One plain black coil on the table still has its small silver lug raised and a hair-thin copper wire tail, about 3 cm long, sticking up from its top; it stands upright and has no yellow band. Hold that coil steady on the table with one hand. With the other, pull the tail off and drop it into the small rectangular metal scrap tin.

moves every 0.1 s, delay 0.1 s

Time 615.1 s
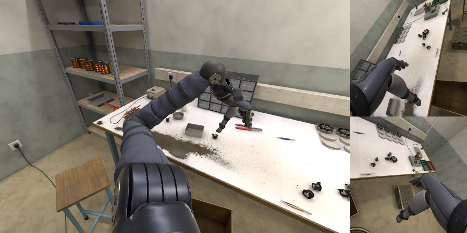C531 R600571268500600500597500526096t515488623i521606624m504606625r487607622l472604602e598531184 L554579360500600500403500474096t515512623i521394624m504394625r487393622l472396602e467579360

hold
R500502500 L500502500
R500507500e500507500 L500506500e500507500
R500513500e500514500 L500513500e500513500
R500519500e500519500 L500519500e500519500
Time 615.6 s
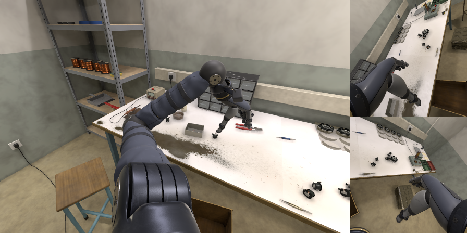C531 R600572268500600500597500526096t515488623i521606624m504606625r487607622l472604602e598531184 L554579360500600500403500475096t515512623i521394624m504394625r487393622l472396602e467578360

R500524500e500522500 L500524500e499523499
R500527499e501524500 L500527499e499526499
R500524499e501523500 L500524499e500524499
R500519500e500520500 L500519500e500520500
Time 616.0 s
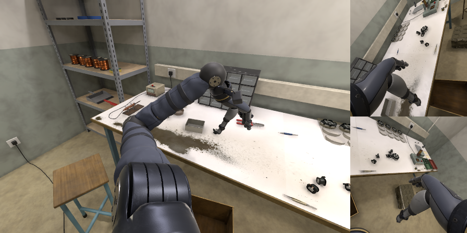C531 R600573268500600500597500525096t515488623i521606624m504606625r487607622l472604602e598531184 L554581360500600500403500474096t515512623i521394624m504394625r487393622l472396602e466579359

R500519500e500519500 L500519500e500519500
R500518500e500519500 L500519500e500518500
R500519500e500519500 L500519500e500519500
R500518500e500519500 L500518500e500519501
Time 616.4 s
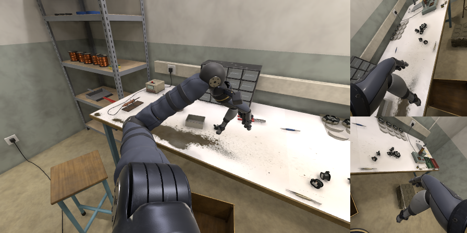C531 R600573268500600500597500525096t515488623i521606624m504606625r487607622l472604602e598531184 L554581360500600500403500474096t515512623i521394624m504394625r487393622l472396602e466579359

R500520499e500520500 L500519500e500520500
R500520499e500519500 L500519500e500519500
R500518500e500519500 L500518499e500519500
R500518500e500519500 L500518499e500519500
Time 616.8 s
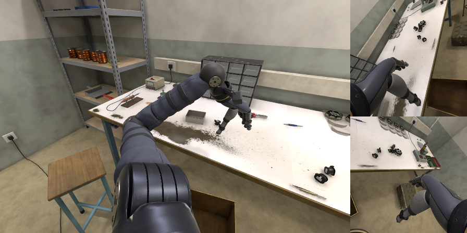C531 R600573268500600500597500525096t515488623i521606624m504606625r487607622l472604602e598531184 L554581360500600500403500474096t515512623i521394624m504394625r487393622l472396602e467579359

R500518500e500519500 L500518500e500519500
R500517500e499518500 L500517500e500517501
R500512500e498515500 L500512500e501514502
Re499508500
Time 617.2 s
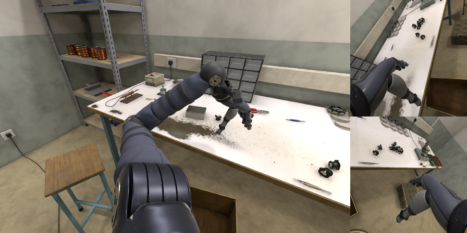C531 R600572268500600500597500525096t515488623i521606624m504606625r487607622l472604602e598531184 L554580360500600500403500475096t515512623i521394624m504394625r487393622l472396602e467578360

hold
hold
hold
L500501500
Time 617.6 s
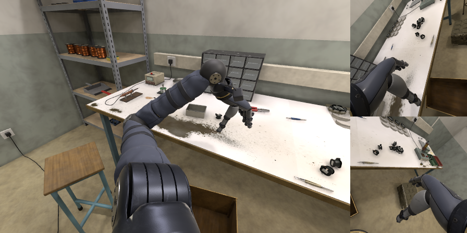C531 R600571268500600500597500525096t515488623i521606624m504606625r487607622l472604602e598531184 L554578360500600500403500474096t515512623i521394624m504394625r487393622l472396602e467578360

hold
Li499500500m500505500r500501500
Li497500500m500529496r500518501l500505503
Li496500500m501553477r501547490l503533506
Li495500500m502551460r502562461l507560489
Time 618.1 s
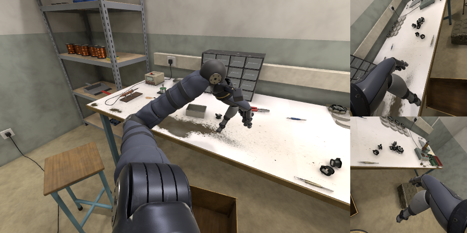C531 R600571268500600500597500525096t515488623i521606624m504606625r487607622l472604602e598531184 L554578360500600500403500474096t515512623i520394624m504404625r487398622l472397603e467578360

Lm502530456r502543450l507556460
Lr501516459l502528455
Ll501505473
Lm500500497r501500494
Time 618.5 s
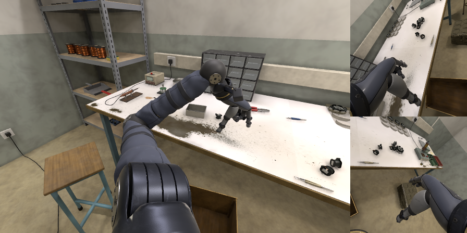C531 R600571268500600500597500525096t515488623i521606624m504606625r487607622l472604602e598531184 L554578360500600500403500474072t515512623i515395624m506456577r490460573l479463571e467578360

Lm500500499r501500498l501500498
Ll501500498
Ri499500500m500493500r500499500 Lr500500499
Ri497500500m500467494r500480501l501492504 Ll500500498
Ri495500500m501445473r501448487l503463506
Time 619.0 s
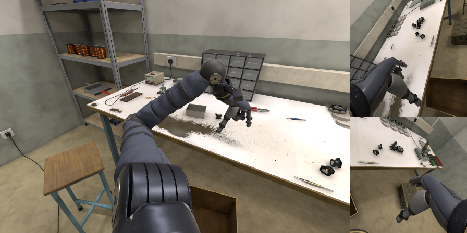C531 R600571268500600500597500525096t515488623i521606624m504605625r487606622l472604602e598531184 L554579360500600500403500474072t515512623i515395624m506456575r490460567l479462562e467578360

Ri495500500m502450457r502438457l507439486
Rm502474461r502460447l506448460 Ll500499499
Rl504475456
Rm500498493r501499488l500497471
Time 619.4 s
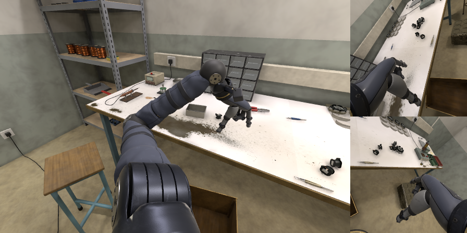C531 R600571268500600500597500525072t515488623i515605624m506545585r489540582l478542589e598531184 L554579360500600500403500474072t515512623i515395624m506456574r490460566l479461560e467578360

Rm500499495r500500498l500500492
Rr500500498l501500498
R500501500t500504501i500491502r500500497l501500498 L500501501500499500500t500496501i500509502
R501503504502500500500t500512502i500483502 L500502508500495499500t500488502i500517502
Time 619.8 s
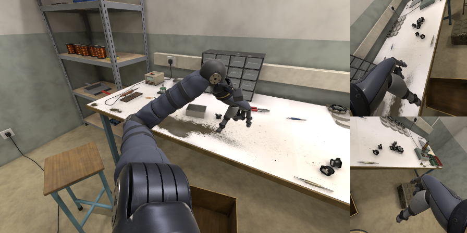C531 R600571268500600500597500525072t515488623i515605624m506543575r490540569l479538562e598531184 L554579360500600500403500474072t515512623i515395624m506456574r490460566l479461560e467578360

R502505508505500501500i500484501 L501504516499490498500t500489501i500516501
R503507512506501502500t500512500i500489500 L502505523499486498500t500488500i500511500
R504509514507501502500t500509500i500489500 L502506527499483498500t500490500i500511500
R505510516508501502500t500509500i500488500 L502507529499482497500t500489500i500510500
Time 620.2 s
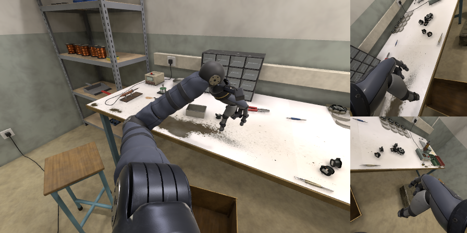C531 R601573271499600506597500525049t515501625i515587625m506543574r490540567l479539560e599534184 L554580366502600499407502462050t515499625i515413625m506456574r490460566l479461560e467580359

R505511517509501502500t500511500i500495500 L502507530499481497500t500488500i500504500
R505511519510501502500t500510500i500496500 L502507530499481497500t500498500i500503500
R506512519511501502500t500509500 L503506530499481497500t500489499i501514498m500500498r500500498l500500498
R506512519511501502500t500500499i500493499r500500499 L503507530499481497500t500498500i500502500m499500500r499500500l501500500
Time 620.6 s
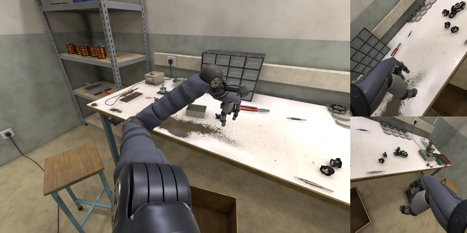C531 R603578279496598518597500524032t515513625i515578626m506543574r490540567l479539560e600539186 L555583379507600498422504438033t515487625i515421626m506456574r490460566l479461560e466580359

R506512519510501502500t501511498i502484497m500500497r500500497l500501498 L502506529499482497500t500497500m500500501
R505512519510501502500t500502500i500497500m500501500r500501500l500501500 L502507529499482497500m500500501r500500501l500500501
R505512519510501502500i499506501m500500501r500500501l500500501 L502506530499481497500
R505512519510501502500m500500502r500500501 L502506530499481497500i500499500e502487504
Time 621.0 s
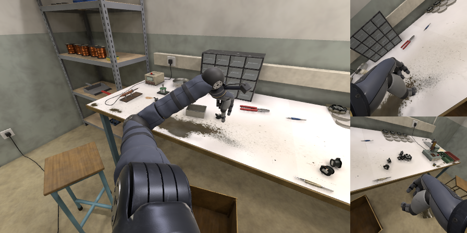C531 R605583288493594533598500522018t516522624i516566624m506543573r490540565l479540558e601546188 L556586392512599498442505419028t515484625i515424626m506456575r490460566l479461560e467579360

R506512519510501502500 L503506529499481497500
R506512519511502502500i500501500 L503507529499481497500
R505513519511502502500 L502506530499481497500
R505513519510501502500 L502506530499481497500
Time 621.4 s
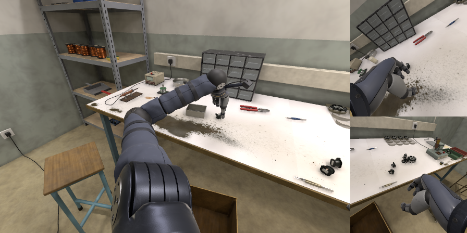C531 R608587297491588547598500520025t515519625i515575626m506543574r490540566l479539560e601553190 L558589405516599500467505406029t515483625i515423626m506456574r490460566l478461560e469572362

R505512518510501501500 L502506529499482497500
R505511517509501501500 L502507529499482497500
R505510516509501502500 L503507529499481497500
R504509515508501502500 L503506529499481497500
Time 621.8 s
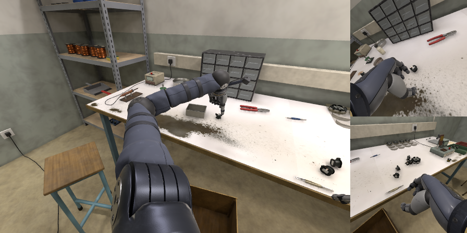C531 R610593306489580559598499519025t515519625i515575626m506543574r490540566l479539560e601561193 L559592418520598502494504400029t515483625i515423626m506456574r490460566l478461560e473563364

R503508513507501501500 L502505528499482497500
R503507511506501501500 L502505525499484497500
R503507510506501501500 L502505522499486498500
R503505508505500501500 L501504518500489499500
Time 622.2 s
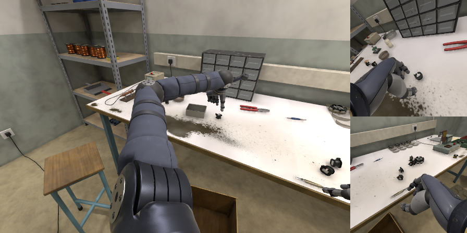C531 R611596312488574567598500517025t515519625i515575626m506543574r490540566l479539560e600567195 L560594430524597506521501402029t515483625i515423626m506456574r490460566l478461560e481549365

R502504507504500501500 L501502513500491499500
L501501507500495499500
hold
R500500499
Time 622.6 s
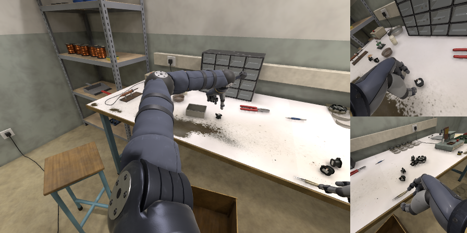C531 R612598315487569571599500517025t515519625i515575626m506543574r490540566l479539560e599570196 L561596436524597509534500406029t515483625i515423626m506456574r490460566l478461560e489543365

hold
hold
hold
L501510501500499500500t500497500i500503500
L503520502500498500500t501490499i501510499m500500498r500500498l500500498
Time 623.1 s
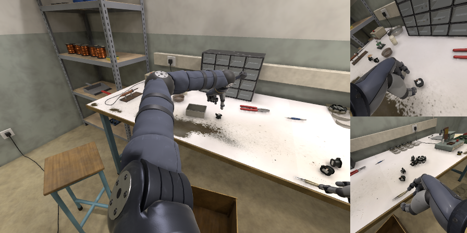C531 R612598315488569571599500517025t515519625i515575626m506543574r490540566l479539560e599570196 L561596436524597509534500406029t515483625i515423626m506456574r490460566l478461560e489543365

L504527504500498500500t500496499i500504499m500500499r500500499l501500500
L505529504500498500500t500501500i500499500m500500501r500500501
L505527503m500500501r500500501l500500501
L505523502
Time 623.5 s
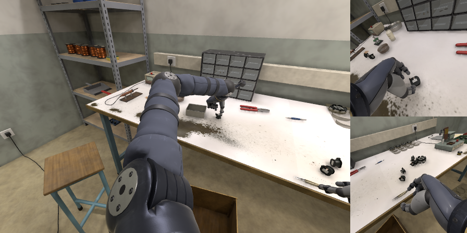C531 R612598315488570571599500517025t515519625i515575626m506543574r490540566l479539560e599570196 L562608438524597509537500407022t515479624i515427625m506456574r490460566l479461560e494543365

L504518502
L503512501
L501506500
hold
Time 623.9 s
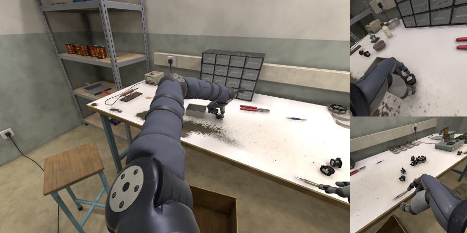C532 R612598315488570571599500517025t515519625i515575626m506543574r490540566l479539560e599570196 L564615438524597509537500407024t515481624i515426625m506456574r490460566l478461560e499545365

hold
hold
R500500500 Lt500495500i500504500
Lt500494500i500505500
Lt500494500
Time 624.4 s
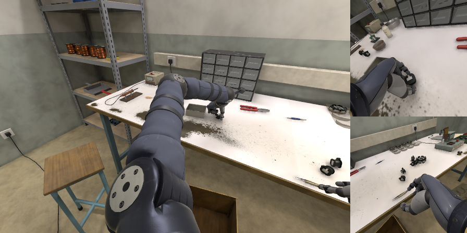C531 R612598315488569571599500517025t515519625i515575626m506543574r490540566l479539560e599570196 L564615438524597509537500407021t515478624i516428625m506456574r490460566l478461560e499545365

Lt499495500i499505500
Lt499496500i499505500
Lt500496500i500505500
Lt500496500i500506500
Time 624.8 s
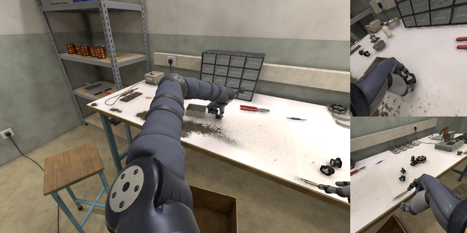C531 R612598315488569571599500517025t515519625i515575626m506543574r490540566l479539560e599570196 L564615438524597509537500407012t515472624i515434626m506457574r490460566l478461560e499545365

Lt500496500i500506500
Lt500498499i500503499
Lt501493498i501507498m500500498r500500498l501500499
Lt501489496i502510496m500500497r500500497l501500497
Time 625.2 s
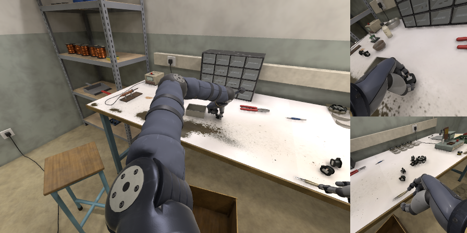C531 R612598315488569571599500517025t515519625i515575626m506543574r490540566l479539560e599570196 L564615438524597509537500407010t515471625i515436626m506456574r490460566l478461560e499545365

Lt501488497i502510497m500500497r500500497
L500498500t501488497i502511497m500500497r500500497l501500497
L500493500m500500497r500500497
L501486499m500500497r500500497l501500498
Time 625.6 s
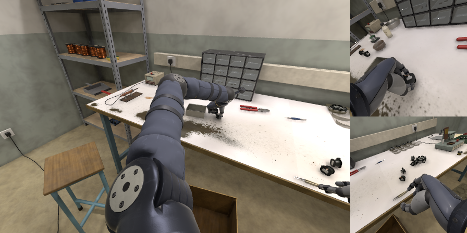C532 R612598315488569571599500517025t515519625i515575626m506543574r490540566l479539560e599570196 L564615438524597509537500407008t515469624i516437625m506456570r490460562l479461556e499545365

L501480497m500500497r500500497l500500498
L501477496
L500485497m500500497r500499497l500500498
L500495498
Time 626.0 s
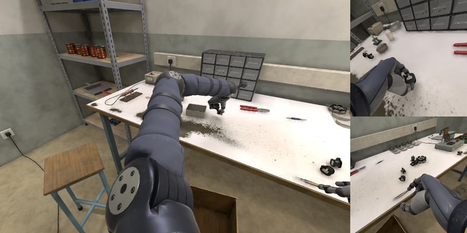C531 R612598315488569571599500517025t515519625i515575626m506543574r490540566l479539560e599570196 L565606437524597510537500407008t515469624i516437625m507456567r490460559l479461554e497543365

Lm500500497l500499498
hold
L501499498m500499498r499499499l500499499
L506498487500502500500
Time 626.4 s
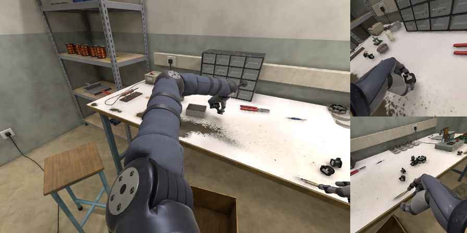C532 R612598315488569571599500517025t515519625i515575626m506543574r490540566l479539560e599570196 L564606437524597509537500407008t515469624i516437625m507456564r490459557l479460552e496542364

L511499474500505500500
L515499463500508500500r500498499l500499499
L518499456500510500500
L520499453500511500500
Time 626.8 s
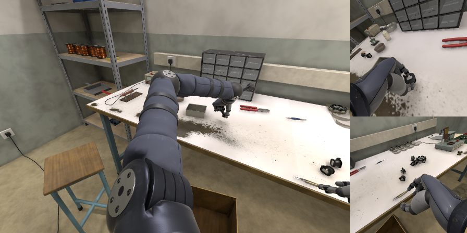C531 R612598315488569571599500517025t515519625i515575626m506543574r490540566l479539560e599570196 L570606425525597507528500404008t515469624i516437625m507455563r490457556l478459551e493542365

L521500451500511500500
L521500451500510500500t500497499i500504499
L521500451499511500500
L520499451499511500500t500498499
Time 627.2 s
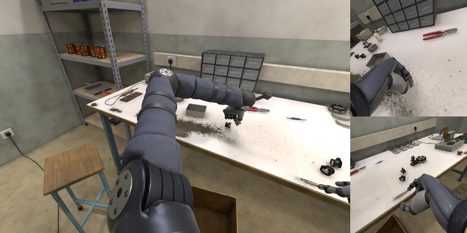C531 R612598315488569571599500517025t515519625i515575626m506543574r490540566l479539560e599570196 L579606404525597504513501401000t516460622i517447623m507455563r490457556l478459551e491541364

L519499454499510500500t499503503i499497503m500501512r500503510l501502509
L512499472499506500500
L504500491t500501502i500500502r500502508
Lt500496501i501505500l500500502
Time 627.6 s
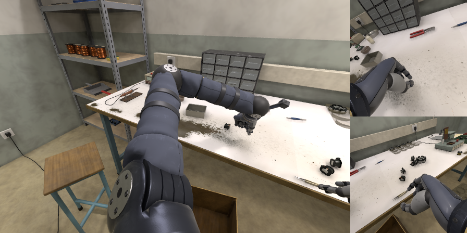C531 R612598315488569571599500517025t515519625i515575626m506543574r490540566l479539560e599570197 L585606389525597501502500400000t515462624i516444626m507457573r490460565l479461559e495538364

L500500500500500500500t500501500i500502500
L500499501501502503500t500511500i498487500
L499498504503506506500t500520500i498480500
L497498507504508509500t500519500i499478500
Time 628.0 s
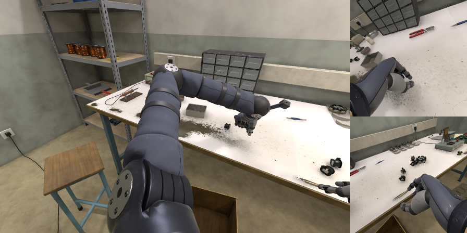C531 R612598315488569571599500517025t515519625i515575626m506543574r490540566l479539560e599570196 L585606389523597501499501400004t515467625i515441627m507456574r490460566l479461559e495537363

L497498508505510512500i500487499
L497498509505511513500i500495499
L497499508505512513500
L496499508505511513500
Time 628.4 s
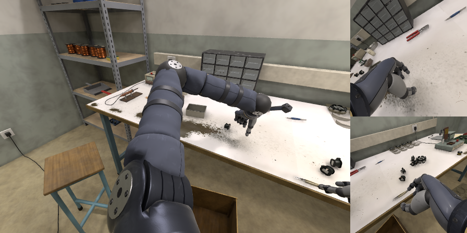C531 R612598315488569571599500517025t515519625i515575626m506543574r490540566l479539560e599570196 L583605393506600506483507402027t515482625i515424626m507456575r490460566l479461559e498535362

L497498508506511513500
L497498509506512513500
L496499509506512513500
L496499508505511513500
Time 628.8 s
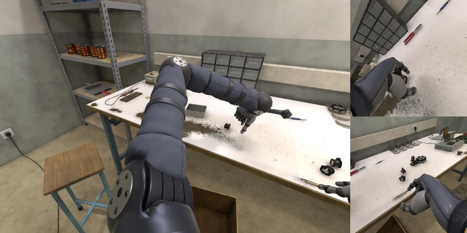C531 R612598315488569571599500517025t515519625i515575626m506543574r490540566l479539560e599570196 L581604397488598514465509407028t515483625i515424625m507456575r490460566l479461559e501532361

L496499508505511513500
L497499508506512513500
L497500507506512513500
L496500507505511513500
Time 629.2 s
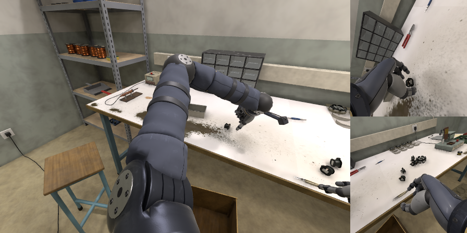C531 R612598315488569571599500517025t515519625i515575626m506543574r490540566l479539560e599570196 L579604401473593526448508415028t515483625i515424625m507456575r490460566l479461559e504530360

L496499508505511513500
L496499507505510512500
L497500506505509510500
L498500505503507508500
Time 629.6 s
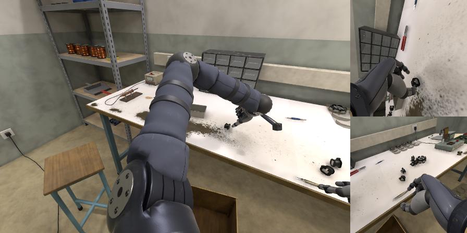C531 R612598315488569571599500517025t515519625i515575626m506543574r490540566l479539560e599570196 L577604405461584537434503425028t515483625i515424625m507456575r490460566l479461559e506528359

L498500504502505506500
L498499502502503504500
hold
hold
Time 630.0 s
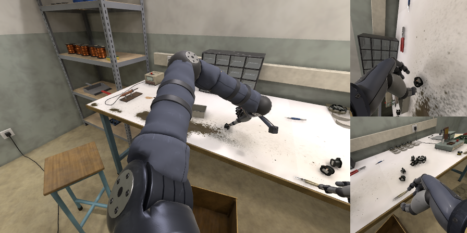C531 R612598315488569571599500517025t515519625i515575626m506543574r490540566l479539560e599570196 L576603406457580543429500430028t515483625i515424625m507456575r490460566l479461559e507527359

hold
L496509504501500501500
L491517509502499502500
L489520512502499502500
L490518511502500502500
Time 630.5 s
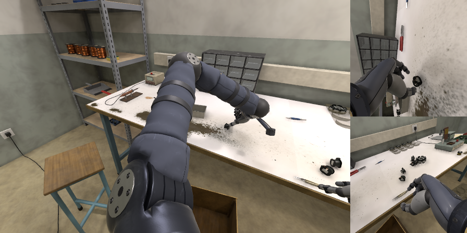C531 R612598315488569571599500517025t515519625i515575626m506543574r490540566l479539560e599570196 L574607408456578544429500429028t515483625i515424625m507456575r490460566l479461559e508529359

L491515508
L493511506
L497506503
L499502501
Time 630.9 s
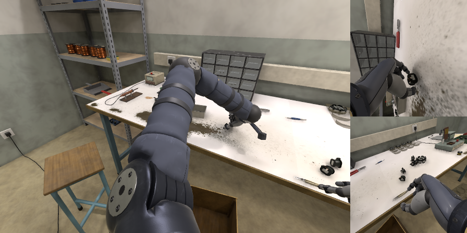C531 R612598315488569571599500517025t515519625i515575626m506543574r490540566l479539560e599570196 L570613412454577545430500429028t515483625i515424625m507456575r490460566l479461559e508532360

hold
hold
hold
Lt500494500i500504500
Lt500493500i500505500
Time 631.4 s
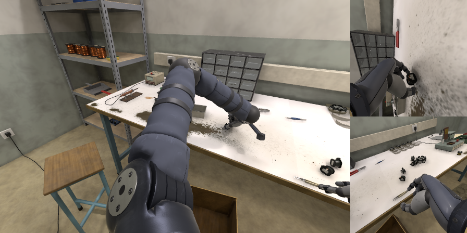C531 R612598315488569571599500517025t515519625i515575626m506543574r490540566l479539560e599570196 L570614412454577545429500429027t515483625i515424625m507456575r490460566l479461559e508532360

Lt500493500i500505500
Lt500495500i500505500
Lt500495500i500505500
Lt500495500i500505500
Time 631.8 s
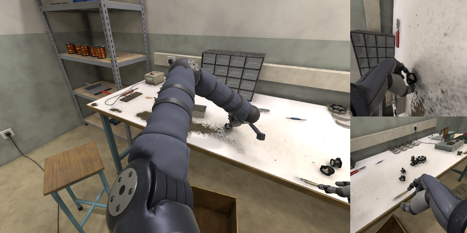C531 R612598315488569571599500517025t515519625i515575626m506543574r490540566l479539560e599570196 L570614412454577545429500429016t515474625i515430625m507456575r490460566l479461559e508532360

Lt500495500i500505500
Lt500500499i500506500
Lt501496499i501505499m500500499
Lt501490497i502509497m500500497r500499498l500500498
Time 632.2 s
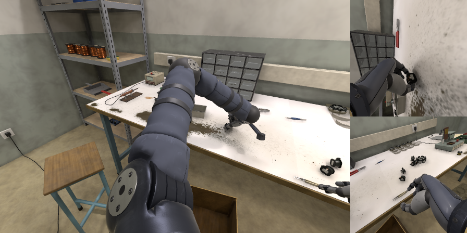C531 R612598315488569571599500517025t515519625i515575626m506543574r490540566l479539560e599570196 L570614412454577545429500429012t515473625i515434626m507456574r490460566l479461559e508532360

Lt501485496i502511496r500500497l501500497
Lm500500497r500500497
Li501512497m500500497r500500497l501499497
L500494499m500500497r500500497
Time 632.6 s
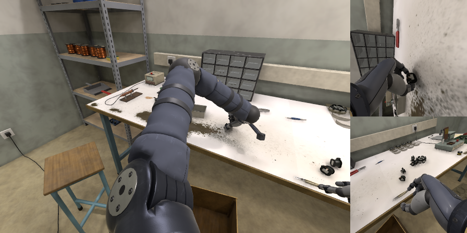C531 R612598315488569571599500517025t515519625i515575626m506543574r490540566l479539560e599570196 L570614412454577545429500429010t515471624i516435625m507456571r490460563l479461557e507532360

L501488498m500500497r500500497l500500498
L503482494m500500497r500500497l500500498
L505481491
L504487493m500500497r500499497l500499498
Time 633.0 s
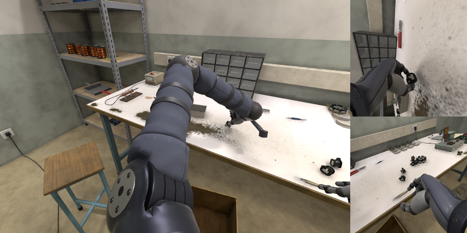C532 R612598315488569571599500517025t515519625i515575626m506543574r490540566l479539560e599570196 L571609411454577545429500429010t515471624i515435625m507456567r490460559l479460554e506530360

hold
Lm500500497l500499498
Lm500499498r499499499
hold
Le506491495
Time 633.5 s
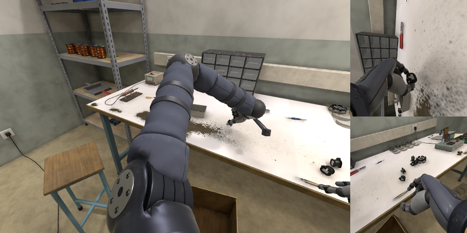C532 R612598315488569571599500517025t515519625i515575626m506543574r490540566l479539560e599570196 L571607409454577545429500429010t515471624i515435625m507456563r490459557l478459551e506529359

Lr500498499e512484491
Le515481488
Le516482487
L500499498499500498500e511486489
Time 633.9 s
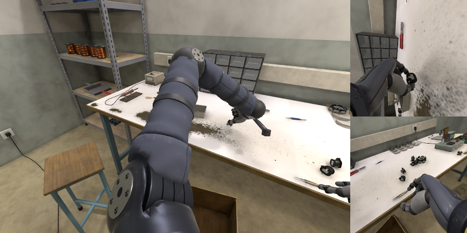C531 R612598315488569571599500517025t515519625i515575626m506543574r490540566l479539560e599570196 L571607410454577545429500429011t515471624i515435625m507455563r490457556l478459551e510524356

L502499494495500496500
L504498489491501493500
L506498486488501490500
L507498484487501488500
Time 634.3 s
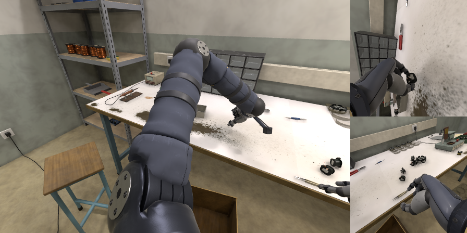C531 R612598315488569571599500517025t515519625i515575626m506543574r490540566l479539560e599570196 L573606407459582540429499430011t515471624i515435625m507455563r490457556l478459551e510520354

L507498482486502488500
L507498482485502488500
L507499483485502488500
L507499483486502488500
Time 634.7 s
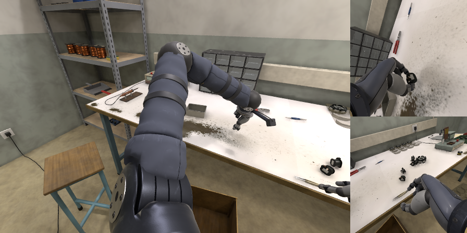C531 R612598315488569571599500517025t515519625i515575626m506543574r490540566l479539560e599570196 L576606399476594522427497432011t515471624i515435625m507455563r490457556l478459551e499522358

L507499483486502488500
L507499483486502488500
L507500483485502488500
L507500483485502488500
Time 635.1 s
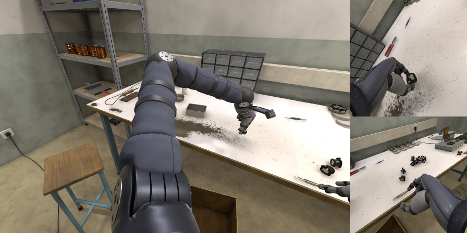C531 R612598315488569571599500517025t515519625i515575626m506543574r490540566l479539560e599570196 L580606391493600502424497435011t515471624i515435625m507455563r490457556l478459551e490529361

L507500483486502488500
L507500483486502488500
L508500483485502488500
L508501483485502488500
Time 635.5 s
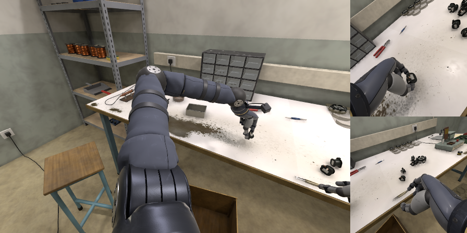C531 R612598315488569571599500517025t515519625i515575626m506543574r490540566l479539560e599570196 L584606383511598481422497438011t515471624i515435625m507455563r490457556l478459551e482540364

L507501484486501488500
L506501484486501488500e487533500
L506502485485502488500e490537500
L507502486485502488500e491548497
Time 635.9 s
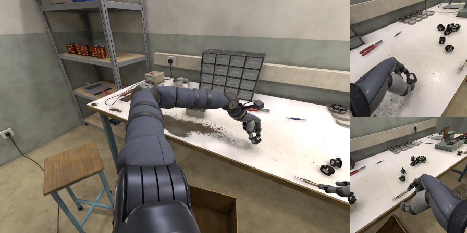C532 R612598315488569571599500517025t515519625i515575626m506543574r490540566l479539560e599570196 L588606375527588461420498440011t515471624i515435625m507455563r490457556l478459551e476554365

L506503487486502488500e494550495
L507503487488505490500e500538495
L509503483492510494500
L513501479496515497500
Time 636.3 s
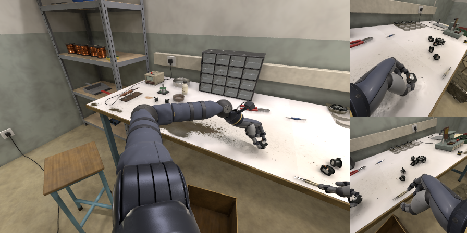C532 R612598315488570571599500517025t515519625i515575626m506543574r490540566l479539560e599570196 L591607368538572443417499444011t515471624i515435625m507455563r490457556l478459551e474573363

L514502479498518499500
L514502481498519500500
L513502482498519500500
L512503483499519499500
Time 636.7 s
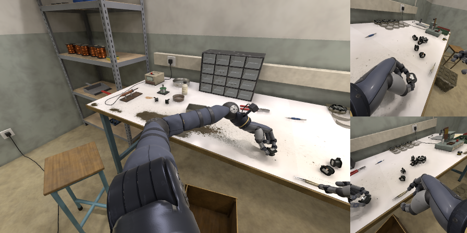C532 R612598315488570571599500517025t515519625i515575626m506543574r490540566l479539560e599570196 L596608359524569431406499467011t515471624i515435625m507455563r490457556l478459551e486586361

L511503485499518499500
L510503486499518500500t500488497i502513496
L509503488499517500500
L509504488499515500500
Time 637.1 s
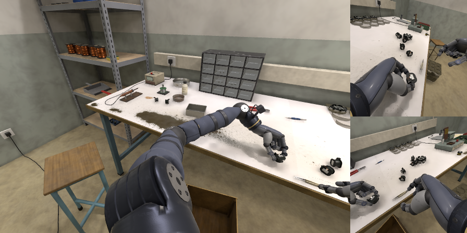C531 R612598315488570571599500517025t515519625i515575626m506543574r490540566l479539560e599570196 L600609353504567426400500494011t515471624i515435625m507455563r490457556l478459551e502592358

L509506486500512500500
L508509485500508500500
L506511488500506500500
L504510493500504500500
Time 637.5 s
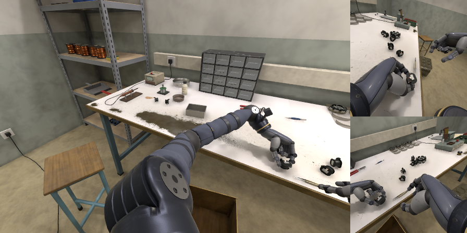C531 R612598315488569571599500517025t515519625i515575626m506543574r490540566l479539560e599570196 L603612347491566426401500512011t514471624i515435625m507455563r490457556l478459551e513594355

L502505498500502500500
hold
hold
hold
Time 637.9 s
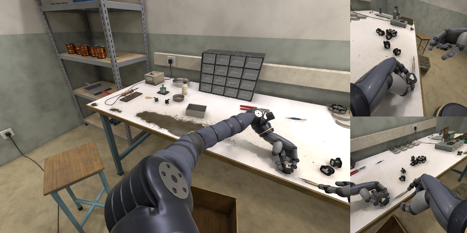C531 R612598315488569571599500517025t515519625i515575626m506543574r490540566l479539560e599570196 L604615345488566426401500516011t514471624i515435625m507455563r490457556l478459551e516595354

Li502510497
Lt501498500i501499501m500500501
Lt500515503i499482503m499500503r500502502l500500501
Lt499532501i499465500m499502507r500501503l500500503
Lt501537498i500468498m500500507r500502508l501502506
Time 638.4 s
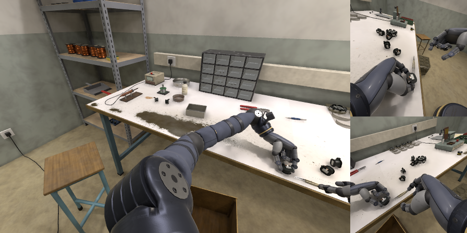C531 R612598315488569571599500517025t515519625i515575626m506543574r490540566l479539560e599570196 L604615345488566426401500516016t514474625i515429627m507455564r490457556l478459551e516595354

Li501478496m500500506r500501505l500501504
Lt501513497m500500505
Lr500500502l500500502
hold
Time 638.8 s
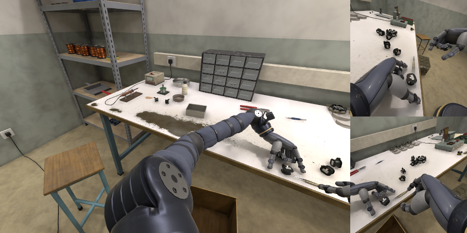C531 R612598315488569571599500517025t515519625i515575626m506543574r490540566l479539560e599570196 L604615345488566426401500516069t515510624i515396624m506456573r490459562l478460556e516595354

Lr500500502
Lt500494501i500506501r500501502l501501502
R499501502 L500494505t500485501i500517500
R499502504 L501487512t500485499i500517497
R498502506 L501484515499497502500t500488494i500515489
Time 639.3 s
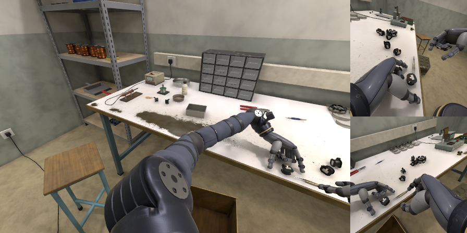C531 R612598316488569571599500517025t515519625i515575626m506543574r490540566l479539560e599570197 L604614346488566426401500516060t515505624i515403625m506456574r490460566l479461559e516594354

R498503506 L500487513497493505500t501489487i501512484
R497504508 L498492510496489507500t501489485i501510488
R496504509 L498496507495486508500t501488488i501510494
R496504510 L497497505495485510500t500493496i499499500
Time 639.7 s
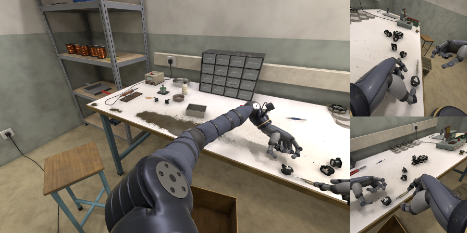C531 R611599318488569571599500517025t515519625i515575626m506543574r490540566l479539560e598571200 L604608351491563423400494507032t516487612i516423609m506456574r490460566l479461559e516591356

R496505511e497495510 L498497504494485510500t500497498i500501499m500500499r500500499l500500499
R496506512e497490512 L498498504494485510500t500496499i500503499m500501500r500499500l500499500
R496505512e496493513 L497498504494485510500i501505499m500501500l500500501e482493507
R496505512 L496497505495485510500m500500501r500500501l500500501e481492507
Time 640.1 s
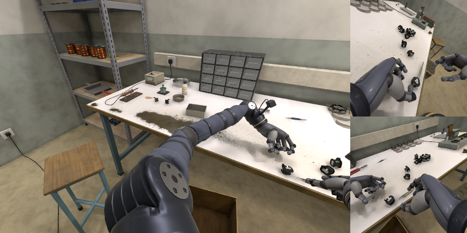C531 R610601323488569571599500517025t515519625i515575626m506543574r490540566l479539560e597569204 L604607353500555417403479486023t516480607i516426608m506456574r490460565l479461559e509591358

R496505511 L496497504495485510500t500502500
R497505511 L497497504494485509500t500500499i500503499m500499499r500500499l500500499
R497504510 L497497504494485509500t500501500i500501500m500500499r500500499l501500500
R497504509 L497497504495485510500t500497500i500502500m500500499l500500499
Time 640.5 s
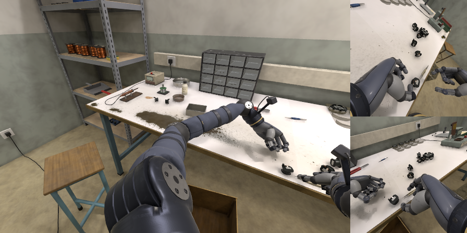C531 R608604328487569571599500517025t515519625i515575626m506543574r490540566l479539560e594569209 L603606355512549414413464467020t516478606i517430607m506456574r490460566l478461560e502588360

R497503508 L496498504495485510500t500500501i500499501m500500501r500500501l501500500
R498503507 L497498503495486509500t501499500
R498503507 L497498503496488507500
R498503506 L498498502497491506500
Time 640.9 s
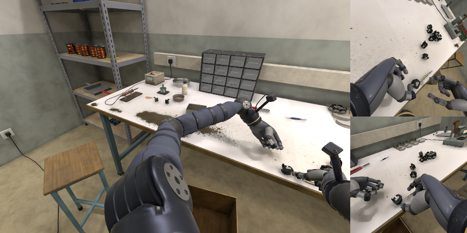C531 R607605332488570571599500517025t515519625i515575626m506543574r490540566l479539560e593570213 L602604357524545414428449453019t516477606i517430608m506456574r490460566l479461559e496584362

R498502505 L498498501497493505500
hold
hold
R500500500 L500500500500500500500
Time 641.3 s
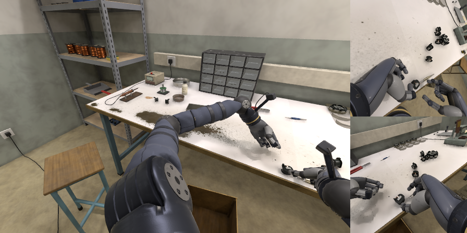C531 R606606334488570571599500517025t515519625i515575626m506543574r490540566l479539560e591571215 L601604358531543415437443448018t517477606i517430608m506456575r490460566l479461559e494582363

hold
Rt500501500i500499500 Lt500498500i500502500
R498506504500502500500 L502502495i500502499m500500499r500500499
R497514510500504500500 L504504490t500499500i500501500r499500500
R496518514500504500500 L504506488t500499500i500502500r500500499
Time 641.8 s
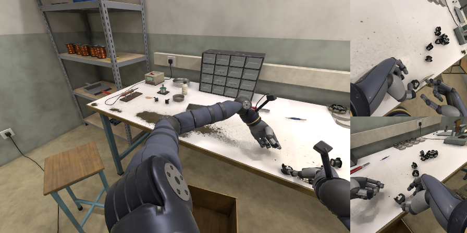C531 R606608336489569571599500515024t515519625i515574626m506543574r490540566l479539560e591571216 L602604356531543415437443448016t517475606i517432607m506456574r490460566l479461559e494582363

R497517514 L503506489i500500501r500500501
R498513512500501500500 L502505491m500500501
R499509509 L502504493
R499505505 L502502495i500500499
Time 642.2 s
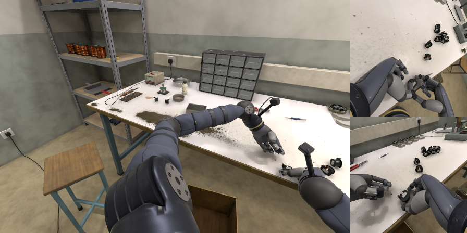C531 R605615341491569571599500512024t515519625i515574626m506543574r490540566l479539560e585575223 L603607352531543415437443448015t517474606i517432608m506456574r490460567l479461559e494584362

R499502502
Lr500500499
hold
Rt499503500i500497500
Rt500506500i500495500
Ri500494500
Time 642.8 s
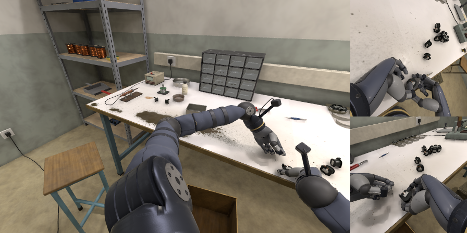C531 R605615342491569571599500512024t516520625i515574626m506543574r490540566l479539560e584576225 L604607351531543415437443448015t517474606i517432607m506456575r490460566l479461559e495584362

Rt499505500i499494500
Rt499505500i500494500
Rt499505500i500494500
Rt499506500i500493500
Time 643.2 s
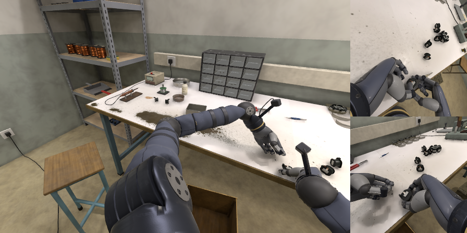C531 R605615342491569571599500512014t516526625i515567626m506543574r490540566l479539560e584576225 L604607351531543415437443448015t517474606i517432607m506456575r490460566l479461559e495584362

Rt499504499i500495499
Rt500510496i501489496m500500498r500500498l500500498
Rt501517494i503482493m500500497r500500497
Rt501515495i502486495m500500497r500500497l501500497
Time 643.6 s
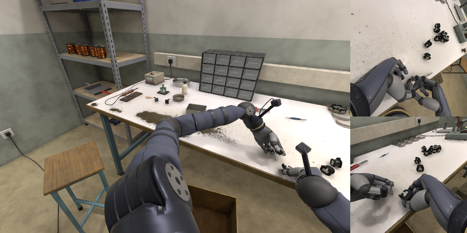C531 R605615342491569571599500512011t515528625i515565626m506543574r490540566l479539559e584576224 L604607351531543415437443448015t517474606i517432607m506456575r490460566l479461559e495584362

R500502500t500509498i501493498m500500497r500500497
R500504500m500500497r500500497l501501497
R500505500t500510498i501491498m500500497r500500497
R501507500t500512497i501488497m500500497r500500497l500500498
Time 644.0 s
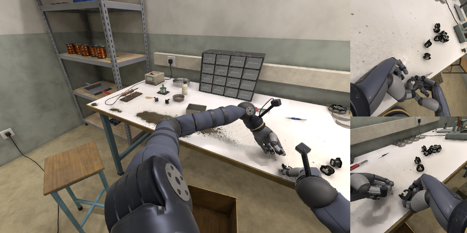C531 R605616342491569572599500512010t516528624i515564625m506544570r490540562l479539556e584576225 L604607351531543415437443448015t517474606i517432607m506456575r490460566l479461559e495584362

Rt500514496i502486496m500500497r500501497l500500498
Rt500516495i502485495m500500497l500500498
Rt500518495i502483495m500500497r500501498l500501498
Ri502483494m500500497
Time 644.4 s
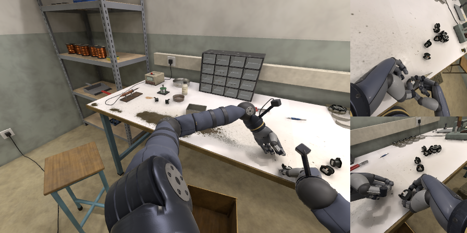C531 R605616342491569572599500512010t516528624i516564625m506544566r490541558l479540553e584576225 L604607351531543415437443448015t517474606i517432607m506456575r490460566l479461559e495584363

R500507500m500501498r499501499l500501499 L500501500500500499500t500498500i500502500
Rl500501499 L501503497502498497500t500495500i500504500
L501505494504496494500i500504500
Rm500501499r500501499 L501506492504495492500i500504500
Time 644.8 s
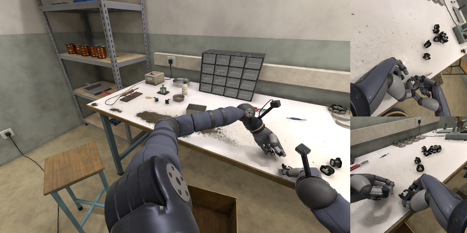C531 R605616342491569572599500512010t516529624i515564625m507545563r490542557l478541551e584576225 L604608350534544417436446445011t517471606i517434607m506456575r490460566l479461559e494584363

L502506490504495492500
L504506490503497495500t500499500i500502500
L505506489t500501500m500500499
L504505493m500500499
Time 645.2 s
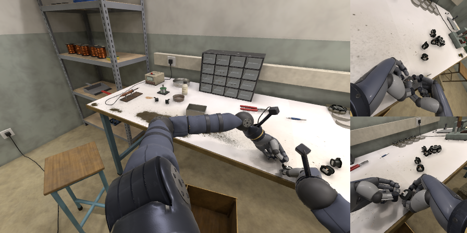C531 R605616342491569572599500512011t516529624i515564625m507545562r490542556l478542551e584576225 L605610346542545421435455439007t517469606i518437608m506456575r490460566l479461559e488583363

Lt501500500i500501500
Lt501496499i501504499m500500499r500500498l500500499
Lt500499500i500501500m500500501r500500501l499500500
Lt500499500i500499500r500500501l500500501
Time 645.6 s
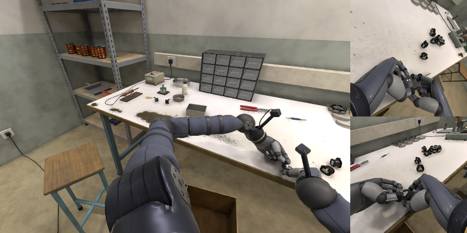C531 R605616342491569572599500512011t516529624i515564625m507545562r490542556l478542551e584576225 L606611345542545421435455439005t518468606i518440607m506456573r490460565l479461559e489584363

Lr500500501l500500501
L501501501
L501502501
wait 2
L501501501
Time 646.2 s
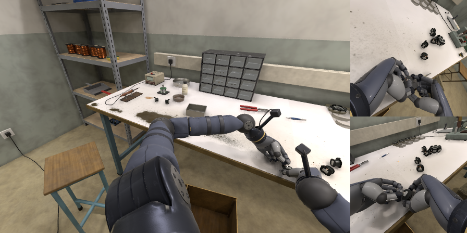C531 R605616342491569572599500512011t516529624i515564625m507545562r490542556l478542551e584576225 L606611345542545421435455439005t518468606i518438607m506456574r490460566l479461560e489584362

hold
Lt499495500i500505500
L501501500
Rt499518494r500501500 Lt500496500
Li501505500
L501501500
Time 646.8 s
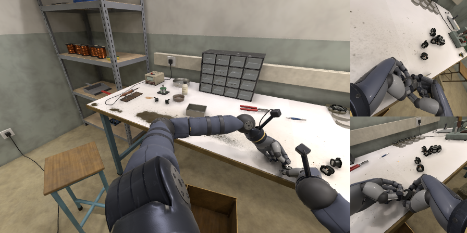C531 R605616342491569572599500512011t516529624i515564625m507545562r490542556l478542551e584576225 L606611345542545421435455439000t517463606i518442608m506456574r490460566l479461560e489584362

Lt500499500i500505500
Lt500498500i500504500
hold
Lt500496500
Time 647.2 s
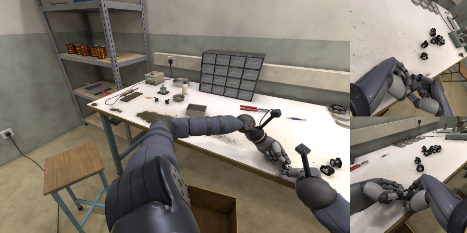C531 R605616342491569572599499512011t516529624i515564625m507545562r490543556l478542551e584576225 L606611345542545421435455439000t518462606i519447608m506456574r490460566l479461560e489584362

Lt500496500
L501500500498499502500t500499499i500502499
L500500499496496506500t501495496i502507495m500500498r500500498l500500498
L500501499494494511500t501492495i502510494m500500497r500500497l501500497
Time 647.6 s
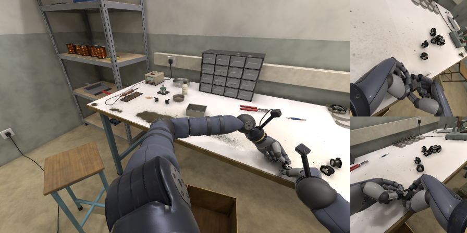C531 R605616342491569572599499512011t516529624i515564625m507545562r490543556l478542551e584576225 L606611345542545421436453439000t517460607i519448609m506456574r490460566l479461560e489584362

L500501499494493513500m500500497r500500497
L500500498493493513500t501491495m500500497r500500497l501499497
L500500498493493512500m500500497r500500497
L500501498494494510500t502490494i501508495m500500497r500500497l500500498
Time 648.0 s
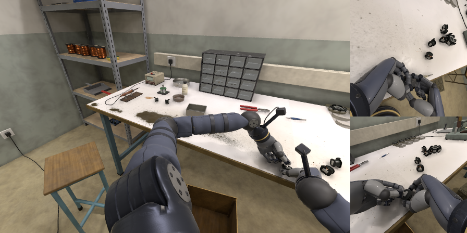C531 R605616343491569572599499512011t516529624i515564625m507545562r490543556l478542551e584576225 L606611344542545421451438439000t517460606i520450607m506456571r490460563l479461556e493584363

L500501499497497506500i502509494m500500497r500500497l500500498
Lt502490494i502510494m500500497l500500498
Lt502489494m500500497r500499497l500499498
Rt498518494i503482494 Li502510493m500500497l500499498
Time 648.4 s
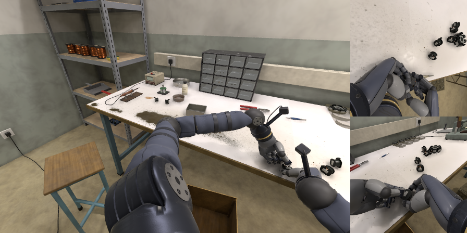C531 R605616342491569572599499512011t516529624i515564625m507545562r490543556l478542551e584576225 L606611343542544421461430440000t517460606i519450607m506456567r490460559l479460554e495584363

Lt502488493i502511493
L500493498m500499498r499499499l500499499
L497473491t502487492i502512492
L495461488i502511492r500499499
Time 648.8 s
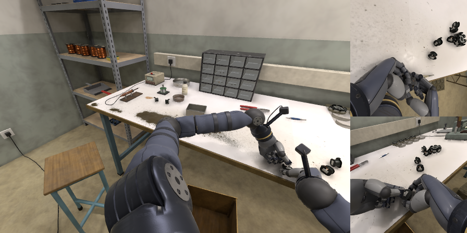C531 R605616342491569572599500512011t517529624i516564625m507545562r490543556l478542551e584576225 L605610343542544421461430440000t517459606i520450607m506456564r490459557l478459552e495583363

L496474493t503489493i502510493r500498499
L499494498m500500501r500499500
Lt503487492i502511492r500500501l500500501
Li503512492m500500502
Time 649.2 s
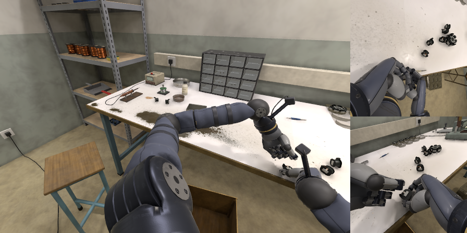C531 R605616342491569572599500512011t517529624i516564625m507545562r490543556l478542551e584576225 L604600340542544421460431440000t516459606i519450608m507455563r490457556l478459551e495580364

Lt503486491i503512491m500500501
hold
Lt503487492i503512492m500500499r500499499l501500499
Lt503491494i502508494m500500497r500499498l500499498
Lt502496497i501504497r500499498
Lt501500499i500500499m500499498r499499498l500499498
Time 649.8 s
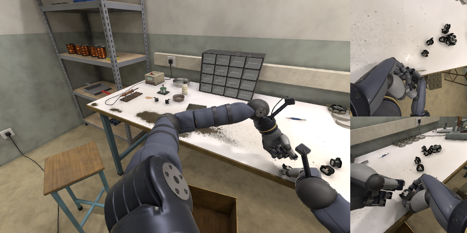C531 R605616342491569572599500512011t517529624i516564625m507545562r490543556l478542551e584576225 L604600340542544421460431440000t516459606i519450607m507455563r490457556l478458551e495580364

R501506500t498513496i502486496 L501501501500501500500i501500499m500499500r499500500l500501500
R501503500t499505499i500495499 L502503503501504498500t500502499i500496500m500500502r500501502l500501501
R501499501t500499500i500501500 L502505505502508496500t500508501i499491500m500502508r500501504l501502504
R502498501t500498500i500502500 L502506506503512494500t500511502i498488501m500502511r500502507l501502507
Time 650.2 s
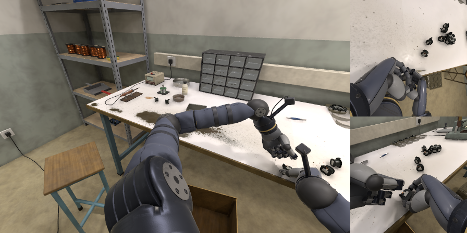C531 R605616342491569572599500512012t516528624i516564625m507545562r490543556l478542551e584576225 L604600340540544420456432441000t517461606i520446607m507455563r490458556l478459551e495580363

R501498500t500497500i500503500 L503506506503514492500t501508501l501502505e503505498
R500498500i500502500 L503507506504516491500m500500505e505505498
Ri500502500 L502507507504516491500i500499500r500500502l500500502
L502507507504516491500t500500499r500500502
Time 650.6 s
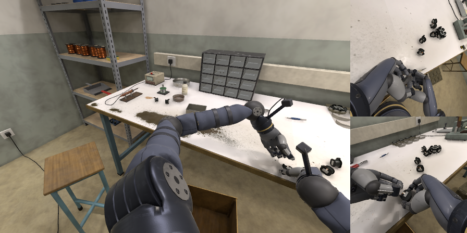C531 R605615342491569571599500512017t516525624i516568625m507545562r490543556l478542551e584575225 L604603343527545415437441449009t518470607i518436608m507457574r490459563l478461557e496583363

L502508507504516492500r500500502
L503507506504516492500t500499500i500501500r500500502l501500502
L503506505504515492500
L502505505503513493500
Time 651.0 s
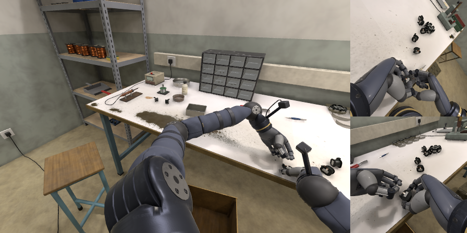C531 R605615342491570571599500512017t516525624i516568625m507545562r490543556l478542551e584575225 L605606345512547413420452464008t518470606i518436608m507457574r490459565l479461559e501587361

L501505505503511494500r500501501
L501504504502509495500
L501502502502507496500
L501501501
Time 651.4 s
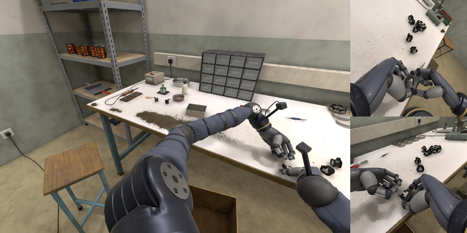C531 R605615342491570571599500512017t516525624i516568625m507545562r490543556l478542551e584575225 L605608348502549413411461475007t518469607i518437608m507457574r490460566l479461560e507589359

hold
hold
hold
hold
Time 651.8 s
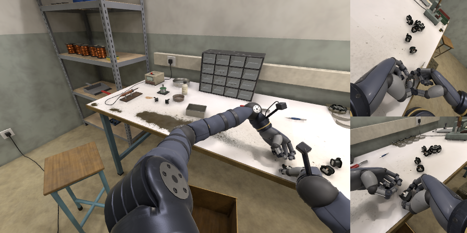C531 R605615342491569571599500512017t516525624i516568625m507545562r490543556l478542551e584575225 L605609348501550414411462477007t518469607i518437608m507457574r490460566l479461560e508590358

hold
L499499499
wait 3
Rt499504500i499496500m500498512r500497510l501497509 L500500497502500501500t500499499i500502499r500500499
L500501495505499501500t500496498i500504498m500500498r500499498l500500499
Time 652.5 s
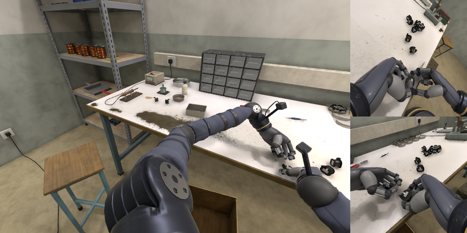C531 R605615342491569571599500512017t516525624i516568625m507545562r490543556l478542551e584575225 L605608348501550414411462476007t518469607i518437608m507457574r490460566l479461560e508590358

Rt499504500i499496500 L500501493507499501500t500499499i500502499m499500500r500500499l500500499
Rt500501500 L499501493507499501500t500497499i500503499m500500499r500500499l500500499
R500502499t501506499i501493498m500500499r500500499l500501499 L499502493505499501500t500501501i500500501m500500501r500500501l500500501
R500504499t501508498i502491497m500500497r500500497l501500497 L500504493i500499501
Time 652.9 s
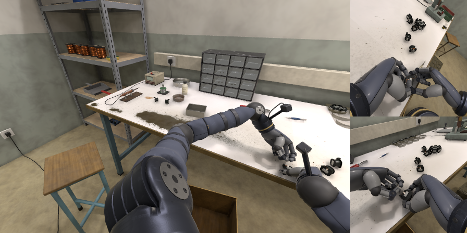C531 R605615342491569571599500512013t515527624i515566626m507543574r490540566l479538560e584575225 L605609345501558418412463472003t518467605i518440607m506457573r490460565l479461559e506588359

R500505500t501510498i502490498l501500497 L500504493
R500506500t500511497i501489497m500500497r500500497l501500497 L500504494500500500500
R500506500t499513497i501488497m500500497r500500497l501500497
Rt499515496i501486496m500500497r500500497
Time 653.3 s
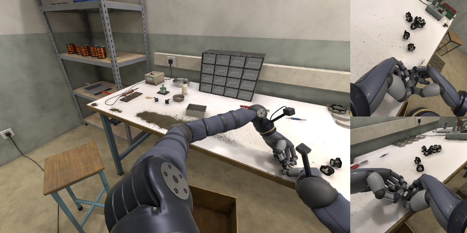C531 R605616343491569572599500512011t517528624i516564625m507543571r490540563l479539557e584576225 L605611343502559420412463471005t518468606i518439608m506457574r490460566l478461560e505589360

Rt500516495i502484495m500500497r500500497l500500498 L501501500
Rt500518494i503482494m500500497r500501497l500500498
Rm500500497
Ri502482494m500500497r500501498l500501498
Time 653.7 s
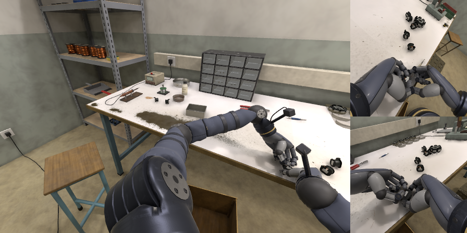C531 R605616342491569572599500512010t517529624i516564625m507544567r490540559l479539554e584576225 L605611342502559420412463471005t518468606i518439608m506457574r490460566l478461560e505589360

hold
Rm500501498r499501498 L501501501
hold
Rm500501499r500501499l500501499
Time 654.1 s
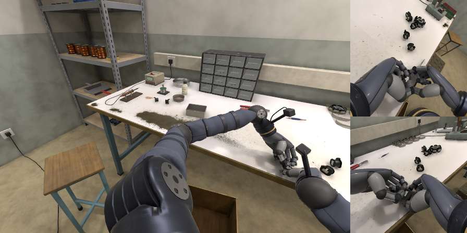C531 R605616343491569572599500512010t517529624i516564625m507544563r490541557l479540552e584576225 L605611342502559419412463471005t518468606i518439608m506457574r490460566l478461560e505589359

hold
L501500501
Rr499502499l500501500 Lt500495500i500505500
L503501500
L503502500i501505500
Li501505500
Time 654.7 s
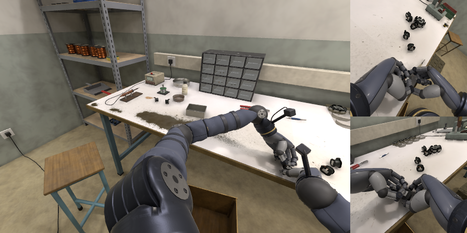C531 R605616343491569572599500512010t517529624i516564625m507545563r490543556l478542551e584576225 L606611342502559419412463471000t518463606i518443608m506457574r490460566l478461560e506589359

L500500501500498503500i501505500
L500500501501495508500t500499500i500504499
L500500501502493512500t500498500
L499501500502492514500t500496500i500502500
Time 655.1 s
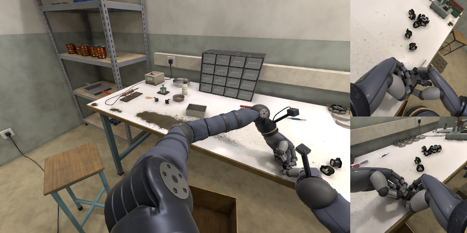C531 R605616342491569572599500512010t517529624i516564625m507545563r489543556l478542551e584576225 L606611343501560420417456466000t518462606i519448608m506457574r490460566l478461560e507588359

L499500500502492514500t500496500i500501500
L499500500502492514500t500498498i500503498l501500499
L499500501502492514500t501498498i501504497m500500499r500500498l501500498
L499500501502492514500t501497498i501506497m500500498
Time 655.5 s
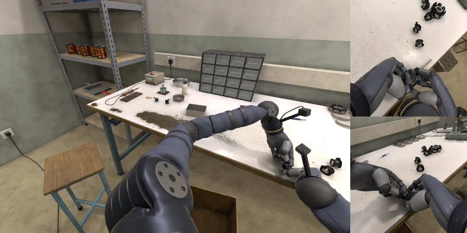C531 R605616343491569572599500512010t517529624i516564625m507545563r489543556l478542551e584576225 L605611342498562422432442455000t517460606i519447608m506457574r490460566l479461559e510585360

L500500501501494510500t501496498i501506497m500500497r500500497l500500498
L500500501500497505500t501495498l500500498
Lt502494497i502507496m500499498r500499498
hold
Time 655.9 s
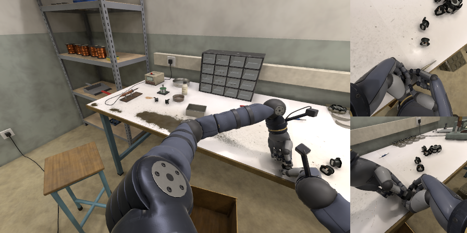C531 R605616343491569572599500512010t517529624i516564625m507545563r489543556l478542551e584576225 L605611343496563422443435450000t517460606i519448609m507457571r490460563l479461557e514584359

Lt502493496i501508495m500500498r500499498l500499499
Lt501492496
Lt501492496i499507495m500500498r500500498l500499498
Lt502491496i500508495m500500498
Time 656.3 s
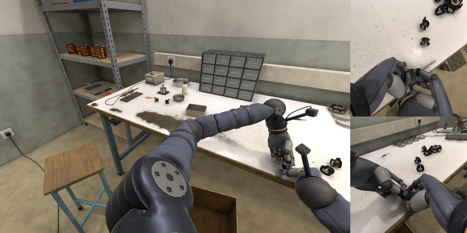C531 R605616343491569572599500512010t517529624i516564625m507545563r489543556l478542551e584576225 L605611343496563422443435450000t517459606i522450607m507456569r490459561l478460556e514584359

R500507500 L500502500t502491495i500509494m500499498r500499498l500500498
R500508500 Lt503490494i501510493m500500498
Lt503489494
R501508500 Li502511492m500500499r500500499
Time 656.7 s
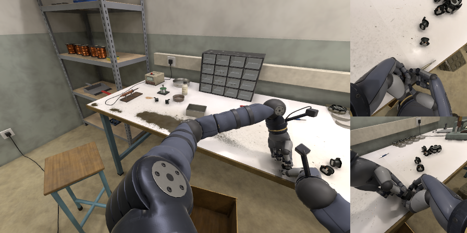C531 R605616343491569572599500512010t517529624i516564625m507545563r489543556l478542551e584576225 L605611342496563422443435450000t516459606i520451608m507456566r490458559l478459553e514584359

Lt504488493
Lt504487493i502512491
Lt504486492
Li502513490
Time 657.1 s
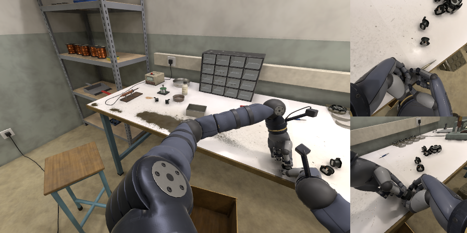C531 R605616343491569572599500512010t517529624i516564625m507545563r489543556l478542551e584576225 L605611343496563422443435450000t515459606i520451608m507456566r490458558l478460553e514584360

L501499498m500500499l501499499
L500483486t505485491i503514489
L499468475t505484491r500499499
L499473479t504493497i501507495
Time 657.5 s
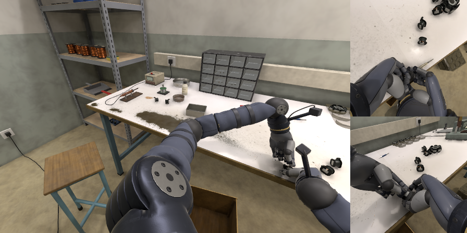C531 R605616342491569572599500512010t517529624i516563625m507545563r489543556l478542551e584576224 L604607338496563422443435450000t514457605i520451608m507456565r490458558l479459552e514583359

L500490492i501506496m500500501r500500501l500501501
Li501507495m500500502
L501501501t505491495i501509494
Li500507494l500500501
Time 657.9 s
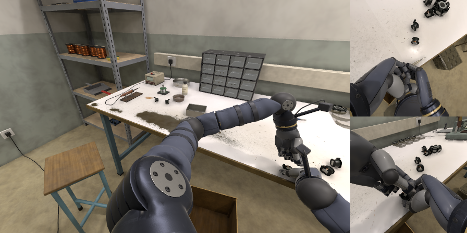C531 R605616343491569572599500512010t517529624i516564625m507545563r489543556l478542551e584576225 L604601335496563422443435450000t514457606i521450608m507456566r490458559l479460553e515582360

hold
Lt505490494i502509493
Lt504491494i502509493m500500497r499499497l500499498
Lt504495496i502505496
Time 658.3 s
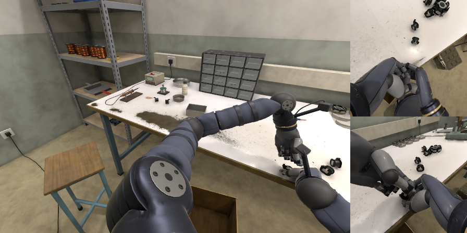C531 R605616343491569572599500512010t517529624i516564625m507545563r489543556l478542551e584576225 L604601335496563422443435450000t514457605i519450608m507456566r490458559l478459554e515582360

Lt503499498i501501498m500500497l500499498
Lt502501500i499499500m500499498r500499498l500499498
L501501503i498499500m500500501r500500501l501500500
L501502509m500500503r500501502l501501502
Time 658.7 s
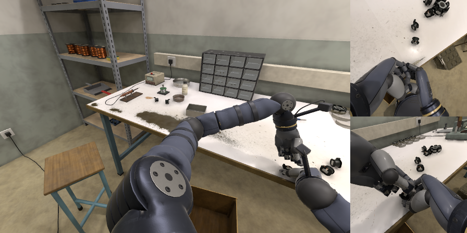C531 R605616343491569572599500512010t517529624i516564625m507545563r489543556l478542551e584576225 L604602335496563422443435450000t516459605i520448607m507455563r490457556l478458551e515582360

L501502516m500501504r500502503l501502503
L501503522r500501503
L500503524m500500502
L500503521l500500501
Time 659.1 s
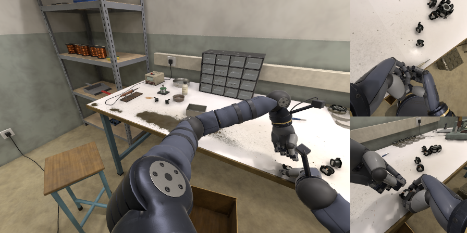C531 R605616343491569572599500512010t517529624i516564625m507545563r489543556l478542551e584576225 L604602342496563422443435450000t516459605i521448607m507456567r490458559l479460554e515581360

L501502516
hold
L501501503
hold
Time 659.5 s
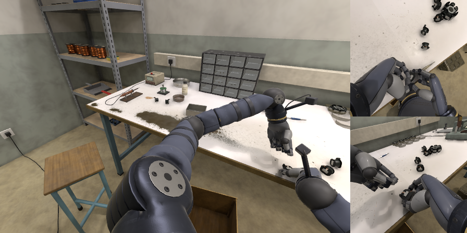C531 R605616343491569572599500512010t517529624i516564625m507545563r489543556l478542551e584576225 L604603347496563422443435450000t516459605i521448607m507456568r490458560l478460554e515581360

hold
L501502500503503498500m500500501
L502503498506507496500t501503500i499497500m500501502r500500502l501500502
L502504497508509495500t501508501i499492501m500501505r500500503l501502503
L502505497509511494500t501509501i499490501m500500506r500499503l501501503
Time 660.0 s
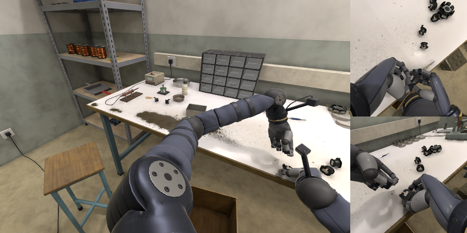C531 R605616343491569572599500512010t517529624i516564625m507545563r489543556l478542551e584576225 L604603347494567426437440451000t516461605i520446607m507457569r490458561l479460556e515581360

L502505498510512494500i499493501r500500502l500501503
L502505497510512493500i499497500r500500502e496497502
L502505497510512493500
L502505497511512493500t500499500r500501501
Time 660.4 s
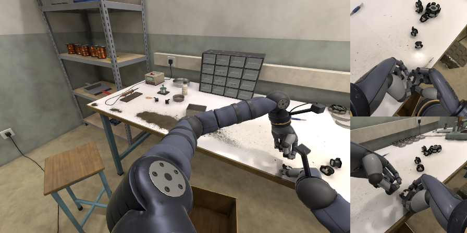C531 R605616343491569572599500512010t517529624i516564625m507545563r489543556l478542551e584576225 L604606346489578439423454455006t517468606i519438608m507456574r490458564l478461559e514581360

L502506497511512493500r500501501
L501506497510511493500
L501505498509510494500i499501499r500501501
L501505497508509495500
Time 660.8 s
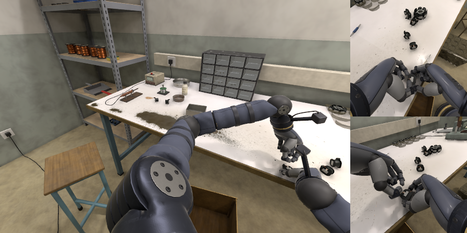C531 R605616343491569572599500512010t517529624i516564625m507545563r489543556l478542551e584576225 L605608345488588454412469463005t517468606i519438608m507456575r490459565l478462559e512581361

L501508495504506497500i500501500
L500511493
L500511495500500500500
L500509497
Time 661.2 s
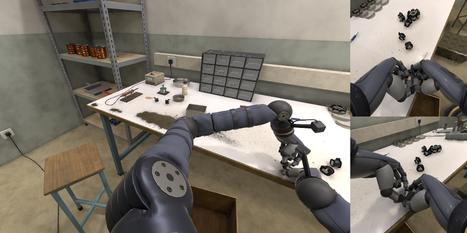C531 R605616343491569572599500512010t517529624i516564625m507545563r489543556l478542551e584576225 L605611343489591460409475468005t517467606i518439608m507456575r490460566l478462559e510582361

hold
L501502500
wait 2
Lt500496500i500505500
hold
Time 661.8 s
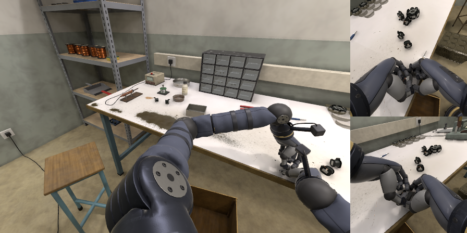C531 R605616343491569572599500512010t517529624i516564625m507545563r489543556l478542551e584576225 L605613342489591460409475468004t517467606i518439608m507456575r490460566l478462559e510583361

Li501505500
Lt501498500i501505500
Li501505499
Lt500498500
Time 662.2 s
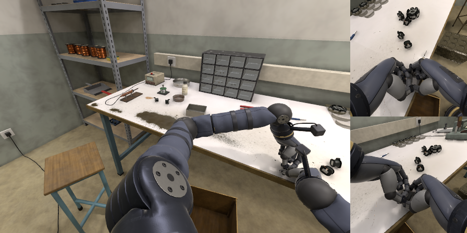C531 R605616343491569572599500512010t517529624i516564625m507545563r489543556l478542551e584576225 L605613342489591460409475468000t517463606i519446608m507456575r490460566l478462559e510583361

Lt500498500i500502500
Lt500496500
Lt500501500i499500500
L500502500t501497498i501504498m500500499r500500499l501499499
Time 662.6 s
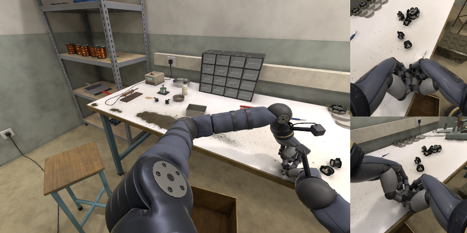C531 R605616343491569572599500512010t517529624i516564625m507545563r489543556l478542551e584576225 L605613342489591460409475468000t517461607i519448608m507456575r490460566l478462559e510583361

Li501504497m500500498r500500498
Lt501496498m500500497l500499498
Li500504498r500500498
hold
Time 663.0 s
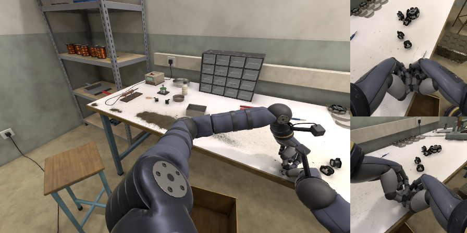C531 R605616343491569572599500512010t517529624i516564625m507545563r489543556l478542551e584576225 L604613342489591460409475468000t517460605i519449607m507456572r490460564l479460558e510583361

Lm500500499
hold
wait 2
L501502501500499500500
L500501501499493500500
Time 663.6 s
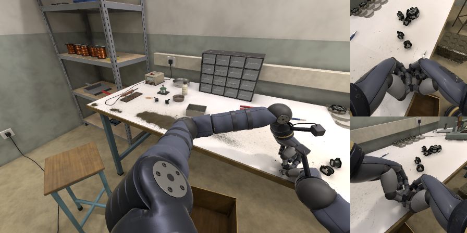C531 R605616343491569572599500512010t517529624i516564625m507545563r489543556l478542551e584576225 L605613342489591460409475468000t517460605i519449608m507456571r490460563l478460557e510583361

L500501502497487501500
L499501503494484502500
L499501502492484503500
L499500503489486504500
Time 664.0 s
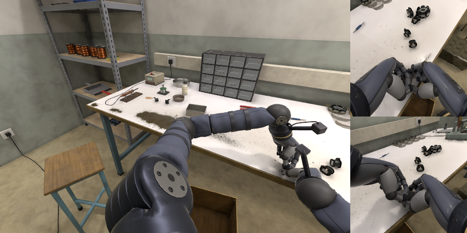C531 R605616343491569572599500512010t517529624i516564625m507545563r489543556l478542551e584576225 L604613342495588453417471453000t517460605i519449608m507456571r490460563l478460557e508583361

L500500504487488505500
L500499504486489506500
L500499504486490507500t502495498i501505497m500500499r500499499l501500499
L500499504485492507500
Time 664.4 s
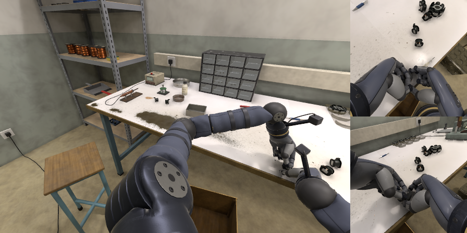C531 R605616343491569572599500512010t517529624i516564625m507545563r489543556l478542551e584576225 L604612342499577437429455446000t516460606i519449608m507456571r490460563l478460557e509583361

L500500504485494507500t502494497i501506496m500500498r500499498
L500500505485495507500
L500500505485496506500t503493496i502507495l500500499
L501501504485498506500
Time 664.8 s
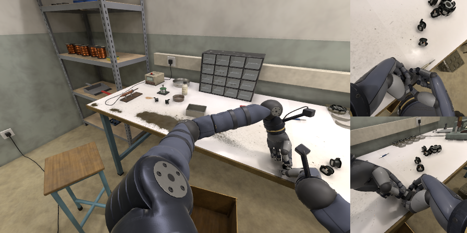C531 R605616343491569572599500512010t517529624i516564625m507545563r489543556l478542551e584576225 L604611343498561421439437452000t516460606i519449608m507456569r490459562l479460556e512585360

L501501503485499506500t503492496i502508495m499500498r500500498l500499498
L501501504485500505500t502491495i502509494m500500497r500500497
L501501503487501503500i502510494m500500497l500499498
L501501502492501501500t502490494i502510493m500500497r500499498l500499498
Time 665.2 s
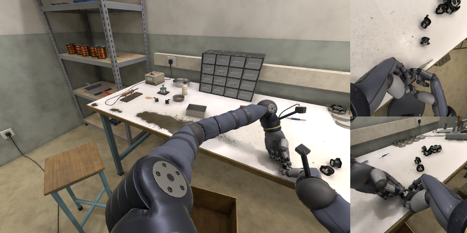C531 R605616343491569572599500512010t517529624i516564625m507545563r489543556l478542551e584576225 L604610344495542410444424467000t516460606i519449608m507456567r490459559l479459554e516586358

Lt503489494i503511493r500499498l500499498
Lm500499498r500499498
Ll500500499
Lt503488493i503512492
R500510500 Lm500500499r499499499
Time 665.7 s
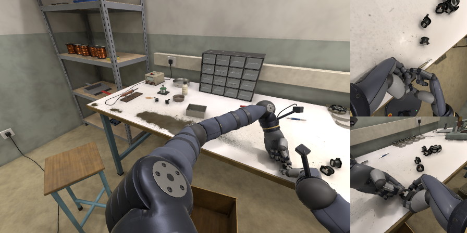C531 R605616343491569572599500512010t517529624i516564625m507545563r489543556l478542551e584576225 L605610344494538408444422471000t516460606i519450608m507455563r490458557l478458552e518587357

R500512500 L500493498t503487493i503512491
L496448485t503485492i503514490
L491406474t503486491i503514489e501470510
L492428483502501498500t504488493i503513491m500500501
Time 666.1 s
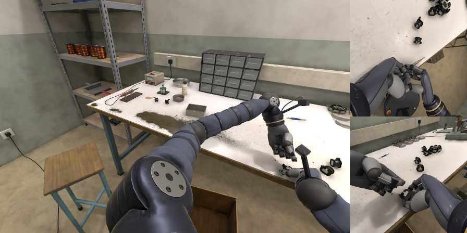C531 R605616343491569572599499512010t518528624i517563625m507545563r489543556l478542551e584577224 L603595339494538408444422471000t516458605i519450608m507455563r489457556l478458551e517585358

R501511500 L497475499503502496500t503491495i502510493m500500502r500500501l501500501
R501510501 L501500509504503494500t503493497i502508495m500501503r500501502
R501508501 L501505512505504491500l501501502
L501505514507504489500t503492496i502508494m500500502r500501502
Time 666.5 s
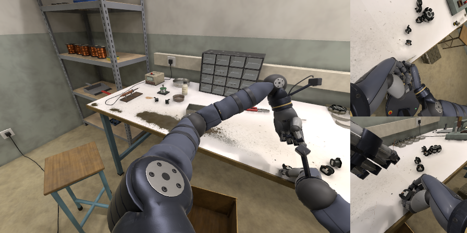C531 R605616343491569572599499512010t518529624i517564625m507545563r489543556l478542551e584577225 L601583338494544410438428469000t516458605i519450608m507456565r490458558l478458552e517578360

L501506516508504488500
L501506516509505487500t503491495i502509493
L500506516509505486500t503489494i502510493
L500506516509505486500i502511492
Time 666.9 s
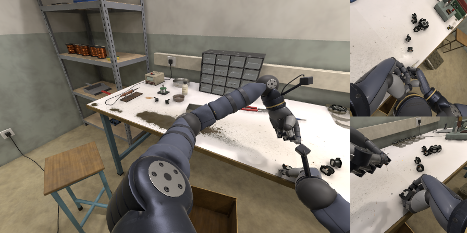C531 R605616343491569572599500512010t517529624i517563625m507545563r489543556l478542551e584576225 L602586345498556417424445465000t516458605i519450608m507456566r490458559l479459553e512578362

L500506516509505487500t503488493i502511492m500500499r500500499
L500506515509504488500i502512491
L500506514508504488500r500499499l500500499
L500506512507503490500t504487492
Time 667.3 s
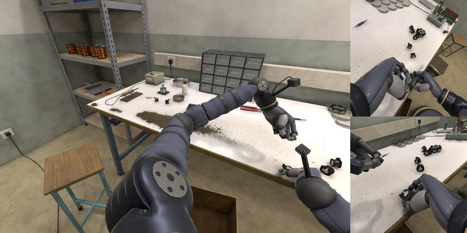C531 R605616343491569572599500512010t517529624i517563625m507545563r489543556l478542551e584576225 L601588352504566425413466465000t516458605i520450608m507456565r490458559l479459553e507579363

L501505510505503492500i503513490m500500499r500499499
L501504508504502494500t504486491i503514490l500499499
L500503506503501495500t504485491i503514489r500500499
L500502504t504485490m500500499
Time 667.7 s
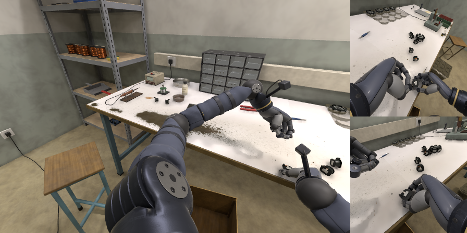C531 R605616343491569572599500512010t517529624i517563625m507545563r489543556l478542551e584576225 L601590356509571431408479467000t516458605i519450608m507456565r490457558l478459552e503580363

L501502502i503515489r500500499
R501508500 L502501501500500500500t504484490i503515488
hold
R501507500t500514497i501487496 L500501502m500499499
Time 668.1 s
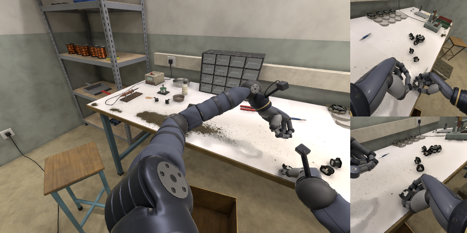C531 R605616343491569572599500512010t517529624i517563625m507545563r489543556l478542551e584576225 L601590356510572431408481467000t516458605i520450608m507456564r490458557l478458552e501580363

R501504500t500505499i500495499 L494502509500498500500t504485490i503515489
R501500500t500499500i500501500 L488502518501495501500
Rt500498500i500502500 L480502528502492501500
R500500500t500498500i500504500 L475503534503490500500
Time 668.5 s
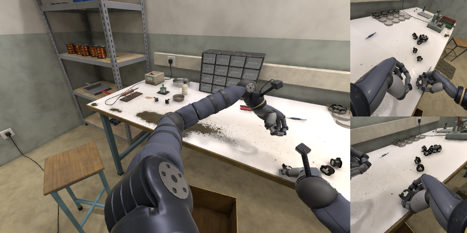C531 R605616342491569571599500512013t517526624i516565625m507545563r489543556l478542551e584576224 L598590361513573432409481462000t516458605i520450608m507455563r490458557l478458552e498579363

Rt500497500i500505500 L472503537503488500500i503514489e461474504
R500500500t499488500i500515500m500499505r500498504l501498504 L470503539503487501500
Rt498486500i499517500m500498507l500499503 L470503540503487501500i503515489
R500499499i499512500m500498507r500498507l501498505 L470503539504488501500
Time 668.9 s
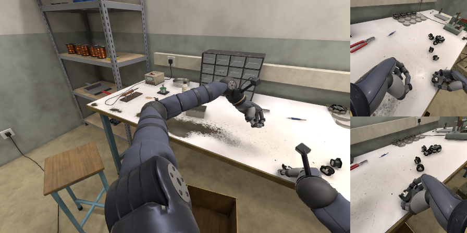C531 R605616342491569571599500512026t517519624i517575625m507544566r490542558l478540553e584576225 L586592378524575439418482446000t516458605i520450608m507455563r490458557l478458552e482569365

R501494495i498507500m499500506r500500504l500500503 L471502539504488501500e475444494
R502489489r500500504l500500503 L471502540504487501500i503514489
R504483480i499500500m500501503l500500502 L470502541503487500500
R505480473i500498500r500500502 L470503540503488500500
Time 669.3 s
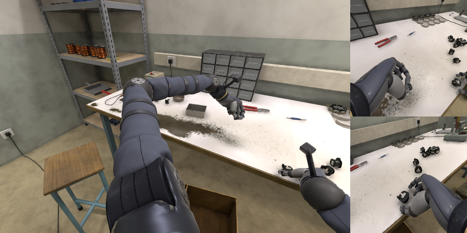C531 R605613339491570571599500512038t515511624i515585625m506543573r490541563l478540557e586575222 L574593395534579449430485430000t516458605i520450608m507455563r490458557l478458552e472548363

R508479467l501500501 L470503540504488501500i503515489
R510480463500500500500r500499501l501500501 L470503539504487501500
R511482463r500499501 L470503539503487501500
R510485468 L471503539503487501500
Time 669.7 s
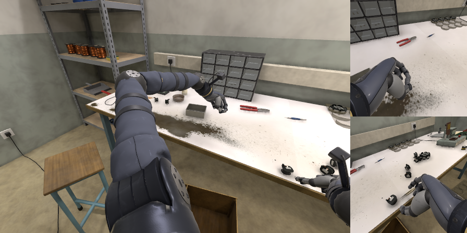C531 R609604325492569572599500511037t515511624i515583625m506544574r490541565l479540559e595570209 L561595413542581460444488418000t516458605i520450608m507455563r490458557l478458552e467541361

R508488475l500499501 L471503539504488501500i503514489
R506492482 L471503539504487501500
R503496490 L471503539504486501500i503515489e501498500
L472504537504486501500e503498501
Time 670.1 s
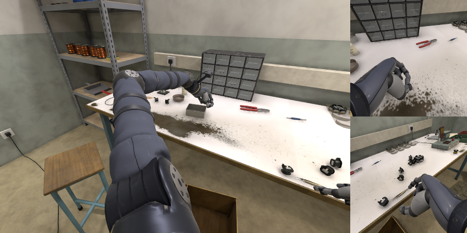C531 R612600315492569571599500512037t515511624i515583625m506544574r490540566l478539560e599567198 L549596431548583472461492408000t516458605i520450608m507455563r490458557l478458552e466541360

L474506535504487502500
L477509532504489504500i503514489
L482512526504491506500
L487514520505492507500i503515489
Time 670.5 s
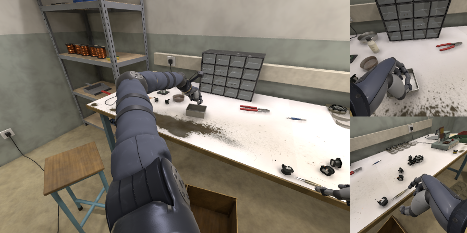C531 R612600315491569571599500512037t515511624i515583625m506544574r490540566l478539560e600567197 L538599446548586486478496403000t516458605i520450608m507455563r490458557l478458552e468542361

L491512515504493506500
L494508510503495504500
L496504505502497502500i503514489
hold
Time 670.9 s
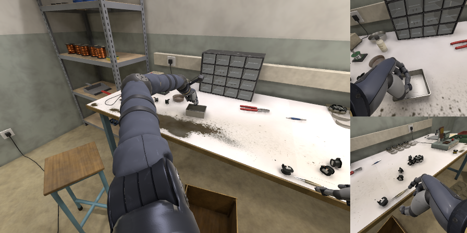C532 R612600315491570571599500512037t515511624i515583625m506544574r490540566l478539560e599567197 L534604452542590494486500401000t516458605i520450608m507455563r490458557l478458552e471544362

Li503515489
hold
hold
Li503514489
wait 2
L499500499i503515489
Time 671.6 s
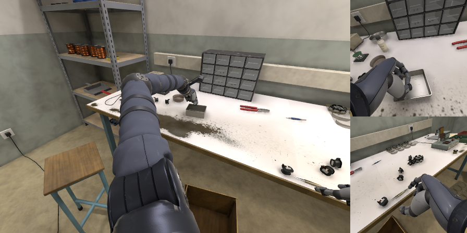C531 R612600315491569571599500512037t515511624i515583625m506544574r490540566l478539560e599567197 L534604452542590495487500401000t516458605i520450608m507455563r490458557l478458552e471544362

hold
L500499499
hold
Lt504488493i503511491m500501501
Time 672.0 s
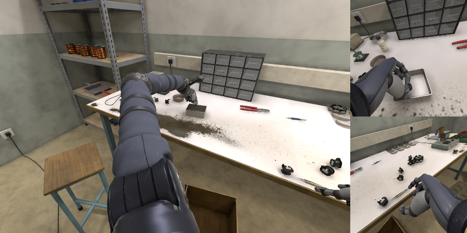C531 R612600315491569571599500512037t515511624i515583625m506544574r490540566l478539560e599567197 L533604452542591495487500401000t516458605i520450608m507455563r490458557l478458552e471543362

L500500498t502502499i500497497m500501505r500500503l501502502
L500500497t500517502i498484500m499501508r500501504l501503504
Lt500524502i497476500m499501509r500502507l500501504
Lt498520502l500500503
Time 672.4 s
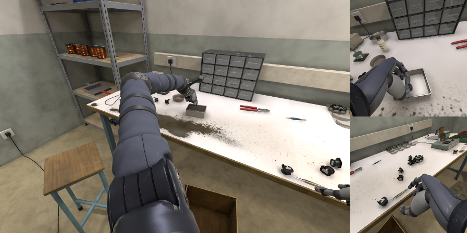C531 R612600315491570571599500512037t515511624i515583625m506544574r490540566l478539560e599567197 L533604451542591495487500401000t517462605i519445606m507456568r490458559l479460554e471543362

Lt499511500i498489500m500500503r500501505
Lt500504500r500500502l501500502
Lm500500501r500500502
Ll500500502
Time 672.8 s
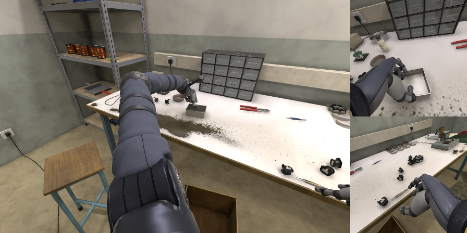C531 R612600315491570571599500512037t515511624i515583625m506544574r490540566l478539560e599567197 L533604451542590495487500401027t515482607i516424607m506456574r490460565l478461557e471542362

hold
Ll500500501
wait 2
L501493499
L502486499
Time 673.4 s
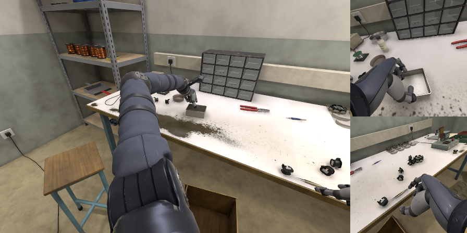C531 R612600315491569571599500512037t515511624i515583625m506544574r490540566l478539560e599567197 L533604451542590495487500401027t516483607i516424607m506457574r490460567l478461559e471542362

L502482499
L502484499
L501491499
hold
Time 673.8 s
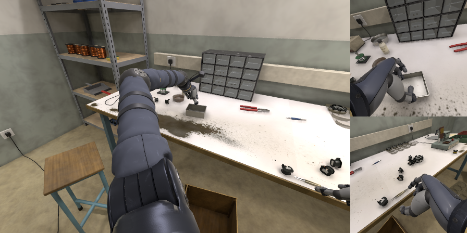C531 R612600315491569571599500512037t515511624i515583625m506544574r490540566l478539560e599567197 L534598451542590495487500401027t516483607i516424607m506457574r490460567l478461559e470540361

hold
L500499500
hold
Lt501502503i499496506
Lt502509512i498487514
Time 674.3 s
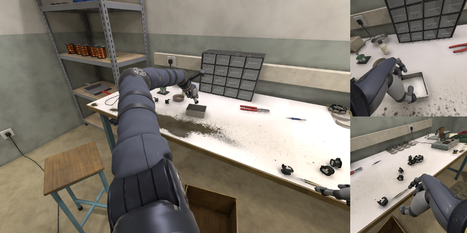C531 R612600315491569571599500512037t515511624i515583625m506544574r490540566l478539560e599567197 L534597451542590495487500401027t516483607i516424607m506457574r490460567l478461559e470539361

Lt501519516i499478515
Lt498525512i501477509
Lt499519504
Lt499510500i501495500
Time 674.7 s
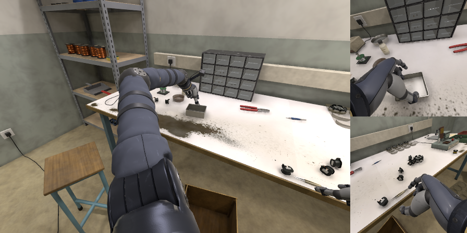C531 R612600315491569571599500512037t515511624i515583625m506544574r490540566l478539560e599567197 L534597451542590495487500401058t517502624i515400624m506457574r490460567l478461559e470539361

Lt499504499i500499500
hold
hold
hold
Le496507500
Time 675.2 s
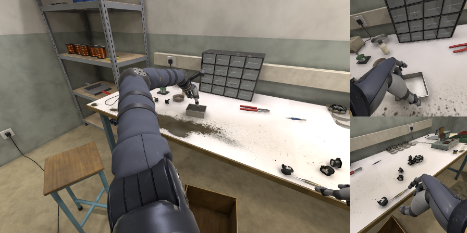C531 R612600315491569571599500512037t515511624i515583625m506544574r490540566l478539560e599567197 L534597451542590495487500401071t515512623i515395624m506457574r490460567l478461559e470539361

Le494512501
Le494513501
Le495512501
Le496512501
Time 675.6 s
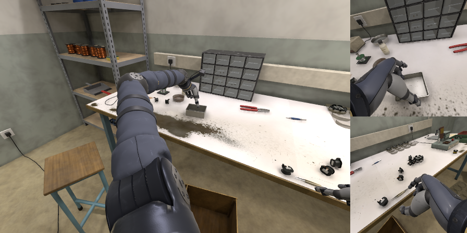C532 R612600315491569571599500512037t515511624i515583625m506544574r490540566l478539560e599567197 L534597451542590495487500401071t515512623i515396624m506457574r490460567l478461559e468543361

Le497511501
Le497512501
hold
Le498508500
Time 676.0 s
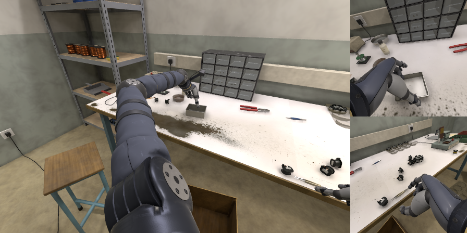C531 R612600315491569571599500512037t515511624i515583625m506544574r490540566l478539560e599567197 L534597451542590494487500401071t515512623i515396624m506457574r490460567l478461559e467548362

Le498511501
hold
Le499506500
hold
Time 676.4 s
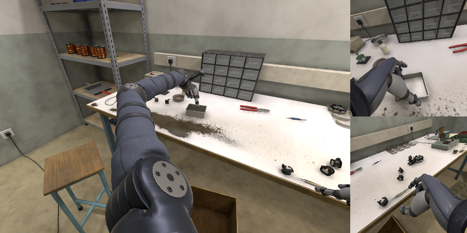C531 R612600315491569571599500512037t515511624i515583625m506544574r490540566l478539560e599567197 L534597451542590495487500401071t515512623i515396624m506457574r490460567l478461559e466552362

Le499508501
hold
L502499498t500491501i499504501e498507501
L508501487500500501500t500483501i499512501e493504498
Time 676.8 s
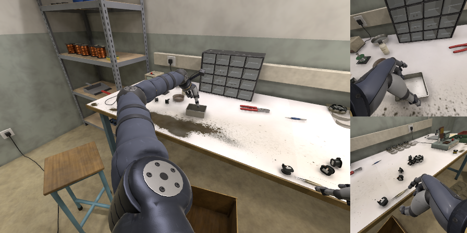C532 R612599315491570571599500512037t515511624i515583625m506544574r490540566l478539560e599567197 L534597451542591495487500401071t515512623i515396624m506457574r490460567l478461559e466554362

L517500475500500501500t500485501i500512501e489499496
R500500499 L522501465500500502500t500487500i500509499
L526501458500500502500t500486500i500509499
L529501454500500502500t500486500i500511500
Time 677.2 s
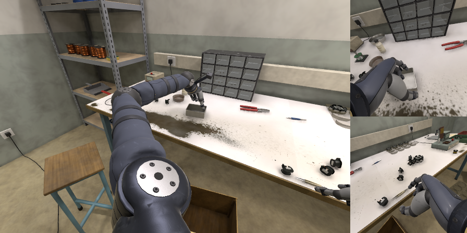C531 R612600315491569571599500512037t515511624i515583625m506544574r490540566l478539560e599567197 L542598439540591495487500401044t515493624i515410625m506457574r490460567l478461559e462554361

L530501453500501503500t500495500i500513500
L530502454500501503500t500498500i500505500
L530502454500500502500t500498500i500505500
L530502454500500502500t500498500i500503500
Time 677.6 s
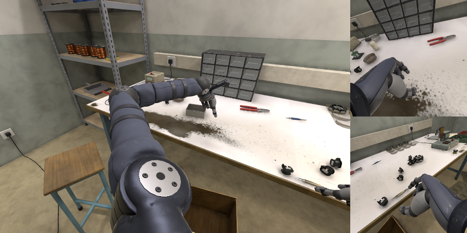C531 R612600315491569571599500512037t515511624i515583625m506544574r490540566l478539560e599567197 L554598419537593495487500401029t515484624i515422625m506457574r490460567l478461559e460553360

L530501453500501502500t500501500i500501500
L530502453500501502500t501494499i501507499m500500499r500500499
L530502454500501502500t500498500i500502500m501500500
L530502454500500503500t500493499i500506499m500500499
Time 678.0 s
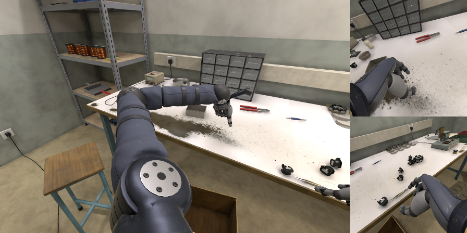C531 R612600315491570571599500512037t515511624i515583625m506544574r490540566l478539560e599567197 L567599399534594496487501401023t515480624i515427625m506457574r490460566l478461559e466555362

L530501454500500503500t500501500i500498500m500500501
L531502454
L530502454500501502500i500497501
L530502453500501503500
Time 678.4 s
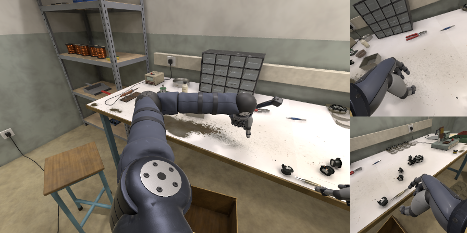C531 R612600315491570571599500512037t515511624i515583625m506544574r490540566l478539560e599567197 L580600380531595496486501401023t515480624i516427625m506457575r490460566l478461559e479560365

L530501453500500503500e548511501
L530502454500500503500e549509498
L529502455500501503500e548508495
L525504460e542508493
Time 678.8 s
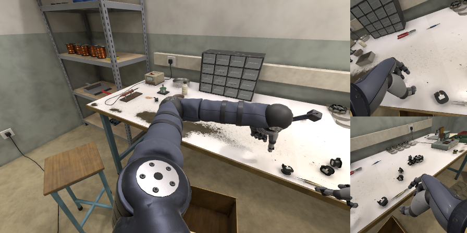C531 R612600315491570571599500512037t515511624i515583625m506544574r490540566l478539560e599567197 L593601360527596496486500401024t515480624i515426626m506457575r490460566l478461559e498565366

L520505466e535506492
L515507473e526506493
L510507480e519505494
L505505489500500500500e511503496
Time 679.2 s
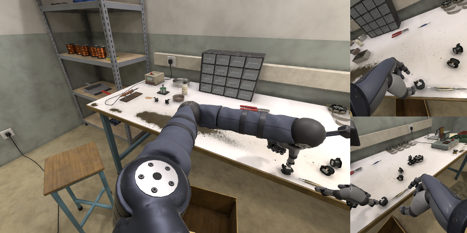C531 R612600315491570571599500512037t515511624i515583625m506544574r490540566l478539560e599567197 L601603346526597496485500401024t515480624i515426626m506457575r490460566l478461559e514568363

hold
hold
hold
L503509499
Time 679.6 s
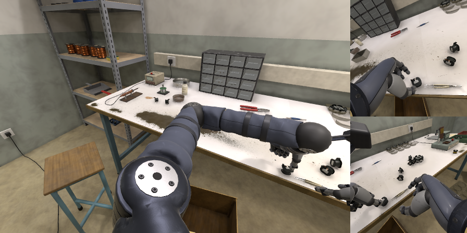C531 R612600315491569571599500512037t515511624i515583625m506544574r490540566l478539560e599567197 L601604344526597496486500401024t515480624i515426626m506457575r490460566l478461559e517568362

L505518498
L506521498
L505519499
L504515499
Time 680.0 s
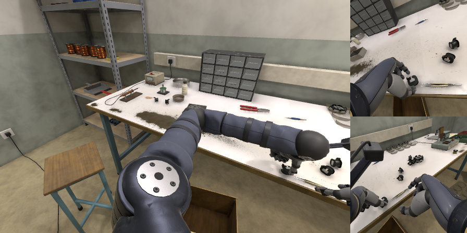C531 R612600315491570571599500512037t515511624i515583625m506544574r490540566l478539560e599567197 L603611344525597496485500401024t515480624i515426626m506457575r490460566l478461559e518571361

L502510499
L501505500
hold
hold
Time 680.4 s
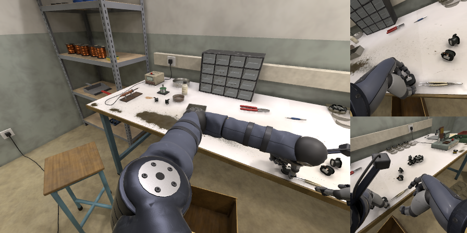C531 R612600315491569571599500512037t515511624i515583625m506544574r490540566l478539560e599567197 L604615344526597496486500401024t515480624i515426626m506457575r490460566l478461559e518573360

hold
Lt500495501i500505500
hold
Lt500495500i500506500
Lt500494500i500506500
Lt500495500i500506500
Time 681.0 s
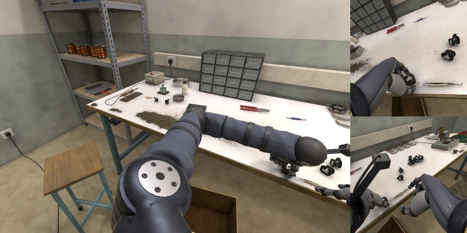C531 R612600315491569571599500512037t515511624i515583625m506544574r490540566l478539560e599567197 L604615344526597496485500401017t515476625i515430626m506457575r490460566l478461559e518573360

Lt500495500i500506500
Lt500495500i500506500
Lt500497499i500504499
Lt500493497i501508497m500500498r500500499l501500499
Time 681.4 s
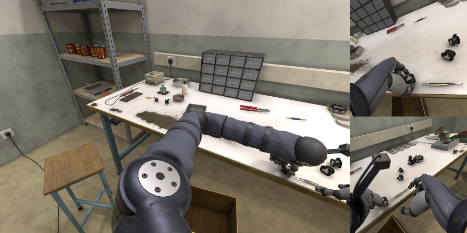C531 R612600315491569571599500512037t515511624i515583625m506544574r490540566l478539560e599567197 L604615344526597496485500401010t515471625i515436626m506457575r490460566l478461559e518573360

Lt501488496i502512496m500500497r500500497l501500497
L500497500t501486496i502512496m500500497
L499492500m500500497r500500497l501500497
L497488505m500500497r500500497
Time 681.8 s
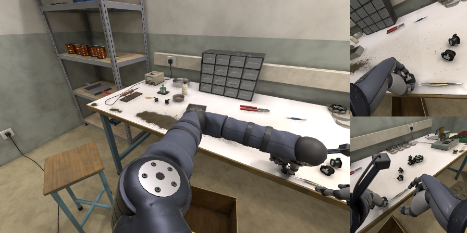C531 R612600315491569571599500512037t515511624i515583625m506544574r490540566l478539560e599567197 L604615344526597496486500401008t515470624i516438625m506456572r490460563l479461557e518573360

L495488512m500500497l500500498
L495491512m500500497r500500497l500500498
L497495506
Lm500500497r500499497l500499498
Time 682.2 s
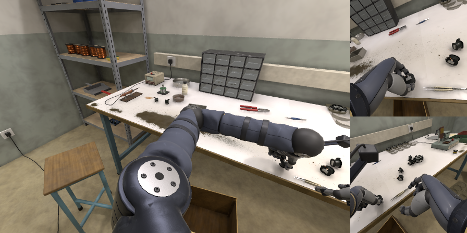C531 R612600315491569571599500512037t515511624i515583625m506544574r490540566l478539560e600567197 L603610347526597496485500401008t515470624i516438625m506456568r490460560l479460554e516571362

hold
L500500500m500500497l500499498
L498500506500499500500m500500497r500499499l500499499
L494500515500497500500
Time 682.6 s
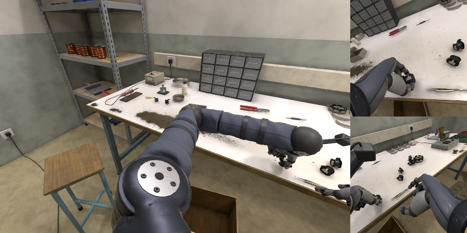C531 R612600315491569571599500512037t515511624i515583625m506544574r490540566l478539560e599567197 L603610348526597496485500401008t515470624i516438625m507456565r490459557l478459552e515571362

L489499525500495500500m500499499r499499499e485493505
L485499534500493501500
L483499539500492501500
L483500540500492501500t502488497r500498499
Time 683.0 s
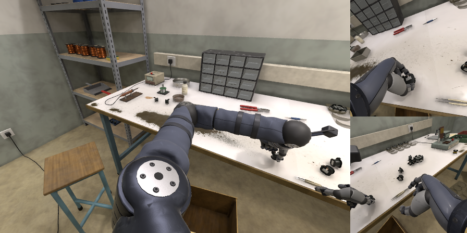C531 R612599315491569571599500512037t515511624i515583625m506544574r490540566l478539560e599567197 L598610358525597498492500400008t515470624i516438625m507455563r490458557l478459551e509568364

L483500541500492501500
L482499541500492501500
L482499541500492500500
L482499541500491500500
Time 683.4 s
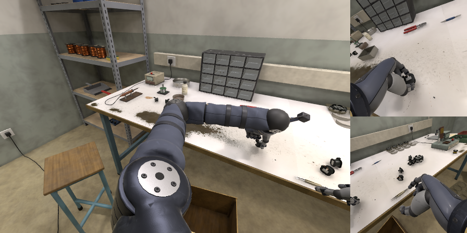C531 R612599315491569571599500512037t515511624i515583625m506544574r490540566l478539560e599567197 L591610376524597500504499400009t516470624i516438625m507455563r490457556l478459551e501567365

L483499541500492501500
L483499541501492501500
L483499541501492501500e492494501
L482499541500491501500
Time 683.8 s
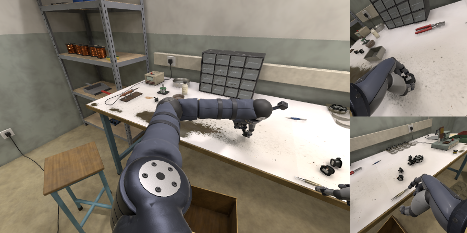C531 R612599315491569571599500512037t515511624i515583625m506544574r490540566l478539560e599567197 L583610393523597503516499401008t516470624i516438625m507455563r490457556l478459551e495566366

L483499541500492500500
L483500540500492501500
L482499541501491501500
L483499541501491501500
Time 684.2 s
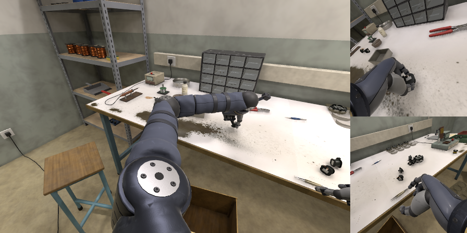C531 R612599315491569571599500512037t515511624i515583625m506544574r490540566l478539560e599567197 L576610411521598505528499404008t516470624i516438625m507455563r490457556l478459551e494564366

L483500540500492501500
L484501539500493500500
L485503535501495500500
L487506529501497500500
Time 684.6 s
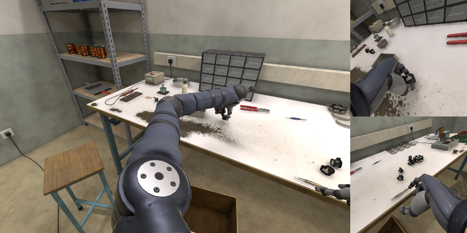C531 R612599315491570571599500512037t515511624i515583625m506544574r490540566l478539560e599567197 L568610429519598507540499408008t516470624i516438625m507455563r490457556l478459551e496565366

L491508520
L496510511
L499509504
hold
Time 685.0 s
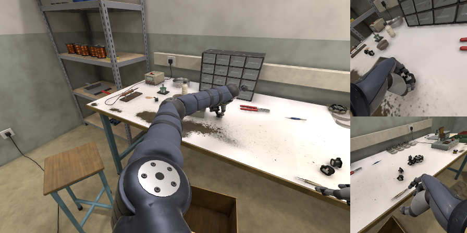C532 R612599315491570571599500512037t515511624i515583625m506544574r490540566l478539560e599567197 L564613438519598508542500409008t516470624i516438625m507455563r490457556l478459551e499566366

hold
hold
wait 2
L500500500t501494498i501506498
L500501499t500501500i500501500
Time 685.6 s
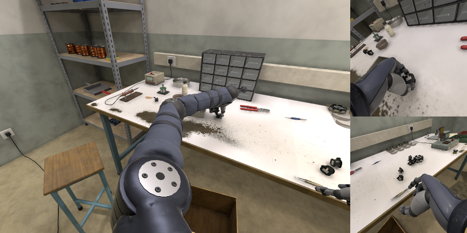C531 R612599315491570571599500512037t515511624i515583625m506544574r490540566l478539560e599567197 L564615439519598509542500409009t516470624i516438625m507455563r490457556l478459551e499566366

Lt500502500i500499500
Lt500502500i500497500
Lt500503500i500496500
L499498500t500507500i500492500m500500502r500501502l500501502
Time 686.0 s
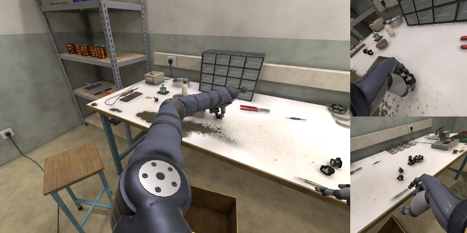C531 R612599315491569571599500512037t515511624i515583625m506544574r490540566l478539560e599567197 L564615438519598509542500409013t515473624i516435625m507455563r490457556l478459551e498566366

L498491500t500515500i500485500m500501506r500502505l500501504
L497483498t500512500m500500506r500501504l500501503
L497473495m500500506r500503504l501501505
L498466491m500500505r500502504e492488501
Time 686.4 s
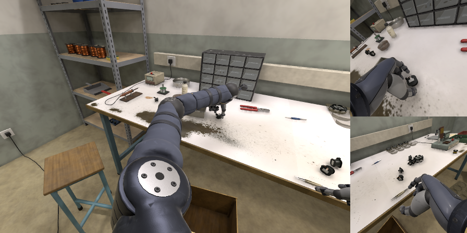C532 R612599315491570571599500512037t515511624i515583625m506544574r490540566l478539560e599567197 L563610438519598509542500409033t515486624i516420625m507456569r490458560l478460555e497565366

L501463485m500501504l501501504
L505464481r500500502l500500502
L507469482i499499500r500500502
L506476486
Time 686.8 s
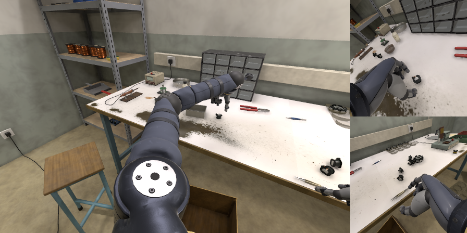C531 R612600315491569571599500512037t515511624i515583625m506544574r490540566l478539560e600567197 L565595432519598509542500409034t515487624i516419625m507457574r490460564l479461559e495561366

L503486491
Lm500500501
hold
hold
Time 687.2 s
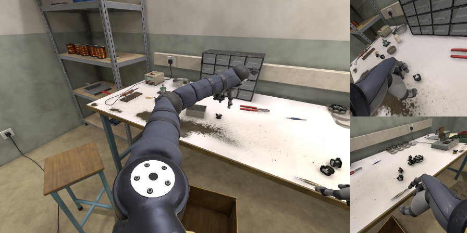C531 R612600315491569571599500512037t515511624i515583625m506544574r490540566l478539560e599567197 L566590429519598509542500409035t515487624i515419625m507457574r490460565l478461559e496560366

hold
hold
hold
hold
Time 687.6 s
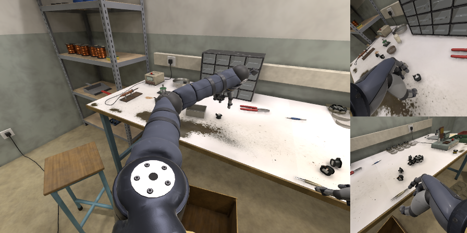C531 R612600315491569571599500512037t515511624i515583625m506544574r490540566l478539560e599567197 L566590429519598509542500409035t515487624i515419625m507457574r490460565l478461559e496560366

hold
hold
hold
hold
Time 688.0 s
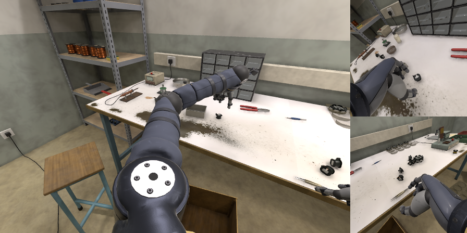C531 R612600315491569571599500512037t515511624i515583625m506544574r490540566l478539560e599567197 L566590429519598509542500409035t515487624i515419625m507457574r490460565l478461559e496560366

done
